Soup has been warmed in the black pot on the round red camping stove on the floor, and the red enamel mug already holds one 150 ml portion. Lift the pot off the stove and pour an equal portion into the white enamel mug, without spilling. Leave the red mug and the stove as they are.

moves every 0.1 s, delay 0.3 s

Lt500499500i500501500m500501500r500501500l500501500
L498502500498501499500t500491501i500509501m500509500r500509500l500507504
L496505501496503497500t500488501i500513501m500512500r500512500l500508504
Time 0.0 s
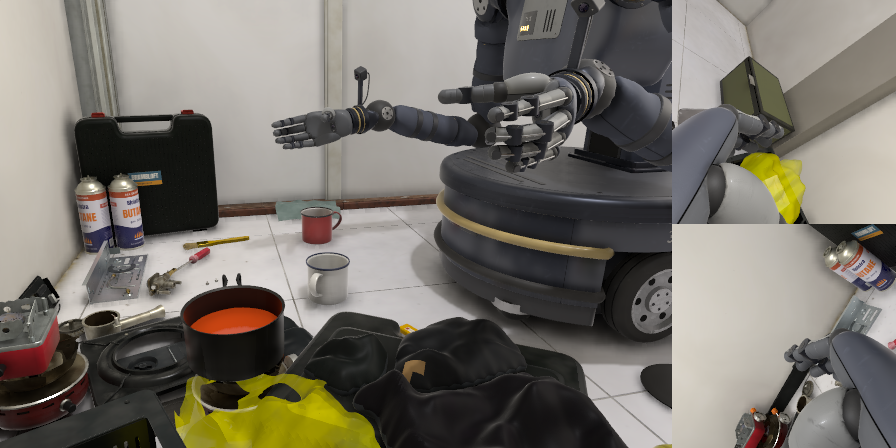C518 R482528506458497409411522540096t515488623i521606624m504606625r487607622l472604602e596540569 L533509372402507483482488598096t515512623i521394624m504394625r487393622l472396602e648536410

L493509502493506496500t500485501i500514501m500512500r500512500
L489511503491508494500t500489500i500510500m500512500r500512500l501507503
L487513503489509493500t500493500i500503500m500502500r500507500l500507503
L486514504488510492500t501479499i500511500m500506500r500505500l500506502e502490478
L486516504488510492500t500494500i500502500m500502500e501489476
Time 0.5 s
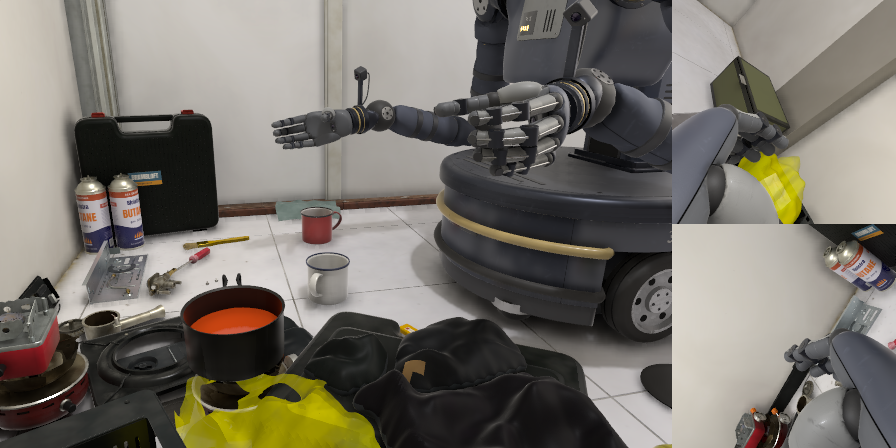C518 R482528506458497409411522540096t515488623i521606624m504606625r487607622l472604602e596540569 L530512373401512490489498599070t515496625i521411626m504409625r488409622l472405607e650534406

L485516504487510492500t501484498i500509499m500507499r500501500
L485515504487510492500t499510500i500496500m500501500
L485515504487510492500i500496500
L485515504487511492500
L485515505488511492500e492487474
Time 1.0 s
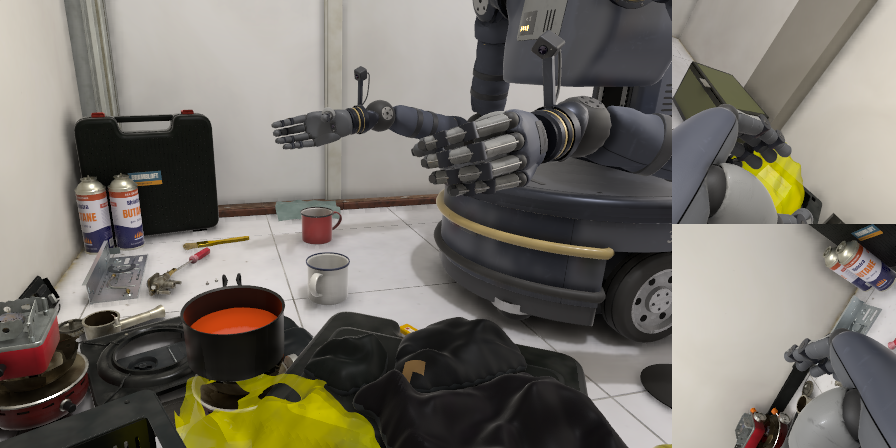C518 R482528506458497409411522540096t515488623i521606624m504606625r487607622l472604602e596540569 L523520375403524503507520598047t516480624i521420625m504415625r488413622l472411609e650530396

L485515504488510492500e489486474
L485515504487510492500
L485515505487510491500
L485515505487510491500
L485514504487511492500
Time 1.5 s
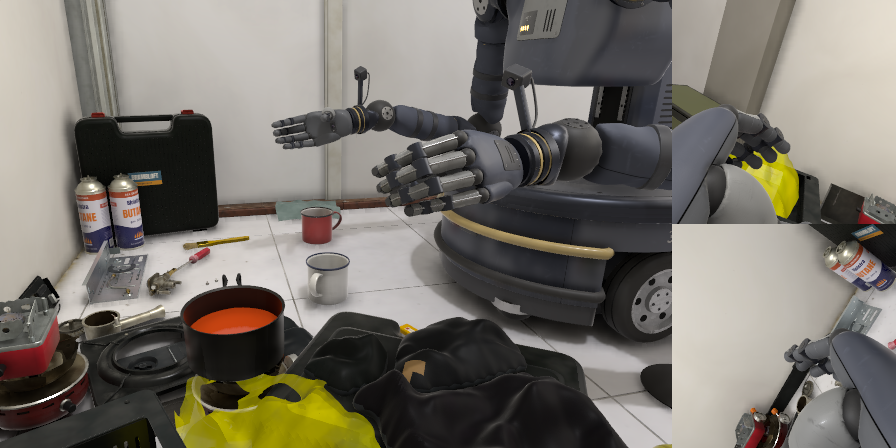C518 R482528506458497409411522540096t515488623i521606624m504606625r487607622l472604602e596539569 L515529378409540513530539587063t515492624i521414626m504414625r488413622l472411609e646524384

L485515505488511492500
L484515505488510492500
L484515505487510492500
L485515505487510492500
L485515505487510492500
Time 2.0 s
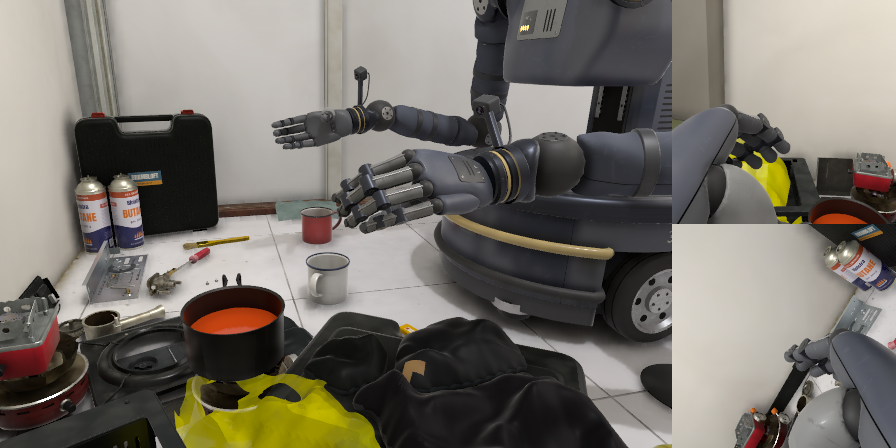C518 R482528506458497409411522540096t515488623i521606624m504606625r487607622l472604602e596539569 L507538381420558518553552567063t515492624i521414626m504414625r488413622l472411609e637517373

L484515505488510492500
L484514505488510491500
L485514506487511491500
L485515506487511492500
L485516505487510492500
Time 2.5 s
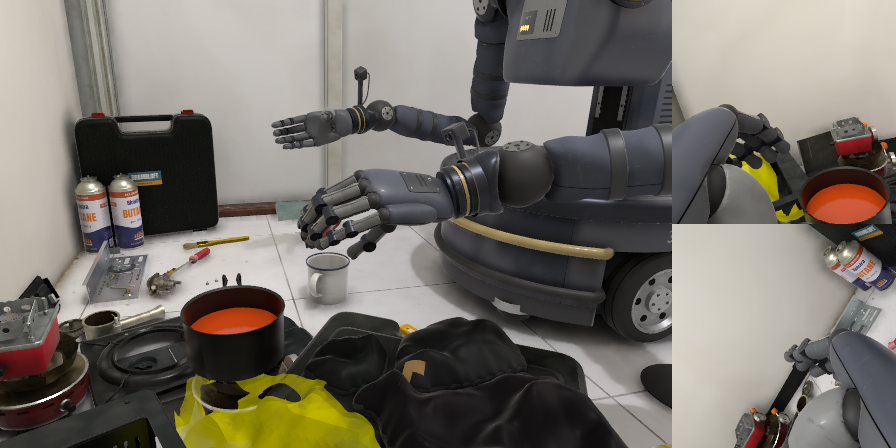C518 R482528506458497409411522540096t515488623i521606624m504606625r487607622l472604602e596539569 L498548383434573516572555542063t515492624i521414626m504414625r488413622l472411609e625511365

L484515506487510492500
L485514506488510492500
L486514506489509493500
L488512504490508494500
L491509503492506495500
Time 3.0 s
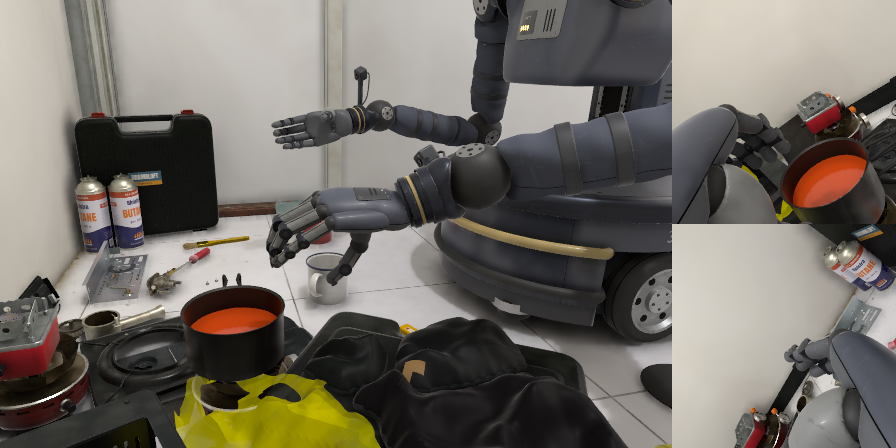C518 R482528506458497409411522540096t515488623i521606624m504606625r487607622l472604602e596539569 L490557386451587508587549511063t515492624i521414626m504414625r488413622l472411609e606503359

L495505502495504497500
L498502502
hold
hold
L500500500t500499500m500501500r500501500l500501500
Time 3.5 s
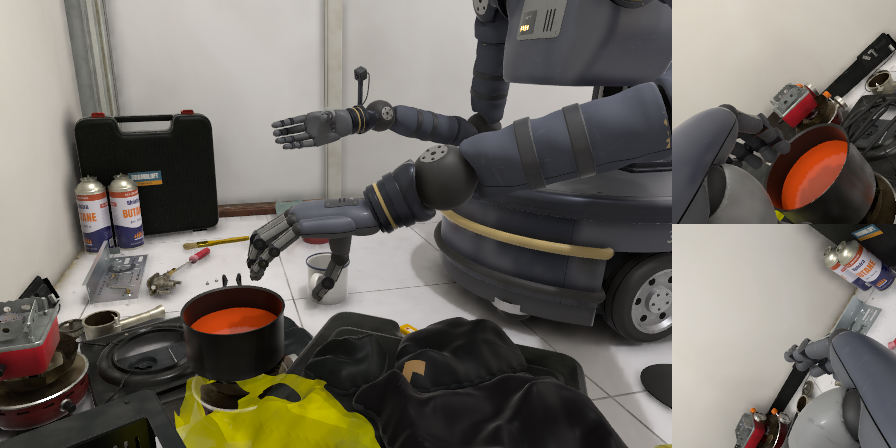C518 R482528506458497409411522540096t515488623i521606624m504606625r487607622l472604602e596539569 L486562388458591501590542497063t515492624i521414626m504414625r488413622l472411609e598499359

L499504500t500494500i500505500m500505500r500505500l500506500
L498510500l500506500
L497517501t500495500i500505500m500505500r500505500l500506500
L496523500t500496500i500505500m500505500r500505500l500506500
L495525501t500496500i500505500m500505500r500505500l500506500
L496522501t500496500i500505500m500505500r500505500l500506500
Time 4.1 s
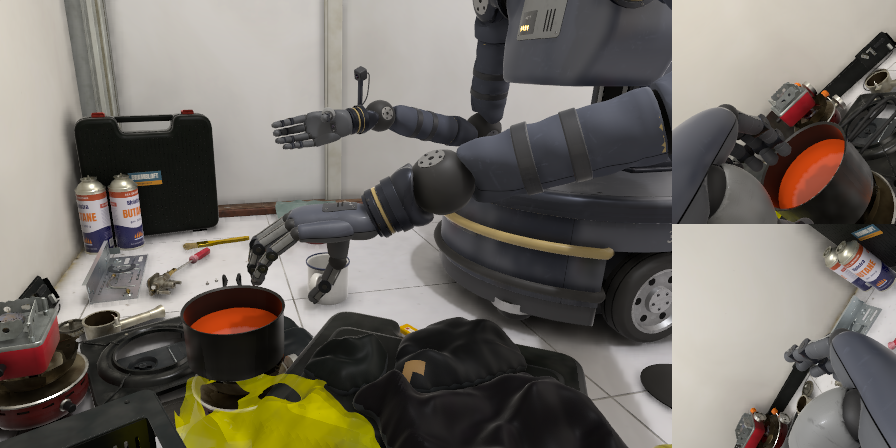C518 R482528506458497409411522540096t515488623i521606624m504606625r487607622l472604602e596539569 L485565388457590501590543497054t515487624i521418626m504418625r488418622l473417609e597502361

L497516500t500496500i500505500m500505500r500505500l500506500
L498511500t500496500i500506500m500505500r500505500l500506500
L499506500t500496500i500505500m500505500r500505500l500505500
L500502500t500496500i500506500m500505500r500505500l500502500
Lt500496500i500506500m500505500r500505500l500499500
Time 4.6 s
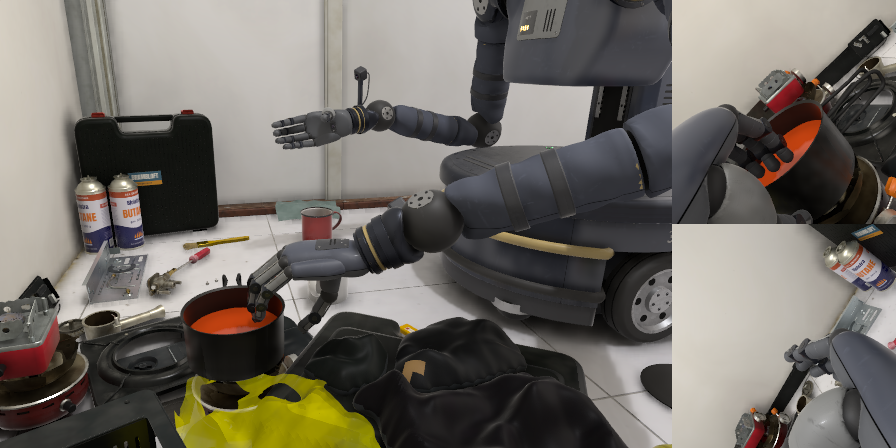C518 R482528506458497409411522540096t515488623i521606624m504606625r487607622l472604602e596539569 L483575388458591501590542497042t515482624i521425626m504425625r488425622l473425609e596509366

Lt500496500i500506500m500505500r500505500
Lt500495500i500506500m500505500r500505500
Lt500495500i500506500m500505500r500505500
Lt500495500i500506500m500505500r500505500
Lt500495500i500506500m500505500r500505500
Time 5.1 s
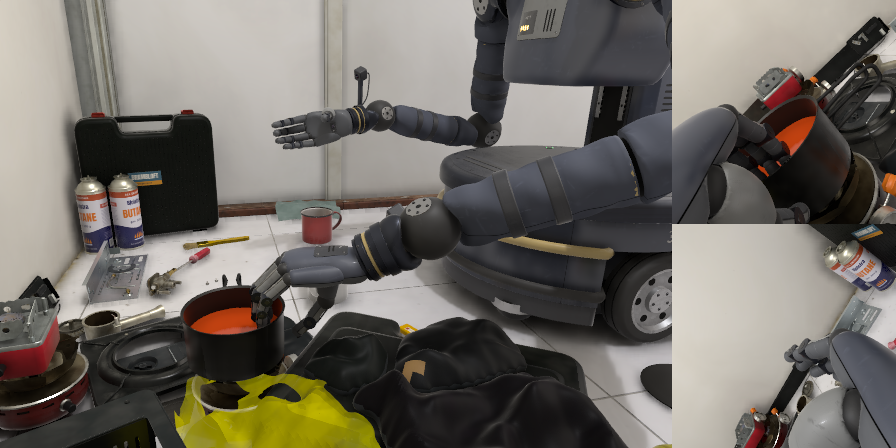C518 R482528506458497409411522540096t515488623i521606624m504606625r487607622l472604602e596539569 L483577388457591501590543497027t515476624i521435626m504433625r488433622l473427609e596511367

Lt500495500i500506500m500505500r500505500
Lt500496500i500506500m500505500r500505500
Lt500495500i500506500m500505500r500505500
Lt500495500i500502499m500506500r500506500
Lt500497500m500505500r500506500
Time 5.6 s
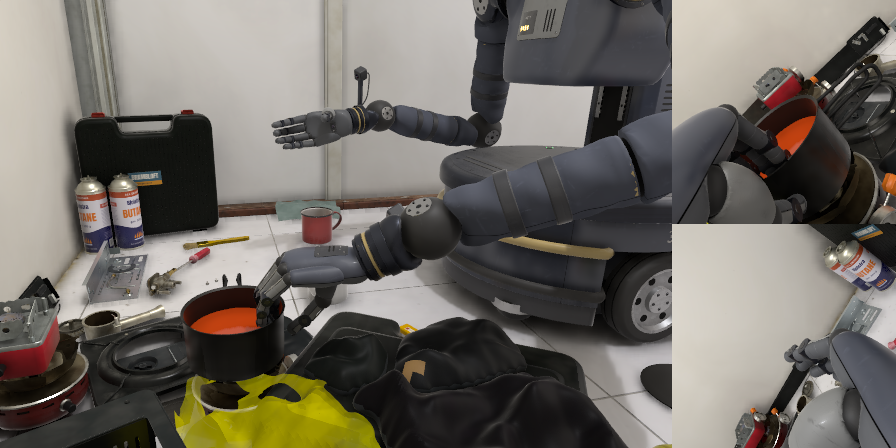C518 R482528506458497409411522540096t515488623i521606624m504606625r487607622l472604602e596539569 L483577388457590501590543497011t515469624i521444626m504441626r488440622l473427609e596511367

Lt501484495i499511496m500503498r500503499l500501500
Lt503473488i499517494m500505496r501506497
Lt504467483i498520491m500506495r501507497l500502500
Lt503470485i496519491m500505497r501505498
Li494515492m501503498
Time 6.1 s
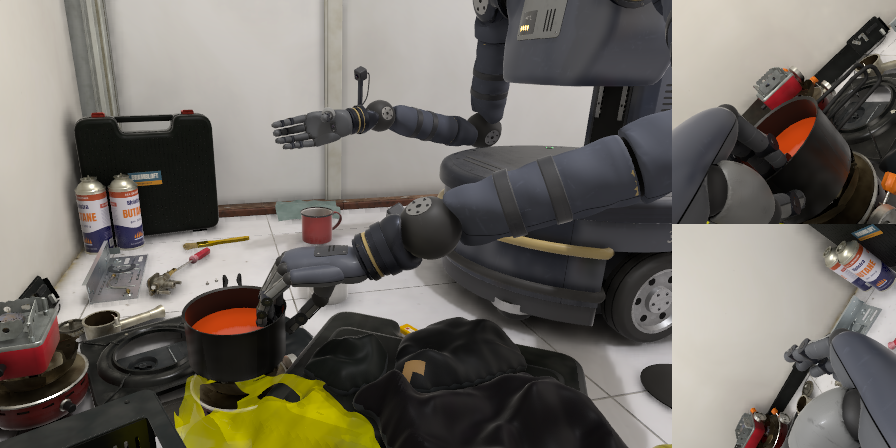C518 R482528506458497409411522540096t515488623i521606624m504606625r487607622l472604602e596539569 L483577388458591501590542497002t515465625i521447625m504449625r487446623l473427609e596510367

Lt502472487i497516493r501506497l500502500
Lt503471486i500517492m501505498
L499498500t502474488m500504498
L499497500l500502500
Lr500505498
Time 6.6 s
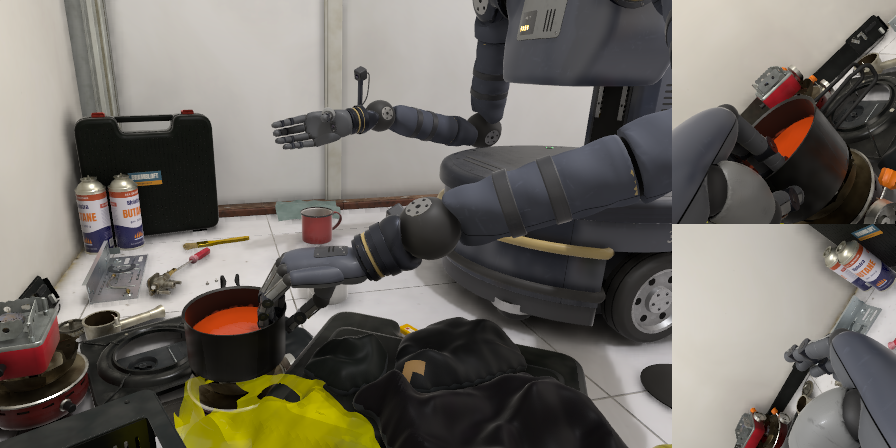C518 R482528506458497409411522540096t515488623i521606624m504606625r487607622l472604602e596539569 L483577388458591501591542497000t516463624i520448626m505449624r488446622l472430609e595510367

hold
Lt502470485i501519491m500504498l500502500
Lt503466482i501521490m500505497r501506497
Lt503463479i500523488m500506497r501507497l501502500
L500495500l500502500e500496497
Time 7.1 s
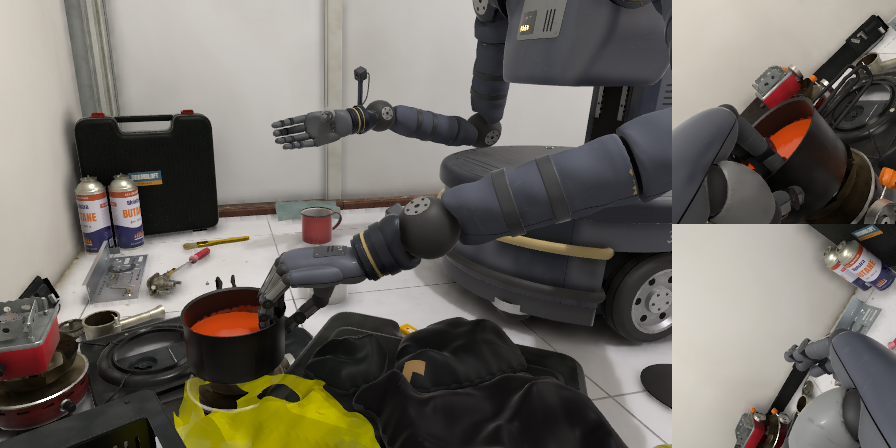C518 R482528506458497409411522540096t515488623i521606624m504606625r487607622l472604602e596539569 L483577388458591501591542497000t516463624i518449625m504449624r487447622l472432609e595510367

L500492500e500494495
L500487500l500502500
L502482500
L502477499t504461478i498526488m501509496r501505498l500503500
L502477500
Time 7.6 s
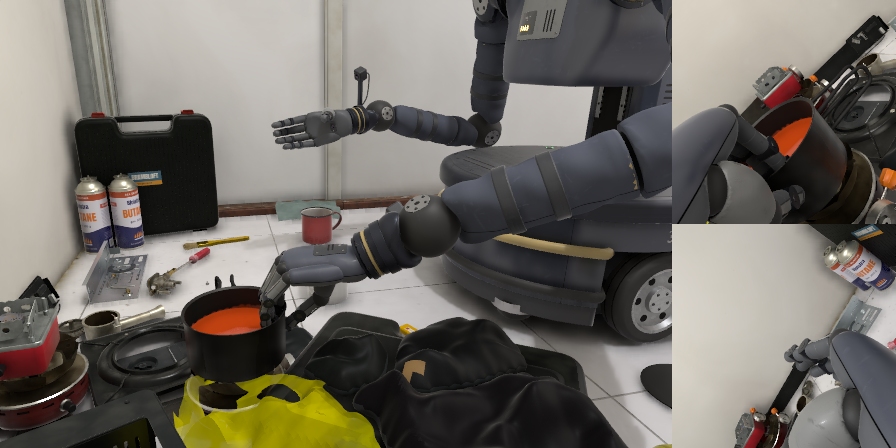C518 R482528506458497409411522540096t515488623i521606624m504606625r487607622l472604602e596540569 L483576388458591501591542497000t517463623i521449625m504450624r487448622l472433609e594508366

L502482500
L502488500t504459477i497526486m502509495r501505498l501503500
L500493500
L499495500
Ll500503499
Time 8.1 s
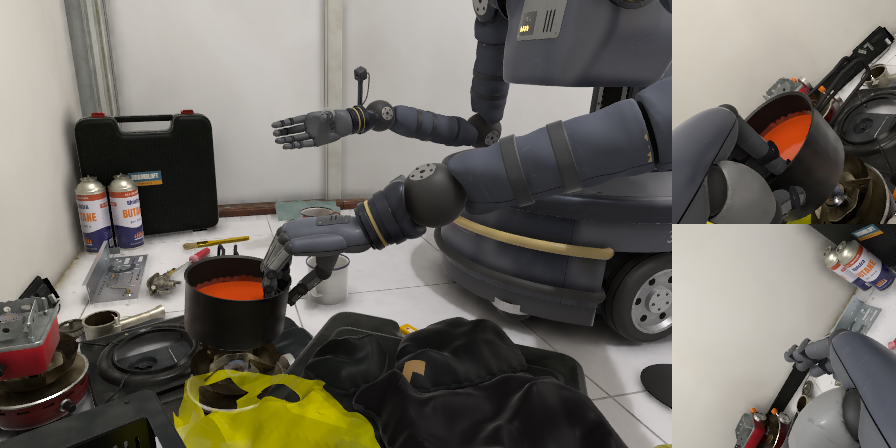C518 R482528506458497409411522540096t515488623i521606624m504606625r487607622l472604602e596540569 L484567388458591501591542497000t517464624i520450626m503451624r488449621l472436609e595502361

hold
L501497500500500502500
L502497502
L504498506500502501500
L506498510499504500500
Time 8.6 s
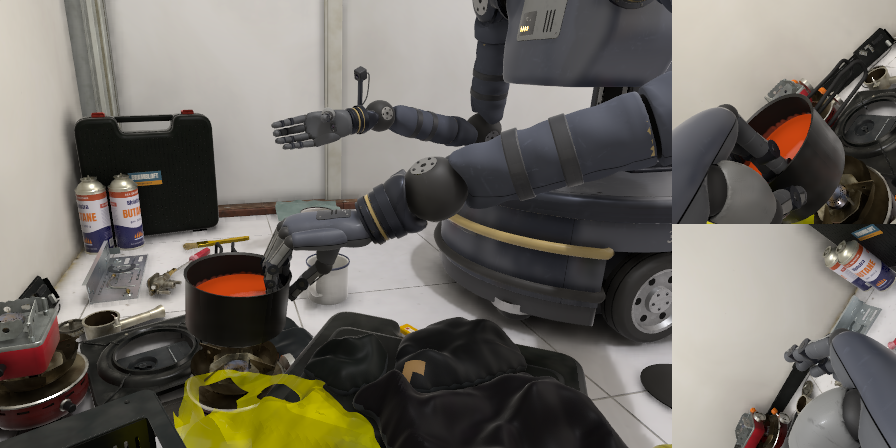C518 R482528506458497409411522540096t515488623i521606624m504606625r487607622l472604602e596540569 L484565388458591501591542497000t518464624i521450625m506452623r488450621l473439609e596501361

L508498514499505500500
L511499518500506500500
L515500522500507500500
L517500527499509499500
L519499530499511499500
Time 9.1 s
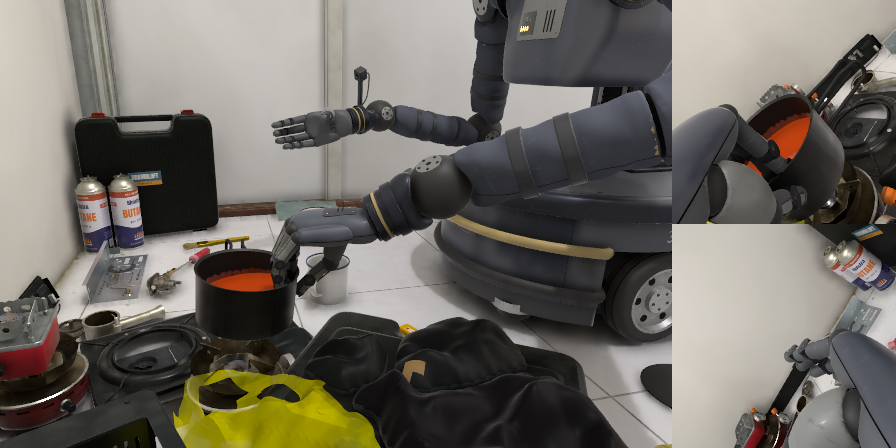C518 R482528506458497409411522540096t515488623i521606624m504606625r487607622l472604602e596540569 L487565393459591503591541491000t518464624i521450626m506452623r488450621l473439609e597500360

L521499533499512499500
L523500535499512499500
L523500537500513498500
L522500536500513498500
L522500536499513499500
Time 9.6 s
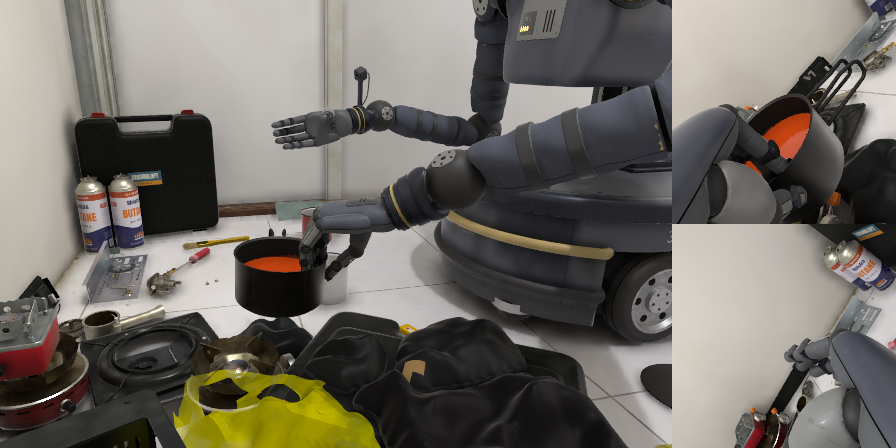C518 R482528506458497409411522540096t515488623i521606624m504606625r487607622l472604602e596540569 L498567409464593509589537474000t518464624i521450626m506452623r488450621l473439609e598498359

L523501536499512499500e490495501
L523500536500512498500e487493501
L522499536500513498500e487497503
L522500536499513498500e485498505
L521500536498512497500e480496506
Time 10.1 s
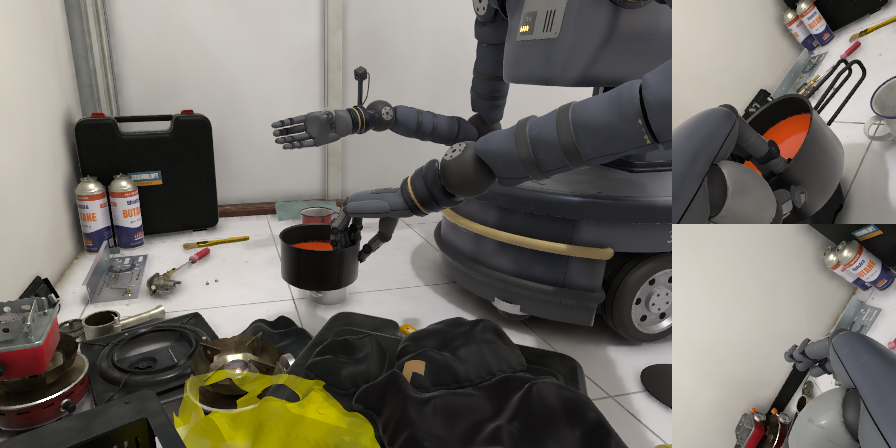C518 R482528506458497409411522540096t515488623i521606624m504606625r487607622l472604602e596540569 L510568429471594515582533453000t518464624i522450626m506452623r488450621l473439609e593495359

L516498534497510495500e472492509
L510497530496508493500e465487512
L503496522495506492500e463482514
L498496514494503491500e464478515
L494495508494501492500e469478514
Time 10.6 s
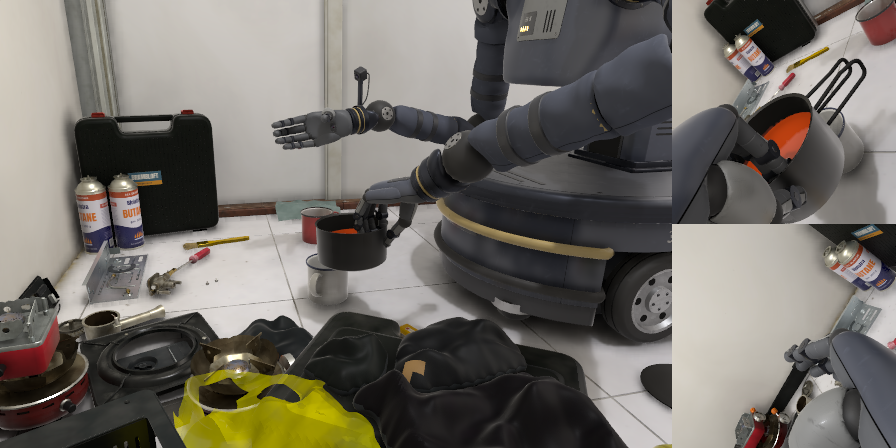C518 R482528506458497409411522540096t515488623i521606624m504606625r487607622l472604602e596540569 L521569449483597516572524435000t518464624i522450626m506452624r488450621l473439609e580491363

L493495506495500494500
L494496504496500495500
L495496503496500496500
L497496502497500498500
L498497502499500499500
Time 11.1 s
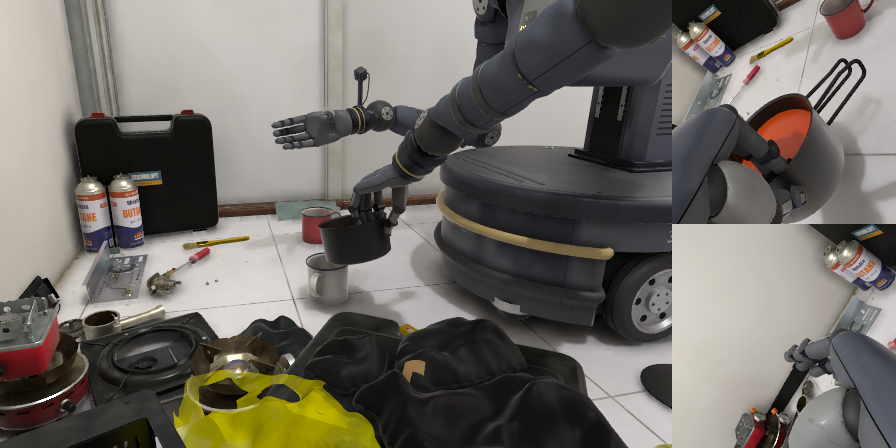C518 R482528506458497409411522540096t515488623i521606624m504606625r487607622l472604602e596539569 L520568454498600507572506431000t518464624i522450626m506452624r488450621l473439609e565482369

L498497501500500500500
hold
hold
hold
hold
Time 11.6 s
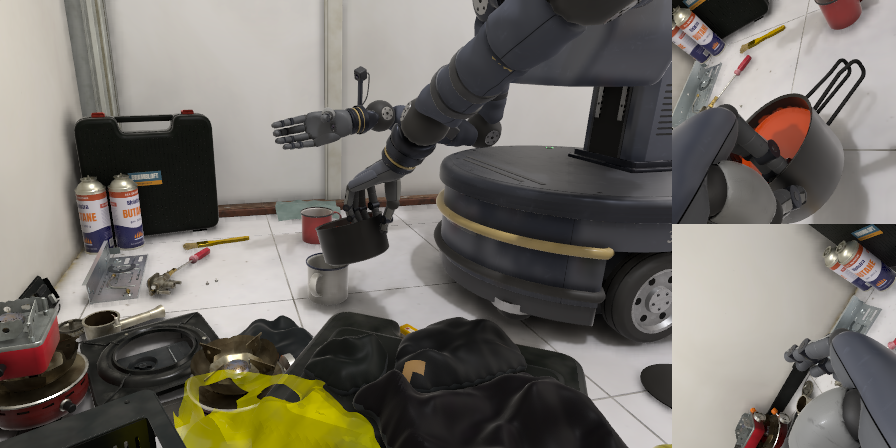C518 R482528506458497409411522540096t515488623i521606624m504606625r487607622l472604602e596539569 L519567455503600502572499431000t518464624i522450626m506452624r488450621l473439609e560478373

hold
L501499501
hold
L500498500501500500500
hold
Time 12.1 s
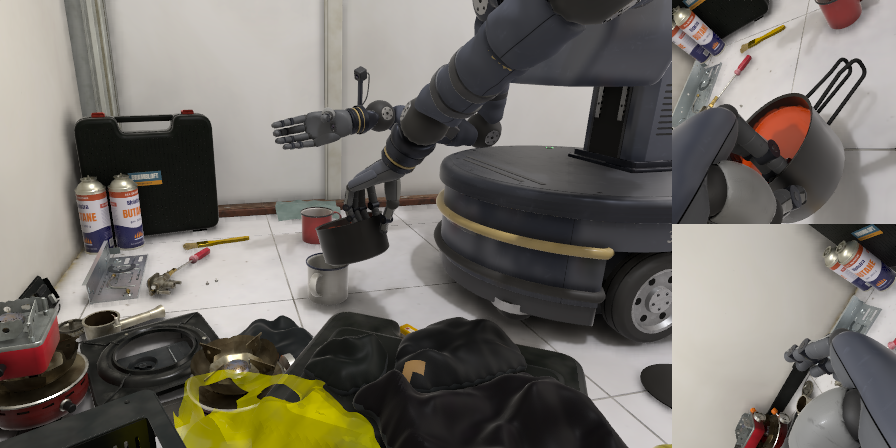C518 R482528506458497409411522540096t515488623i521606624m504606625r487607622l472604602e596539569 L519567455503600502572499431000t518463624i522450626m506452624r488450621l473439609e560478373

L500498500
hold
hold
hold
hold
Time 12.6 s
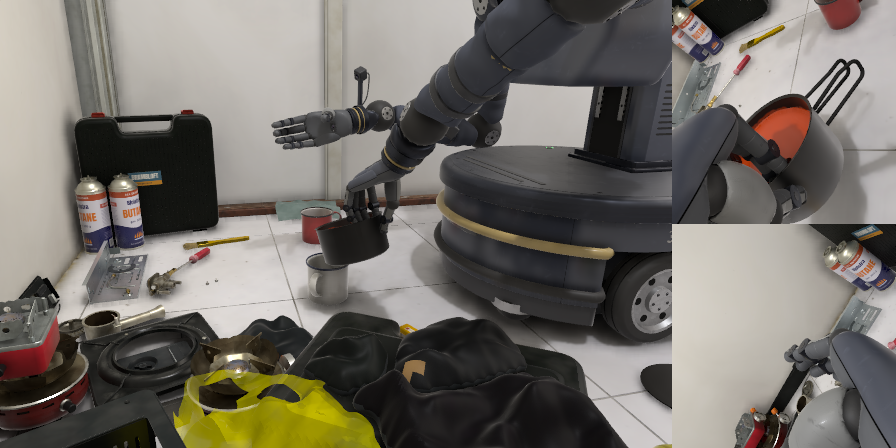C518 R482528506458497409411522540096t515488623i521606624m504606625r487607622l472604602e596539569 L519568455504600502572499431000t518463624i522450626m506452624r488450621l473439609e560478373

hold
hold
hold
hold
hold
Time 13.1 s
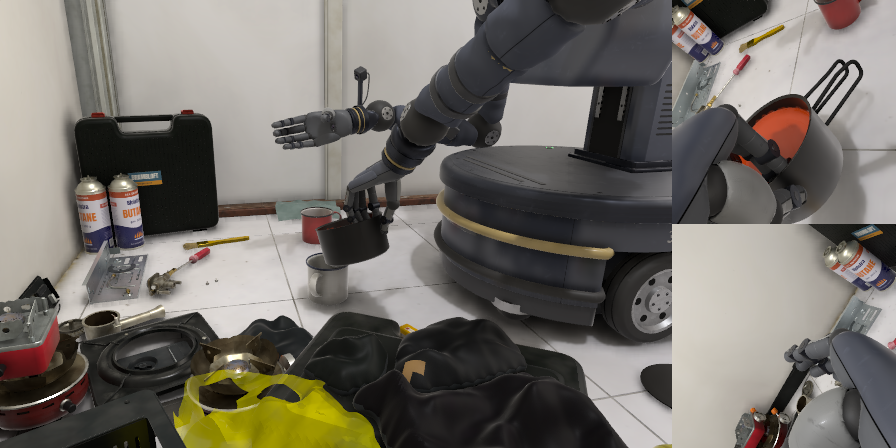C518 R482528506458497409411522540096t515488623i521606624m504606625r487607622l472604602e596539569 L519568455504600502572499431000t518463624i522450626m506452624r488450621l473439609e560478373

hold
hold
hold
hold
hold
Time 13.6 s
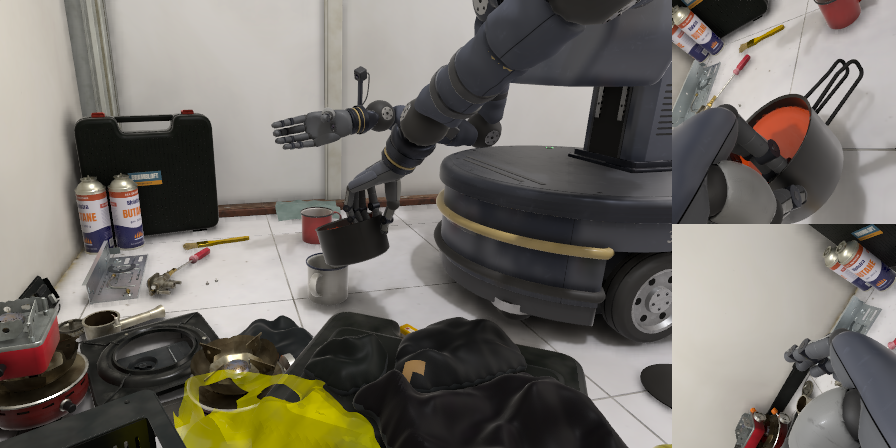C518 R482528506458497409411522540096t515488623i521606624m504606625r487607622l472604602e596539569 L519568455504600502572499431000t519463624i522450626m506452624r488450621l473439609e560478373

hold
hold
hold
hold
hold
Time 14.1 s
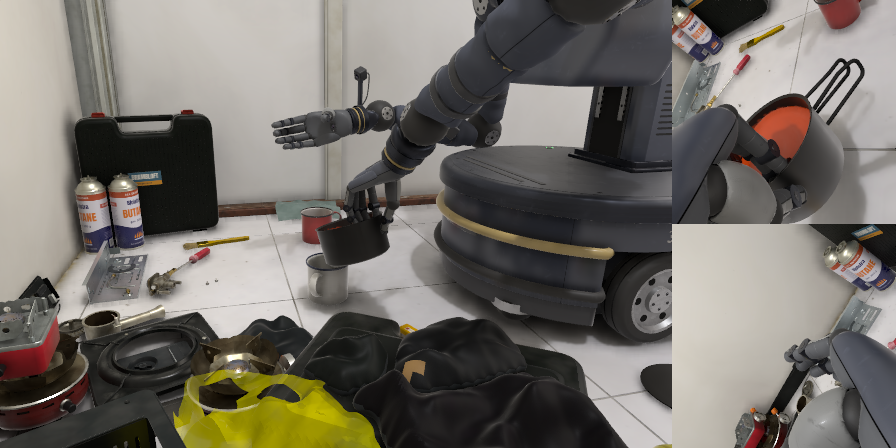C518 R482528506458497409411522540096t515488623i521606624m504606625r487607622l472604602e596539569 L519568455504600502572499431000t519463624i522450626m506452624r488450621l473439609e560478373

hold
hold
hold
hold
hold
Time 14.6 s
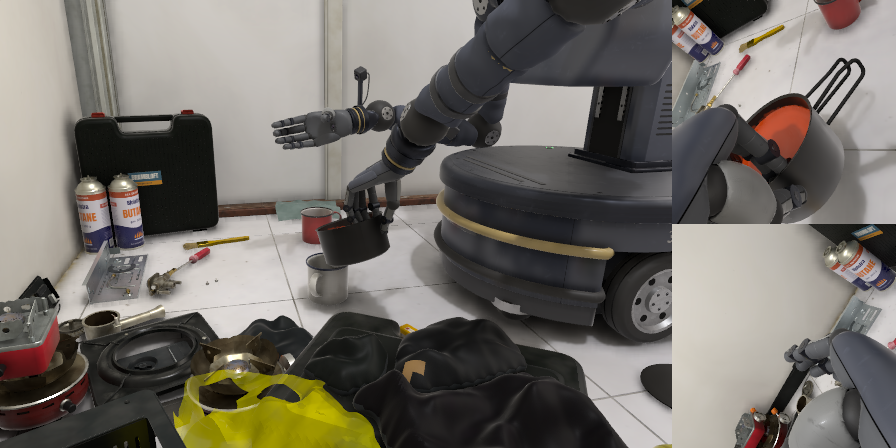C518 R482528506458497409411522540096t515488623i521606624m504606625r487607622l472604602e596539569 L519568455504600502572499431000t519463624i522449626m506452624r488450621l473439609e560478373

hold
hold
hold
hold
hold
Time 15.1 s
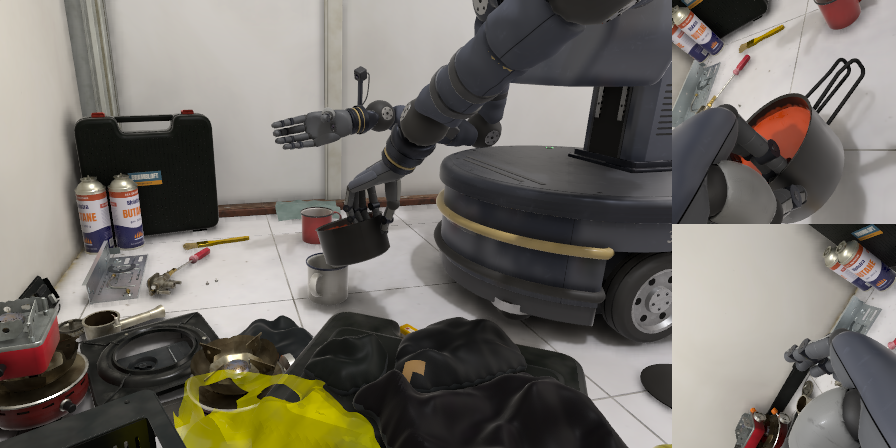C518 R482528506458497409411522540096t515488623i521606624m504606625r487607622l472604602e596539569 L519568455504600502572499431000t519463624i522449626m506452624r488451621l473439609e560478373

hold
hold
hold
hold
hold
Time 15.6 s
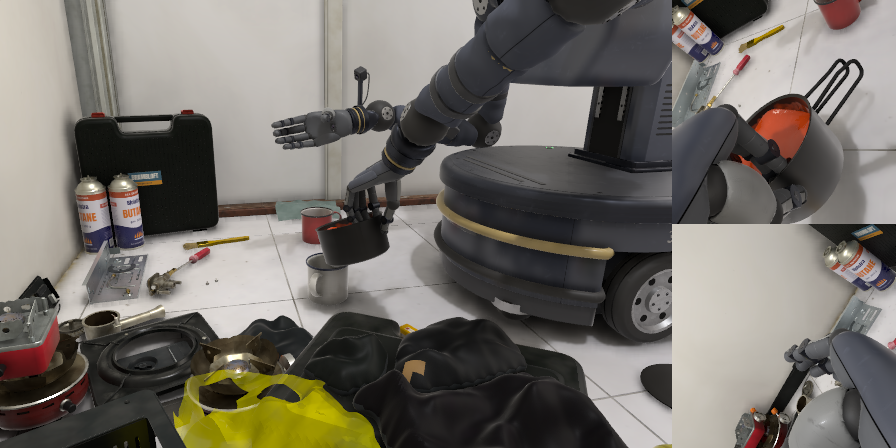C518 R482528506458497409411522540096t515488623i521606624m504606625r487607622l472604602e596539569 L519568455504600502572499431000t519463624i522450626m506452624r488450621l473439609e560478373

L499498501500501500500
L499497502498502498500
L498496502497502496500
L496495502496501496500
L496495502496501496500
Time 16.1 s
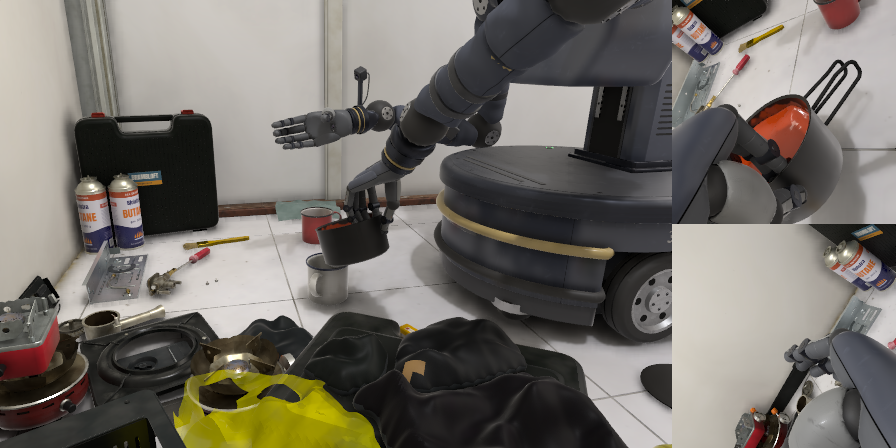C518 R482528506458497409411522540096t515488623i521606624m504606625r487607622l472604602e596539569 L519568455505600502572498430000t519463624i522450626m506452624r488450621l473439609e559477373

L496494503496500496500e488486513
L495493503496500495500e490490512
L496493503496500495500t501459477m499509494e492492510
L497494503497500497500e494494508
L498495502499500499500e496496506
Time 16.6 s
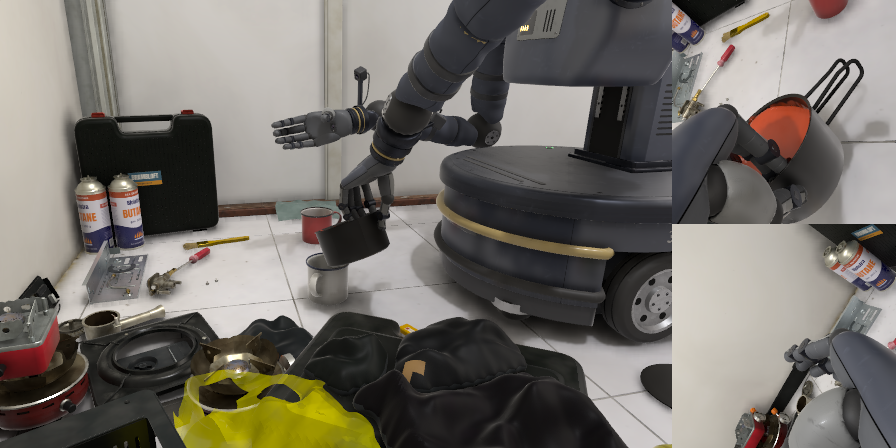C518 R482528506458497409411522540096t515488623i521606624m504606625r487607622l472604602e596539569 L518566457515599493569485429000t519463624i522450626m506452624r488450621l473439609e550468382

L497496501499500499500e497495504
L498496501499500499500e497498505
L498496502499500499500
L498497501499500499500
L498497501499500499500
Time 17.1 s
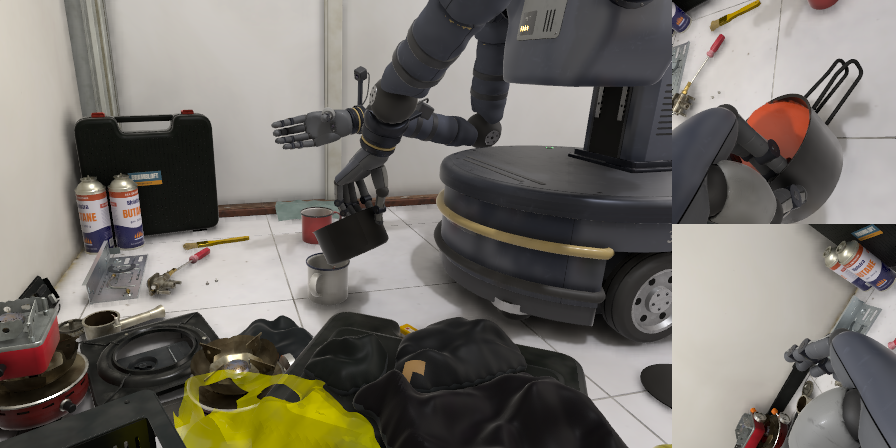C518 R482528506458497409411522540096t515488623i521606624m504606625r487607622l472604602e596539569 L517564457520597489568477430000t519463624i522450626m505452623r488450621l473439609e548465385

L498497501499500499500
L498496502499500499500
L498496502499500499500
L498496502499500498500
L497496502498500498500
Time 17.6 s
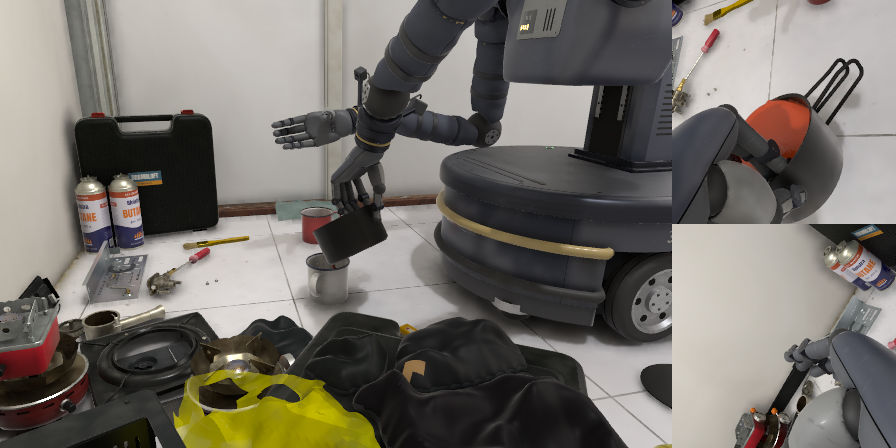C518 R482528506458497409411522540096t515488623i521606624m504606625r487607622l472604602e596539569 L516563458524596486567473431000t519463624i522450626m505452623r488450621l473439609e546464388

L497496502498500498500
L497496502498500498500
L497497502498500498500
L497497502498500498500
L497497502499500498500
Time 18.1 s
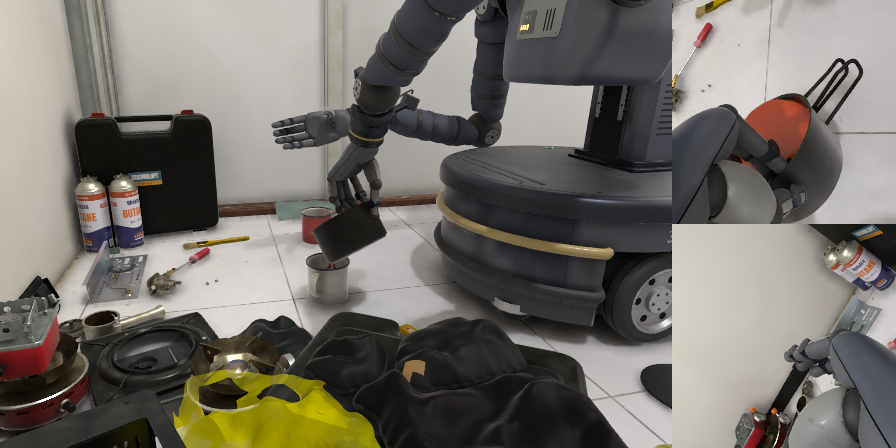C518 R482528506458497409411522540096t515488623i521606624m504606625r487607622l472604602e596539569 L515562459529594482566467432000t519463624i522450626m505452624r488450621l473439609e544463391

L497496502499500498500
L497496503498500499500
L498497502498500499500
L499498501499500499500
hold
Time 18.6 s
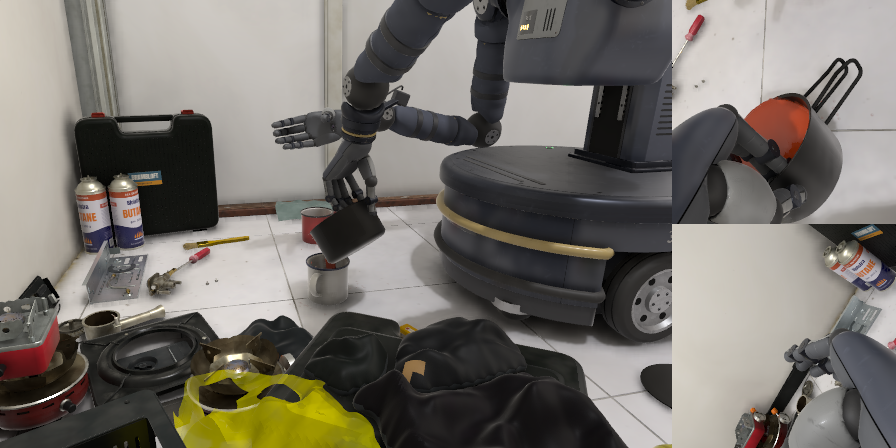C518 R482528506458497409411522540096t515488623i521606624m504606625r487607622l472604602e596539569 L514561460534592479564462433000t519463624i522449626m505452624r488450621l473439609e543463394

Lt500459477i496527485m500509495
hold
hold
hold
hold
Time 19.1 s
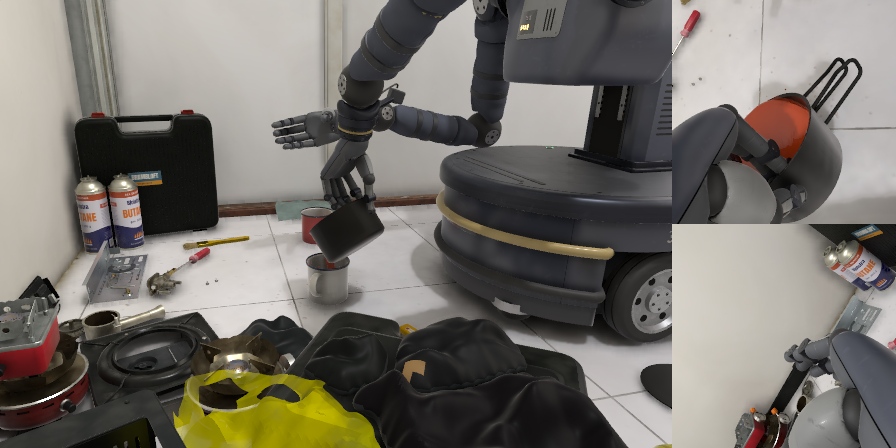C518 R482528506458497409411522540096t515488623i521606624m504606625r487607622l472604602e596539569 L513561460535591477563459434000t519463624i521450626m507452624r488450621l473439609e542463396

L499499499
hold
hold
hold
hold
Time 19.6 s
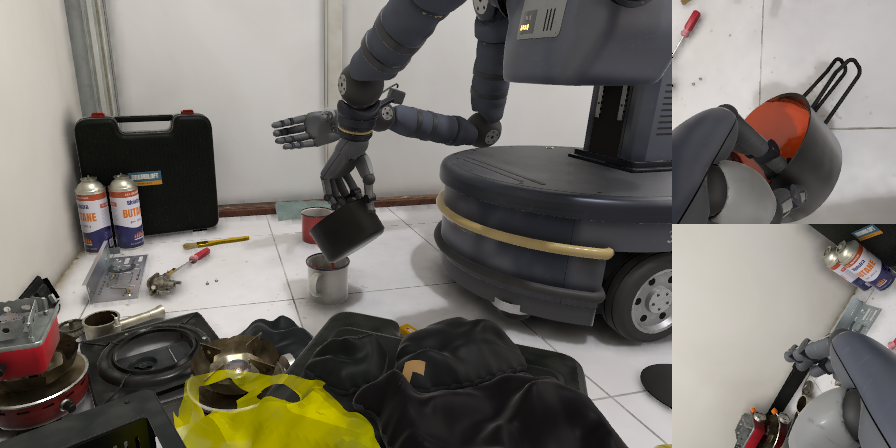C518 R482528506458497409411522540096t515488623i521606624m504606625r487607622l472604602e596539569 L513561460535591477563459434000t519463624i521450626m508452624r488450621l473439609e542463395

hold
hold
hold
L499499500500501499500
hold
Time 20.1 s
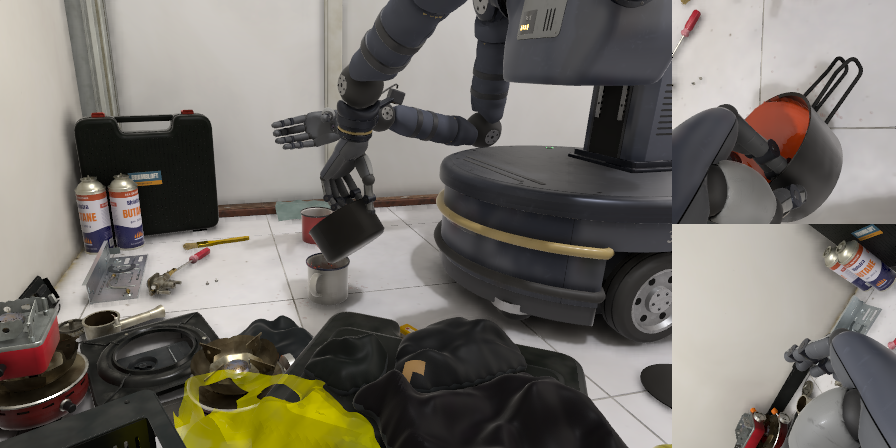C518 R482528506458497409411522540096t515488623i521606624m504606625r487607622l472604602e596539569 L513561460535591477563459434000t519463624i521449626m508452624r488450621l473439609e542463395

L500498501500502499500
L500498501500502499500
L499499500501501499500
L499499500501500499500
L499498500500500500500
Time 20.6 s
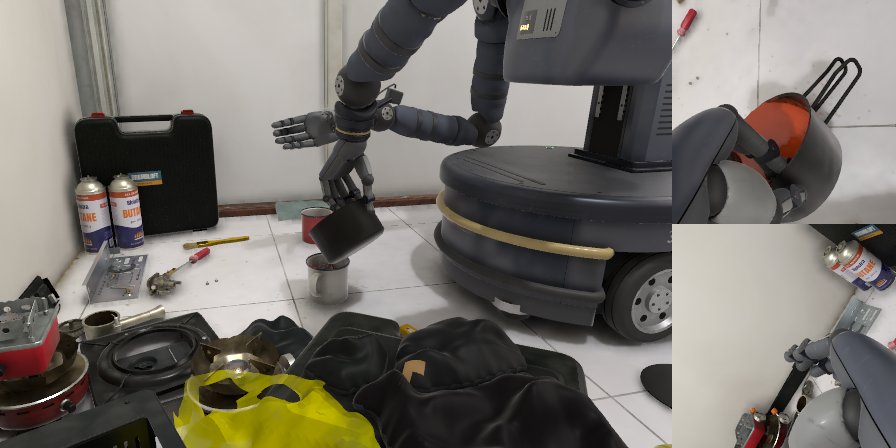C518 R482528506458497409411522540096t515488623i521606624m504606625r487607622l472604602e596539569 L513561460537590476561457433000t519463624i521450626m508452624r488450621l473439609e542464396

hold
L502500498502500503500
L504502497504500505500m497510494l501501500
L506503495506500507500
L508504494507500509500
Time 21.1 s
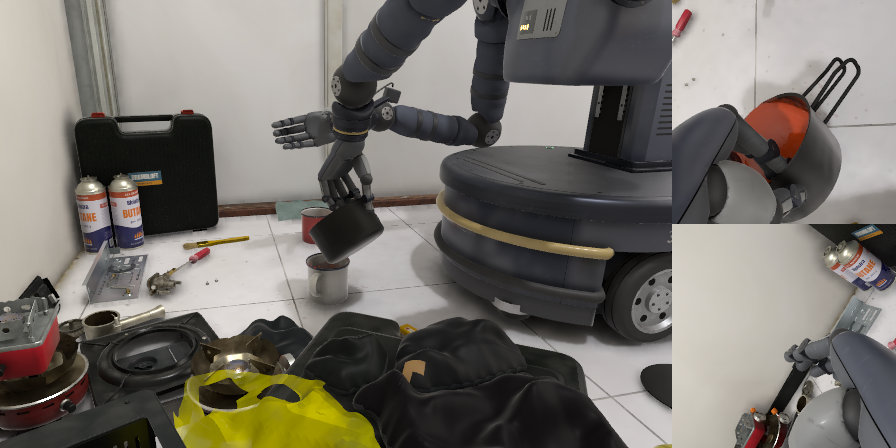C518 R482528506458497409411522540096t515488623i521606624m504606625r487607622l472604602e596539569 L513561460537590476560457433000t519463624i521449626m508452624r488450621l473439609e542464395

L508506493508500510500e517512472
L508506493509500511500
L508507493509500510500
L507506495508500509500
L506505496506500508500
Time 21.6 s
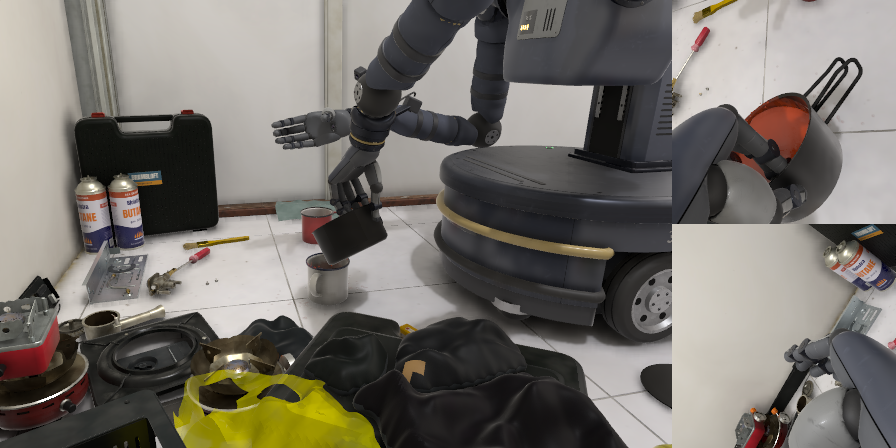C518 R482528506458497409411522540096t515488623i521606624m504606625r487607622l472604602e596539569 L516564457523596487565474429000t519463624i521449626m508452624r488450621l474439609e549468383

L504503497505500507500
L502502498504500505500
L501500498
L501499499501500501500
hold
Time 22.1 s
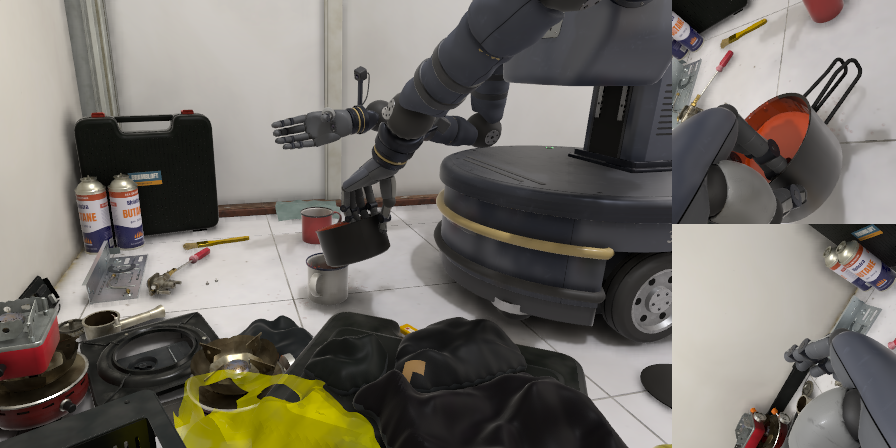C518 R482528506458497409411522540096t515488623i521606624m504606625r487607622l472604602e596539569 L519568455509600498568493427000t519463624i521450626m508452624r488450621l474439609e558476375

hold
hold
Lm498511493r501504498l499501500
hold
hold
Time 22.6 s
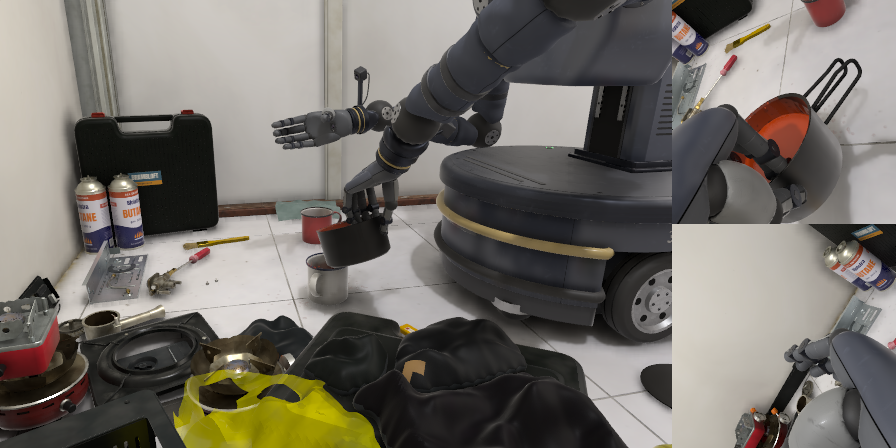C518 R482528506458497409411522540096t515488623i521606624m504606625r487607622l472604602e596539569 L519568455508600500568494427000t519463624i521450626m508452624r488450621l474439609e558477374

L500499498501500502500m501509495l500502500
L500500495502499503500
L501502491503498504500
L501503489504497506500
L502504484505496507500
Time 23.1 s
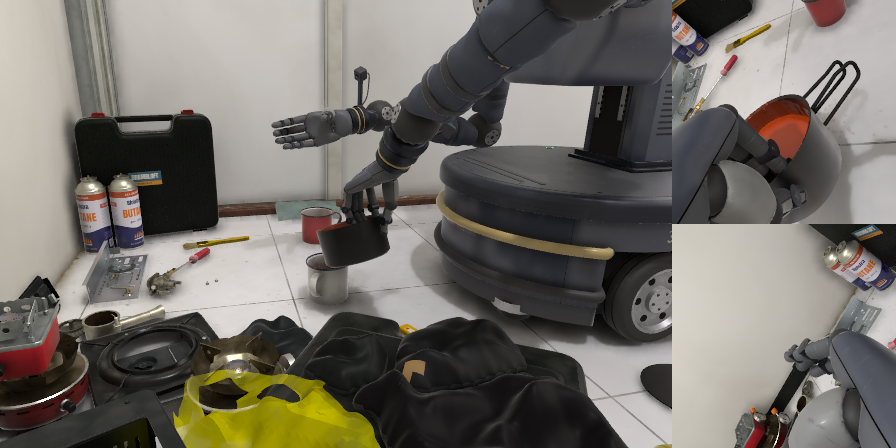C518 R482528506458497409411522540096t515488623i521606624m504606625r487607622l472604602e596539569 L519568454507600500568495427000t519463624i521450626m503452624r488451621l473440609e560478373

L503506481506496509500
L503507479507496510500
L503507478508495510500
L503509477508495510500t499459477m501510494r500503499l499502499
L503514476507495510500
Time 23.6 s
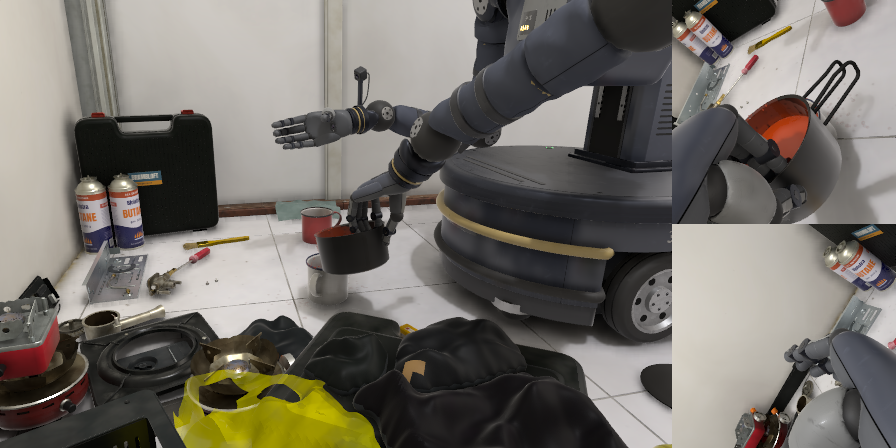C518 R482528506458497409411522540096t515488623i521606624m504606625r487607622l472604602e596539569 L520571447495600508572510431000t519463624i521449626m504452624r489451621l473441609e576488364

L504521479505496508500
L504528483503498505500
L503531488501499503500
L502530493
L502527497
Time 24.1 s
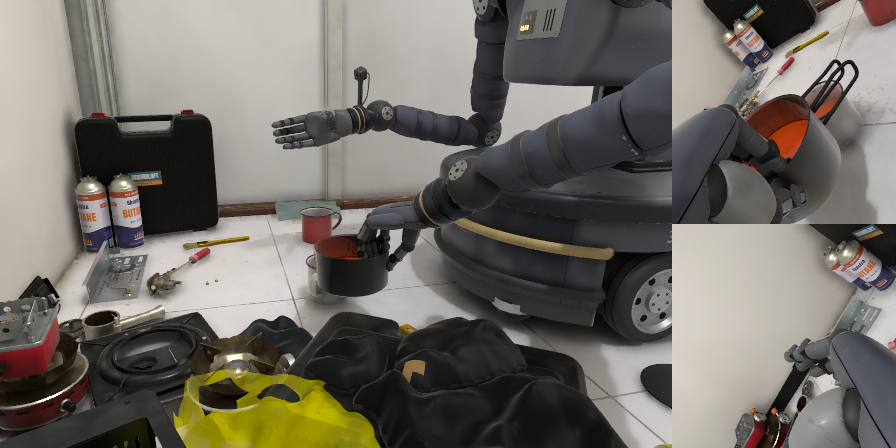C518 R482528506458497409411522540096t515488623i521606624m504606625r487607622l472604602e596539569 L521580435479596518575528440000t519463624i521450626m505452624r488451621l473441609e596501361

L501522499
L500516500
L499510500
L500507500
L500505500
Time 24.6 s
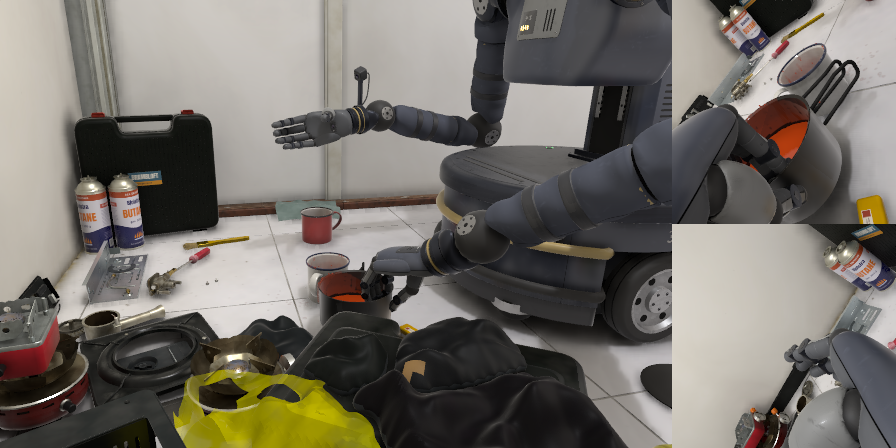C518 R482528506458497409411522540096t515488623i521606624m504606625r487607622l472604602e596539569 L522595432478596519574529440000t519463624i521450626m505452624r488451621l473441609e599511366

hold
hold
hold
hold
L500500500t499468485i497521490m500507495r500502499l499500500
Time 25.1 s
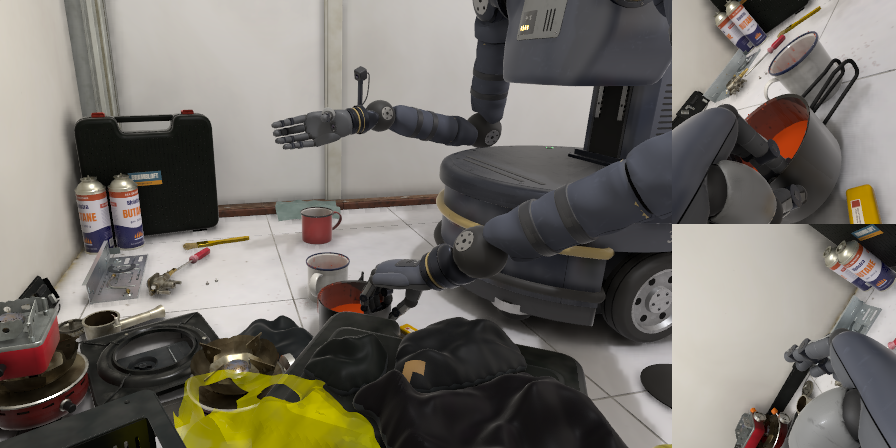C518 R482528506458497409411522540096t515488623i521606624m504606625r487607622l472604602e596539569 L522599432477596519575529440000t519463624i521450626m505452624r488451621l473441609e599513368

Lt498488496i499507497m500503498r500501500
L500500500500500500500t500501500i500499500m500499500r500499500l500499500
Lt500502500i500498500m499498500r500498500l500498500
Lt500503500i500497500m500497500r500496500l500497500
Lt499503500i500497500m500496500r500495500l500495500
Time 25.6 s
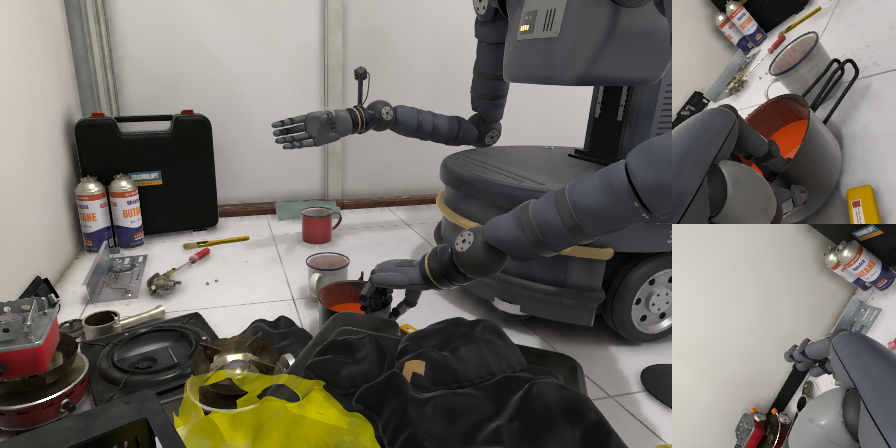C518 R482528506458497409411522540096t515488623i521606624m504606625r487607622l472604602e596539569 L522599432477596519575529440000t519464624i521449626m506452624r488451621l473441609e599512368

Lt498511499i500485500m500486501r500486500l500490500
Lt497517500i500480500m499480501r500483500l499485501
Lt497522500i499479499m499473501r500474500l499476500
Lt498524500i500475499m499473501r500472500l499478498
Lt499519500i500479500m499480501r500478500l501484497
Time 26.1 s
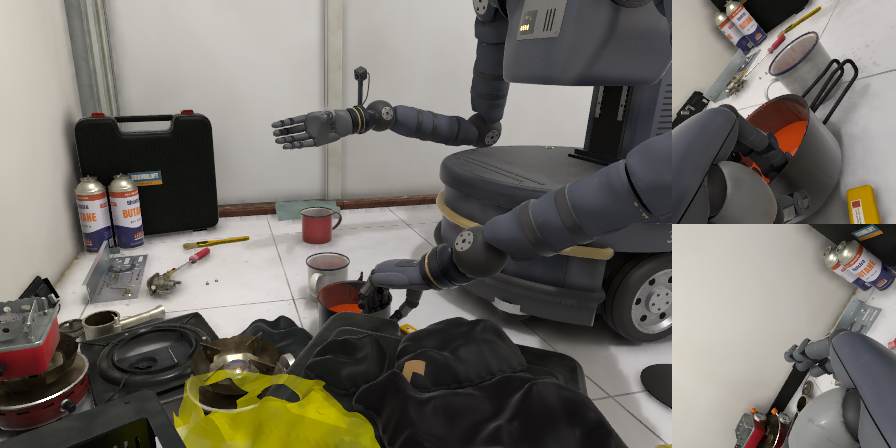C518 R482528506458497409411522540096t515488623i521606624m504606625r487607622l472604602e596539569 L522599432477596519575529440018t518473624i521438626m506441624r488440621l473432609e599513368

Lt499510500i500486500m499487500r500487500l501494498
hold
Ll500499500
hold
Lm500499500
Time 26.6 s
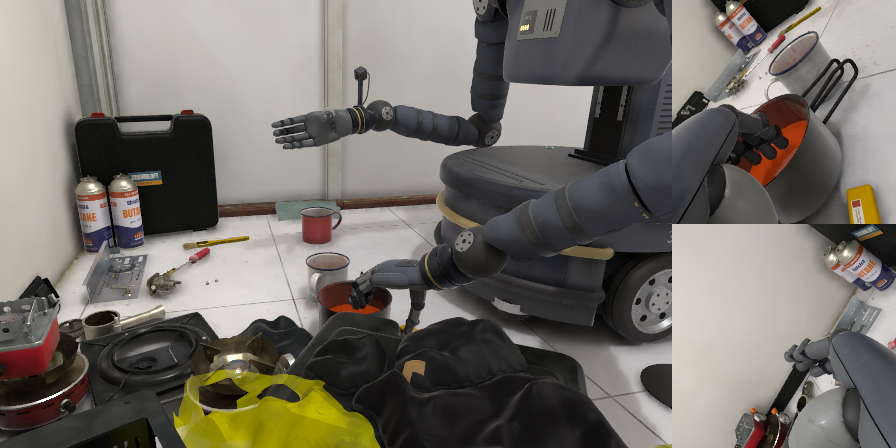C518 R482528506458497409411522540096t515488623i521606624m504606625r487607622l472604602e596539569 L522599432477596519575529440078t515501625i521407626m504408626r488407622l473406607e599513368

hold
hold
hold
hold
L500499500
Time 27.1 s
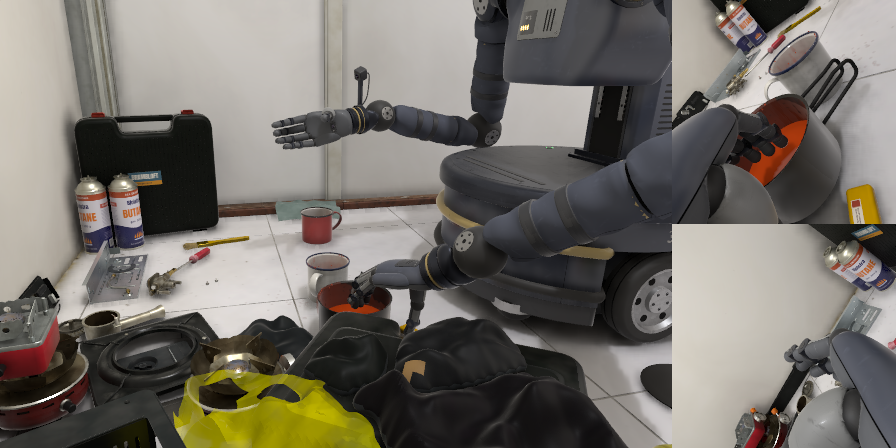C518 R482528506458497409411522540096t515488623i521606624m504606625r487607622l472604602e596539569 L522599432477596519575529440080t515501625i521406626m504406625r488406622l473404607e599513368

L500496500
L501491500
L501484499
L501477499
L500470500500500499500
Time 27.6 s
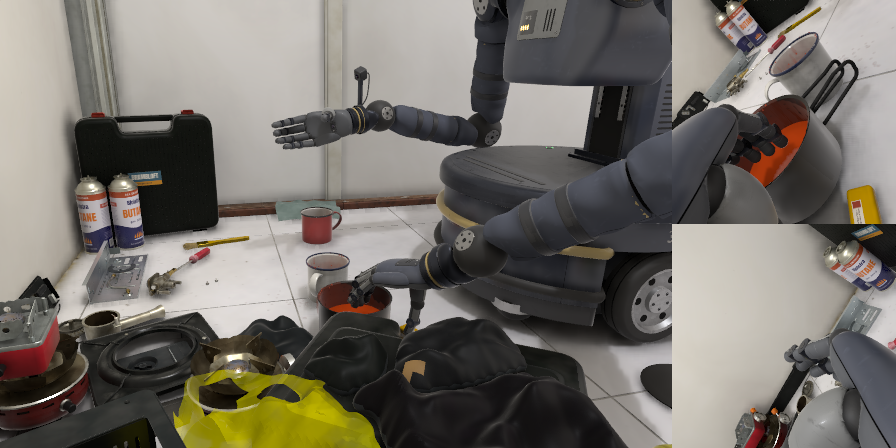C518 R482528506458497409411522540096t515488623i521606624m504606625r487607622l472604602e596539569 L522598432477596519575529440080t515501625i521406626m504406625r488406622l473404607e599512367

L500463500499500498500
L499458500498500497500
L499456501497500496500
L498457501497500495500e478455488
L499460501497500495500e480456491
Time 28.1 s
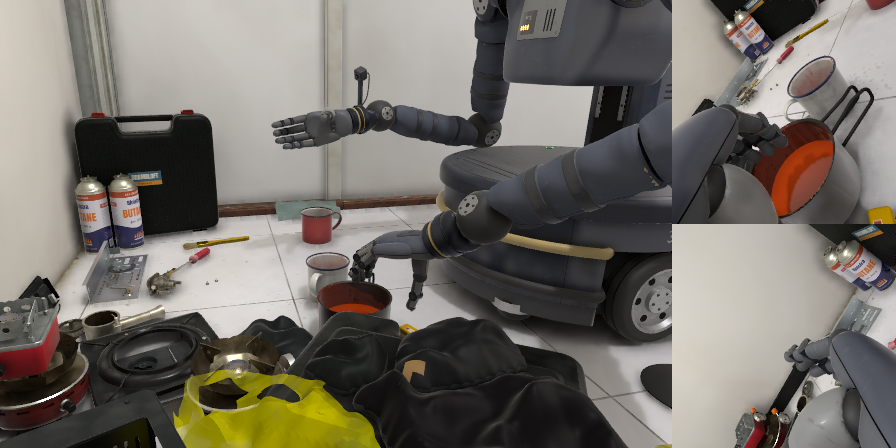C518 R482528506458497409411522540096t515488623i521606624m504606625r487607622l472604602e596539569 L522582432479596517575527440080t515501625i521406626m504406625r488406622l473404607e596498359

L499466500498500496500e486463494
L499472501498501496500e491472496
L499480501e494481498
L499487500499500498500
hold
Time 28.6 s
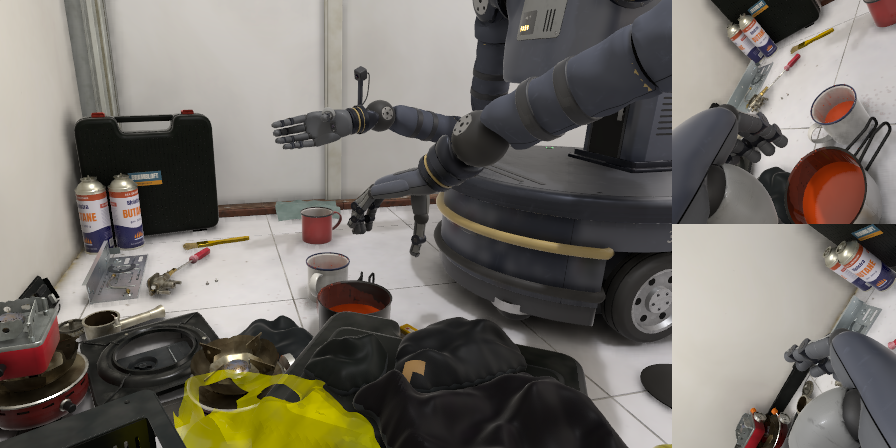C518 R482528506458497409411522540096t515488623i521606624m504606625r487607622l472604602e596539569 L522562432486598513577519439080t515501625i521406626m504406625r488406622l473404607e589481355

hold
L500500500
hold
hold
hold
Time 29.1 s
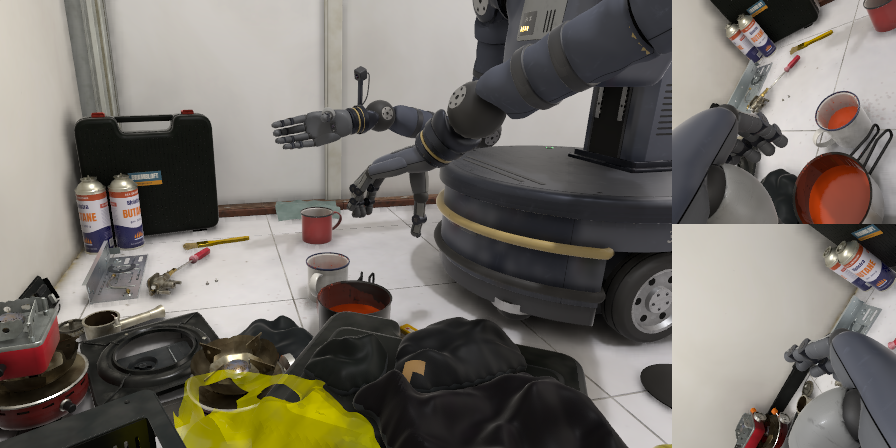C518 R482528506458497409411522540096t515488623i521606624m504606625r487607622l472604602e596540569 L522556432489599511577516438080t515501625i521406626m504406625r488406622l473404607e587475355

hold
hold
hold
hold
hold
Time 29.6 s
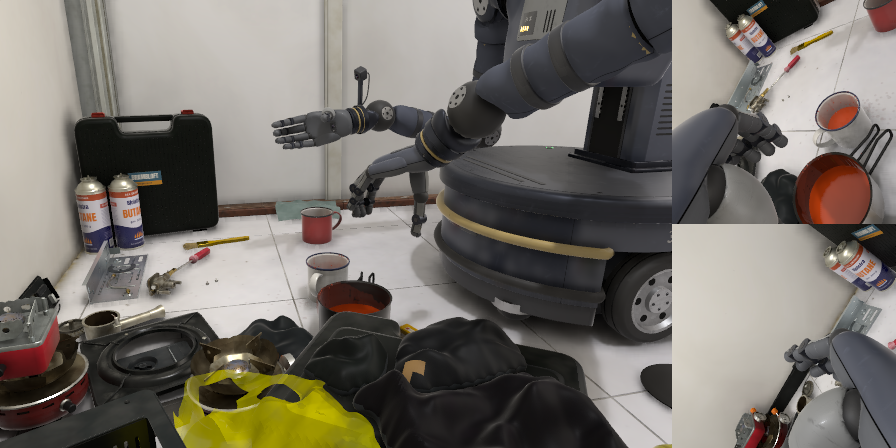C518 R482528506458497409411522540096t515488623i521606624m504606625r487607622l472604602e596540569 L522556432489599511577516438080t515501625i521406626m504406625r488406622l473404607e587475355

hold
hold
hold
hold
hold
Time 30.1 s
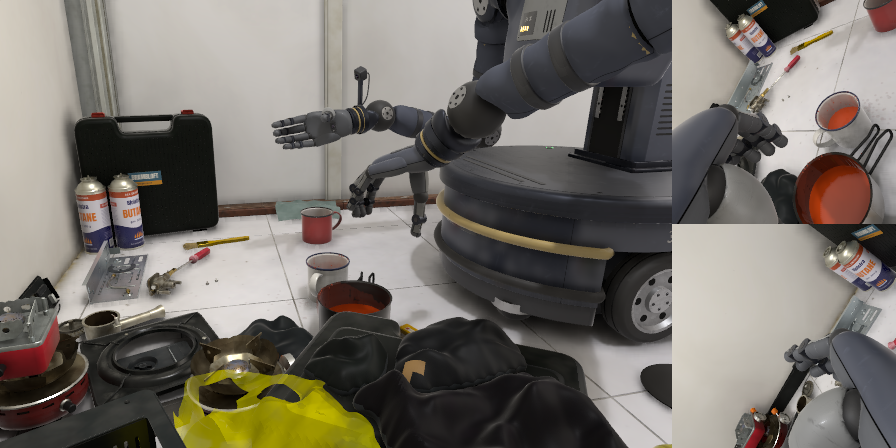C518 R482528506458497409411522540096t515488623i521606624m504606625r487607622l472604602e596540569 L522556432489599511577516438080t515501625i521406626m504406625r488406622l473404607e587475355

hold
hold
hold
hold
hold
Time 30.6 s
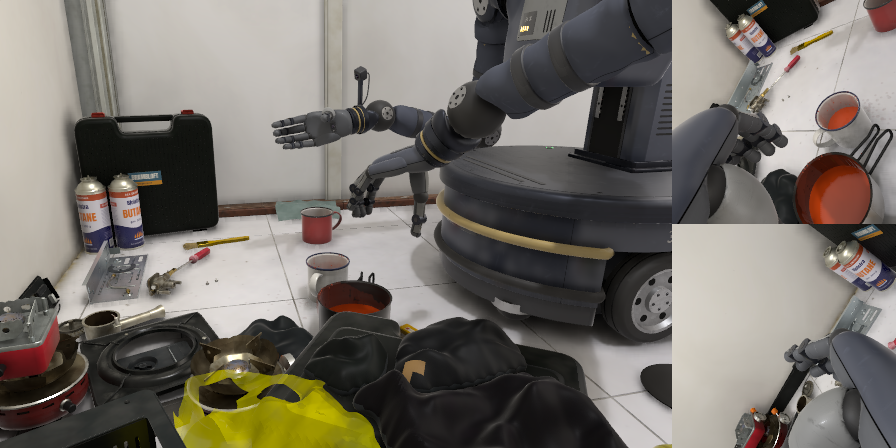C518 R482528506458497409411522540096t515488623i521606624m504606625r487607622l472604602e596540569 L522556432489599511577516438080t515501625i521406626m504406625r488406622l473404607e587475355

done
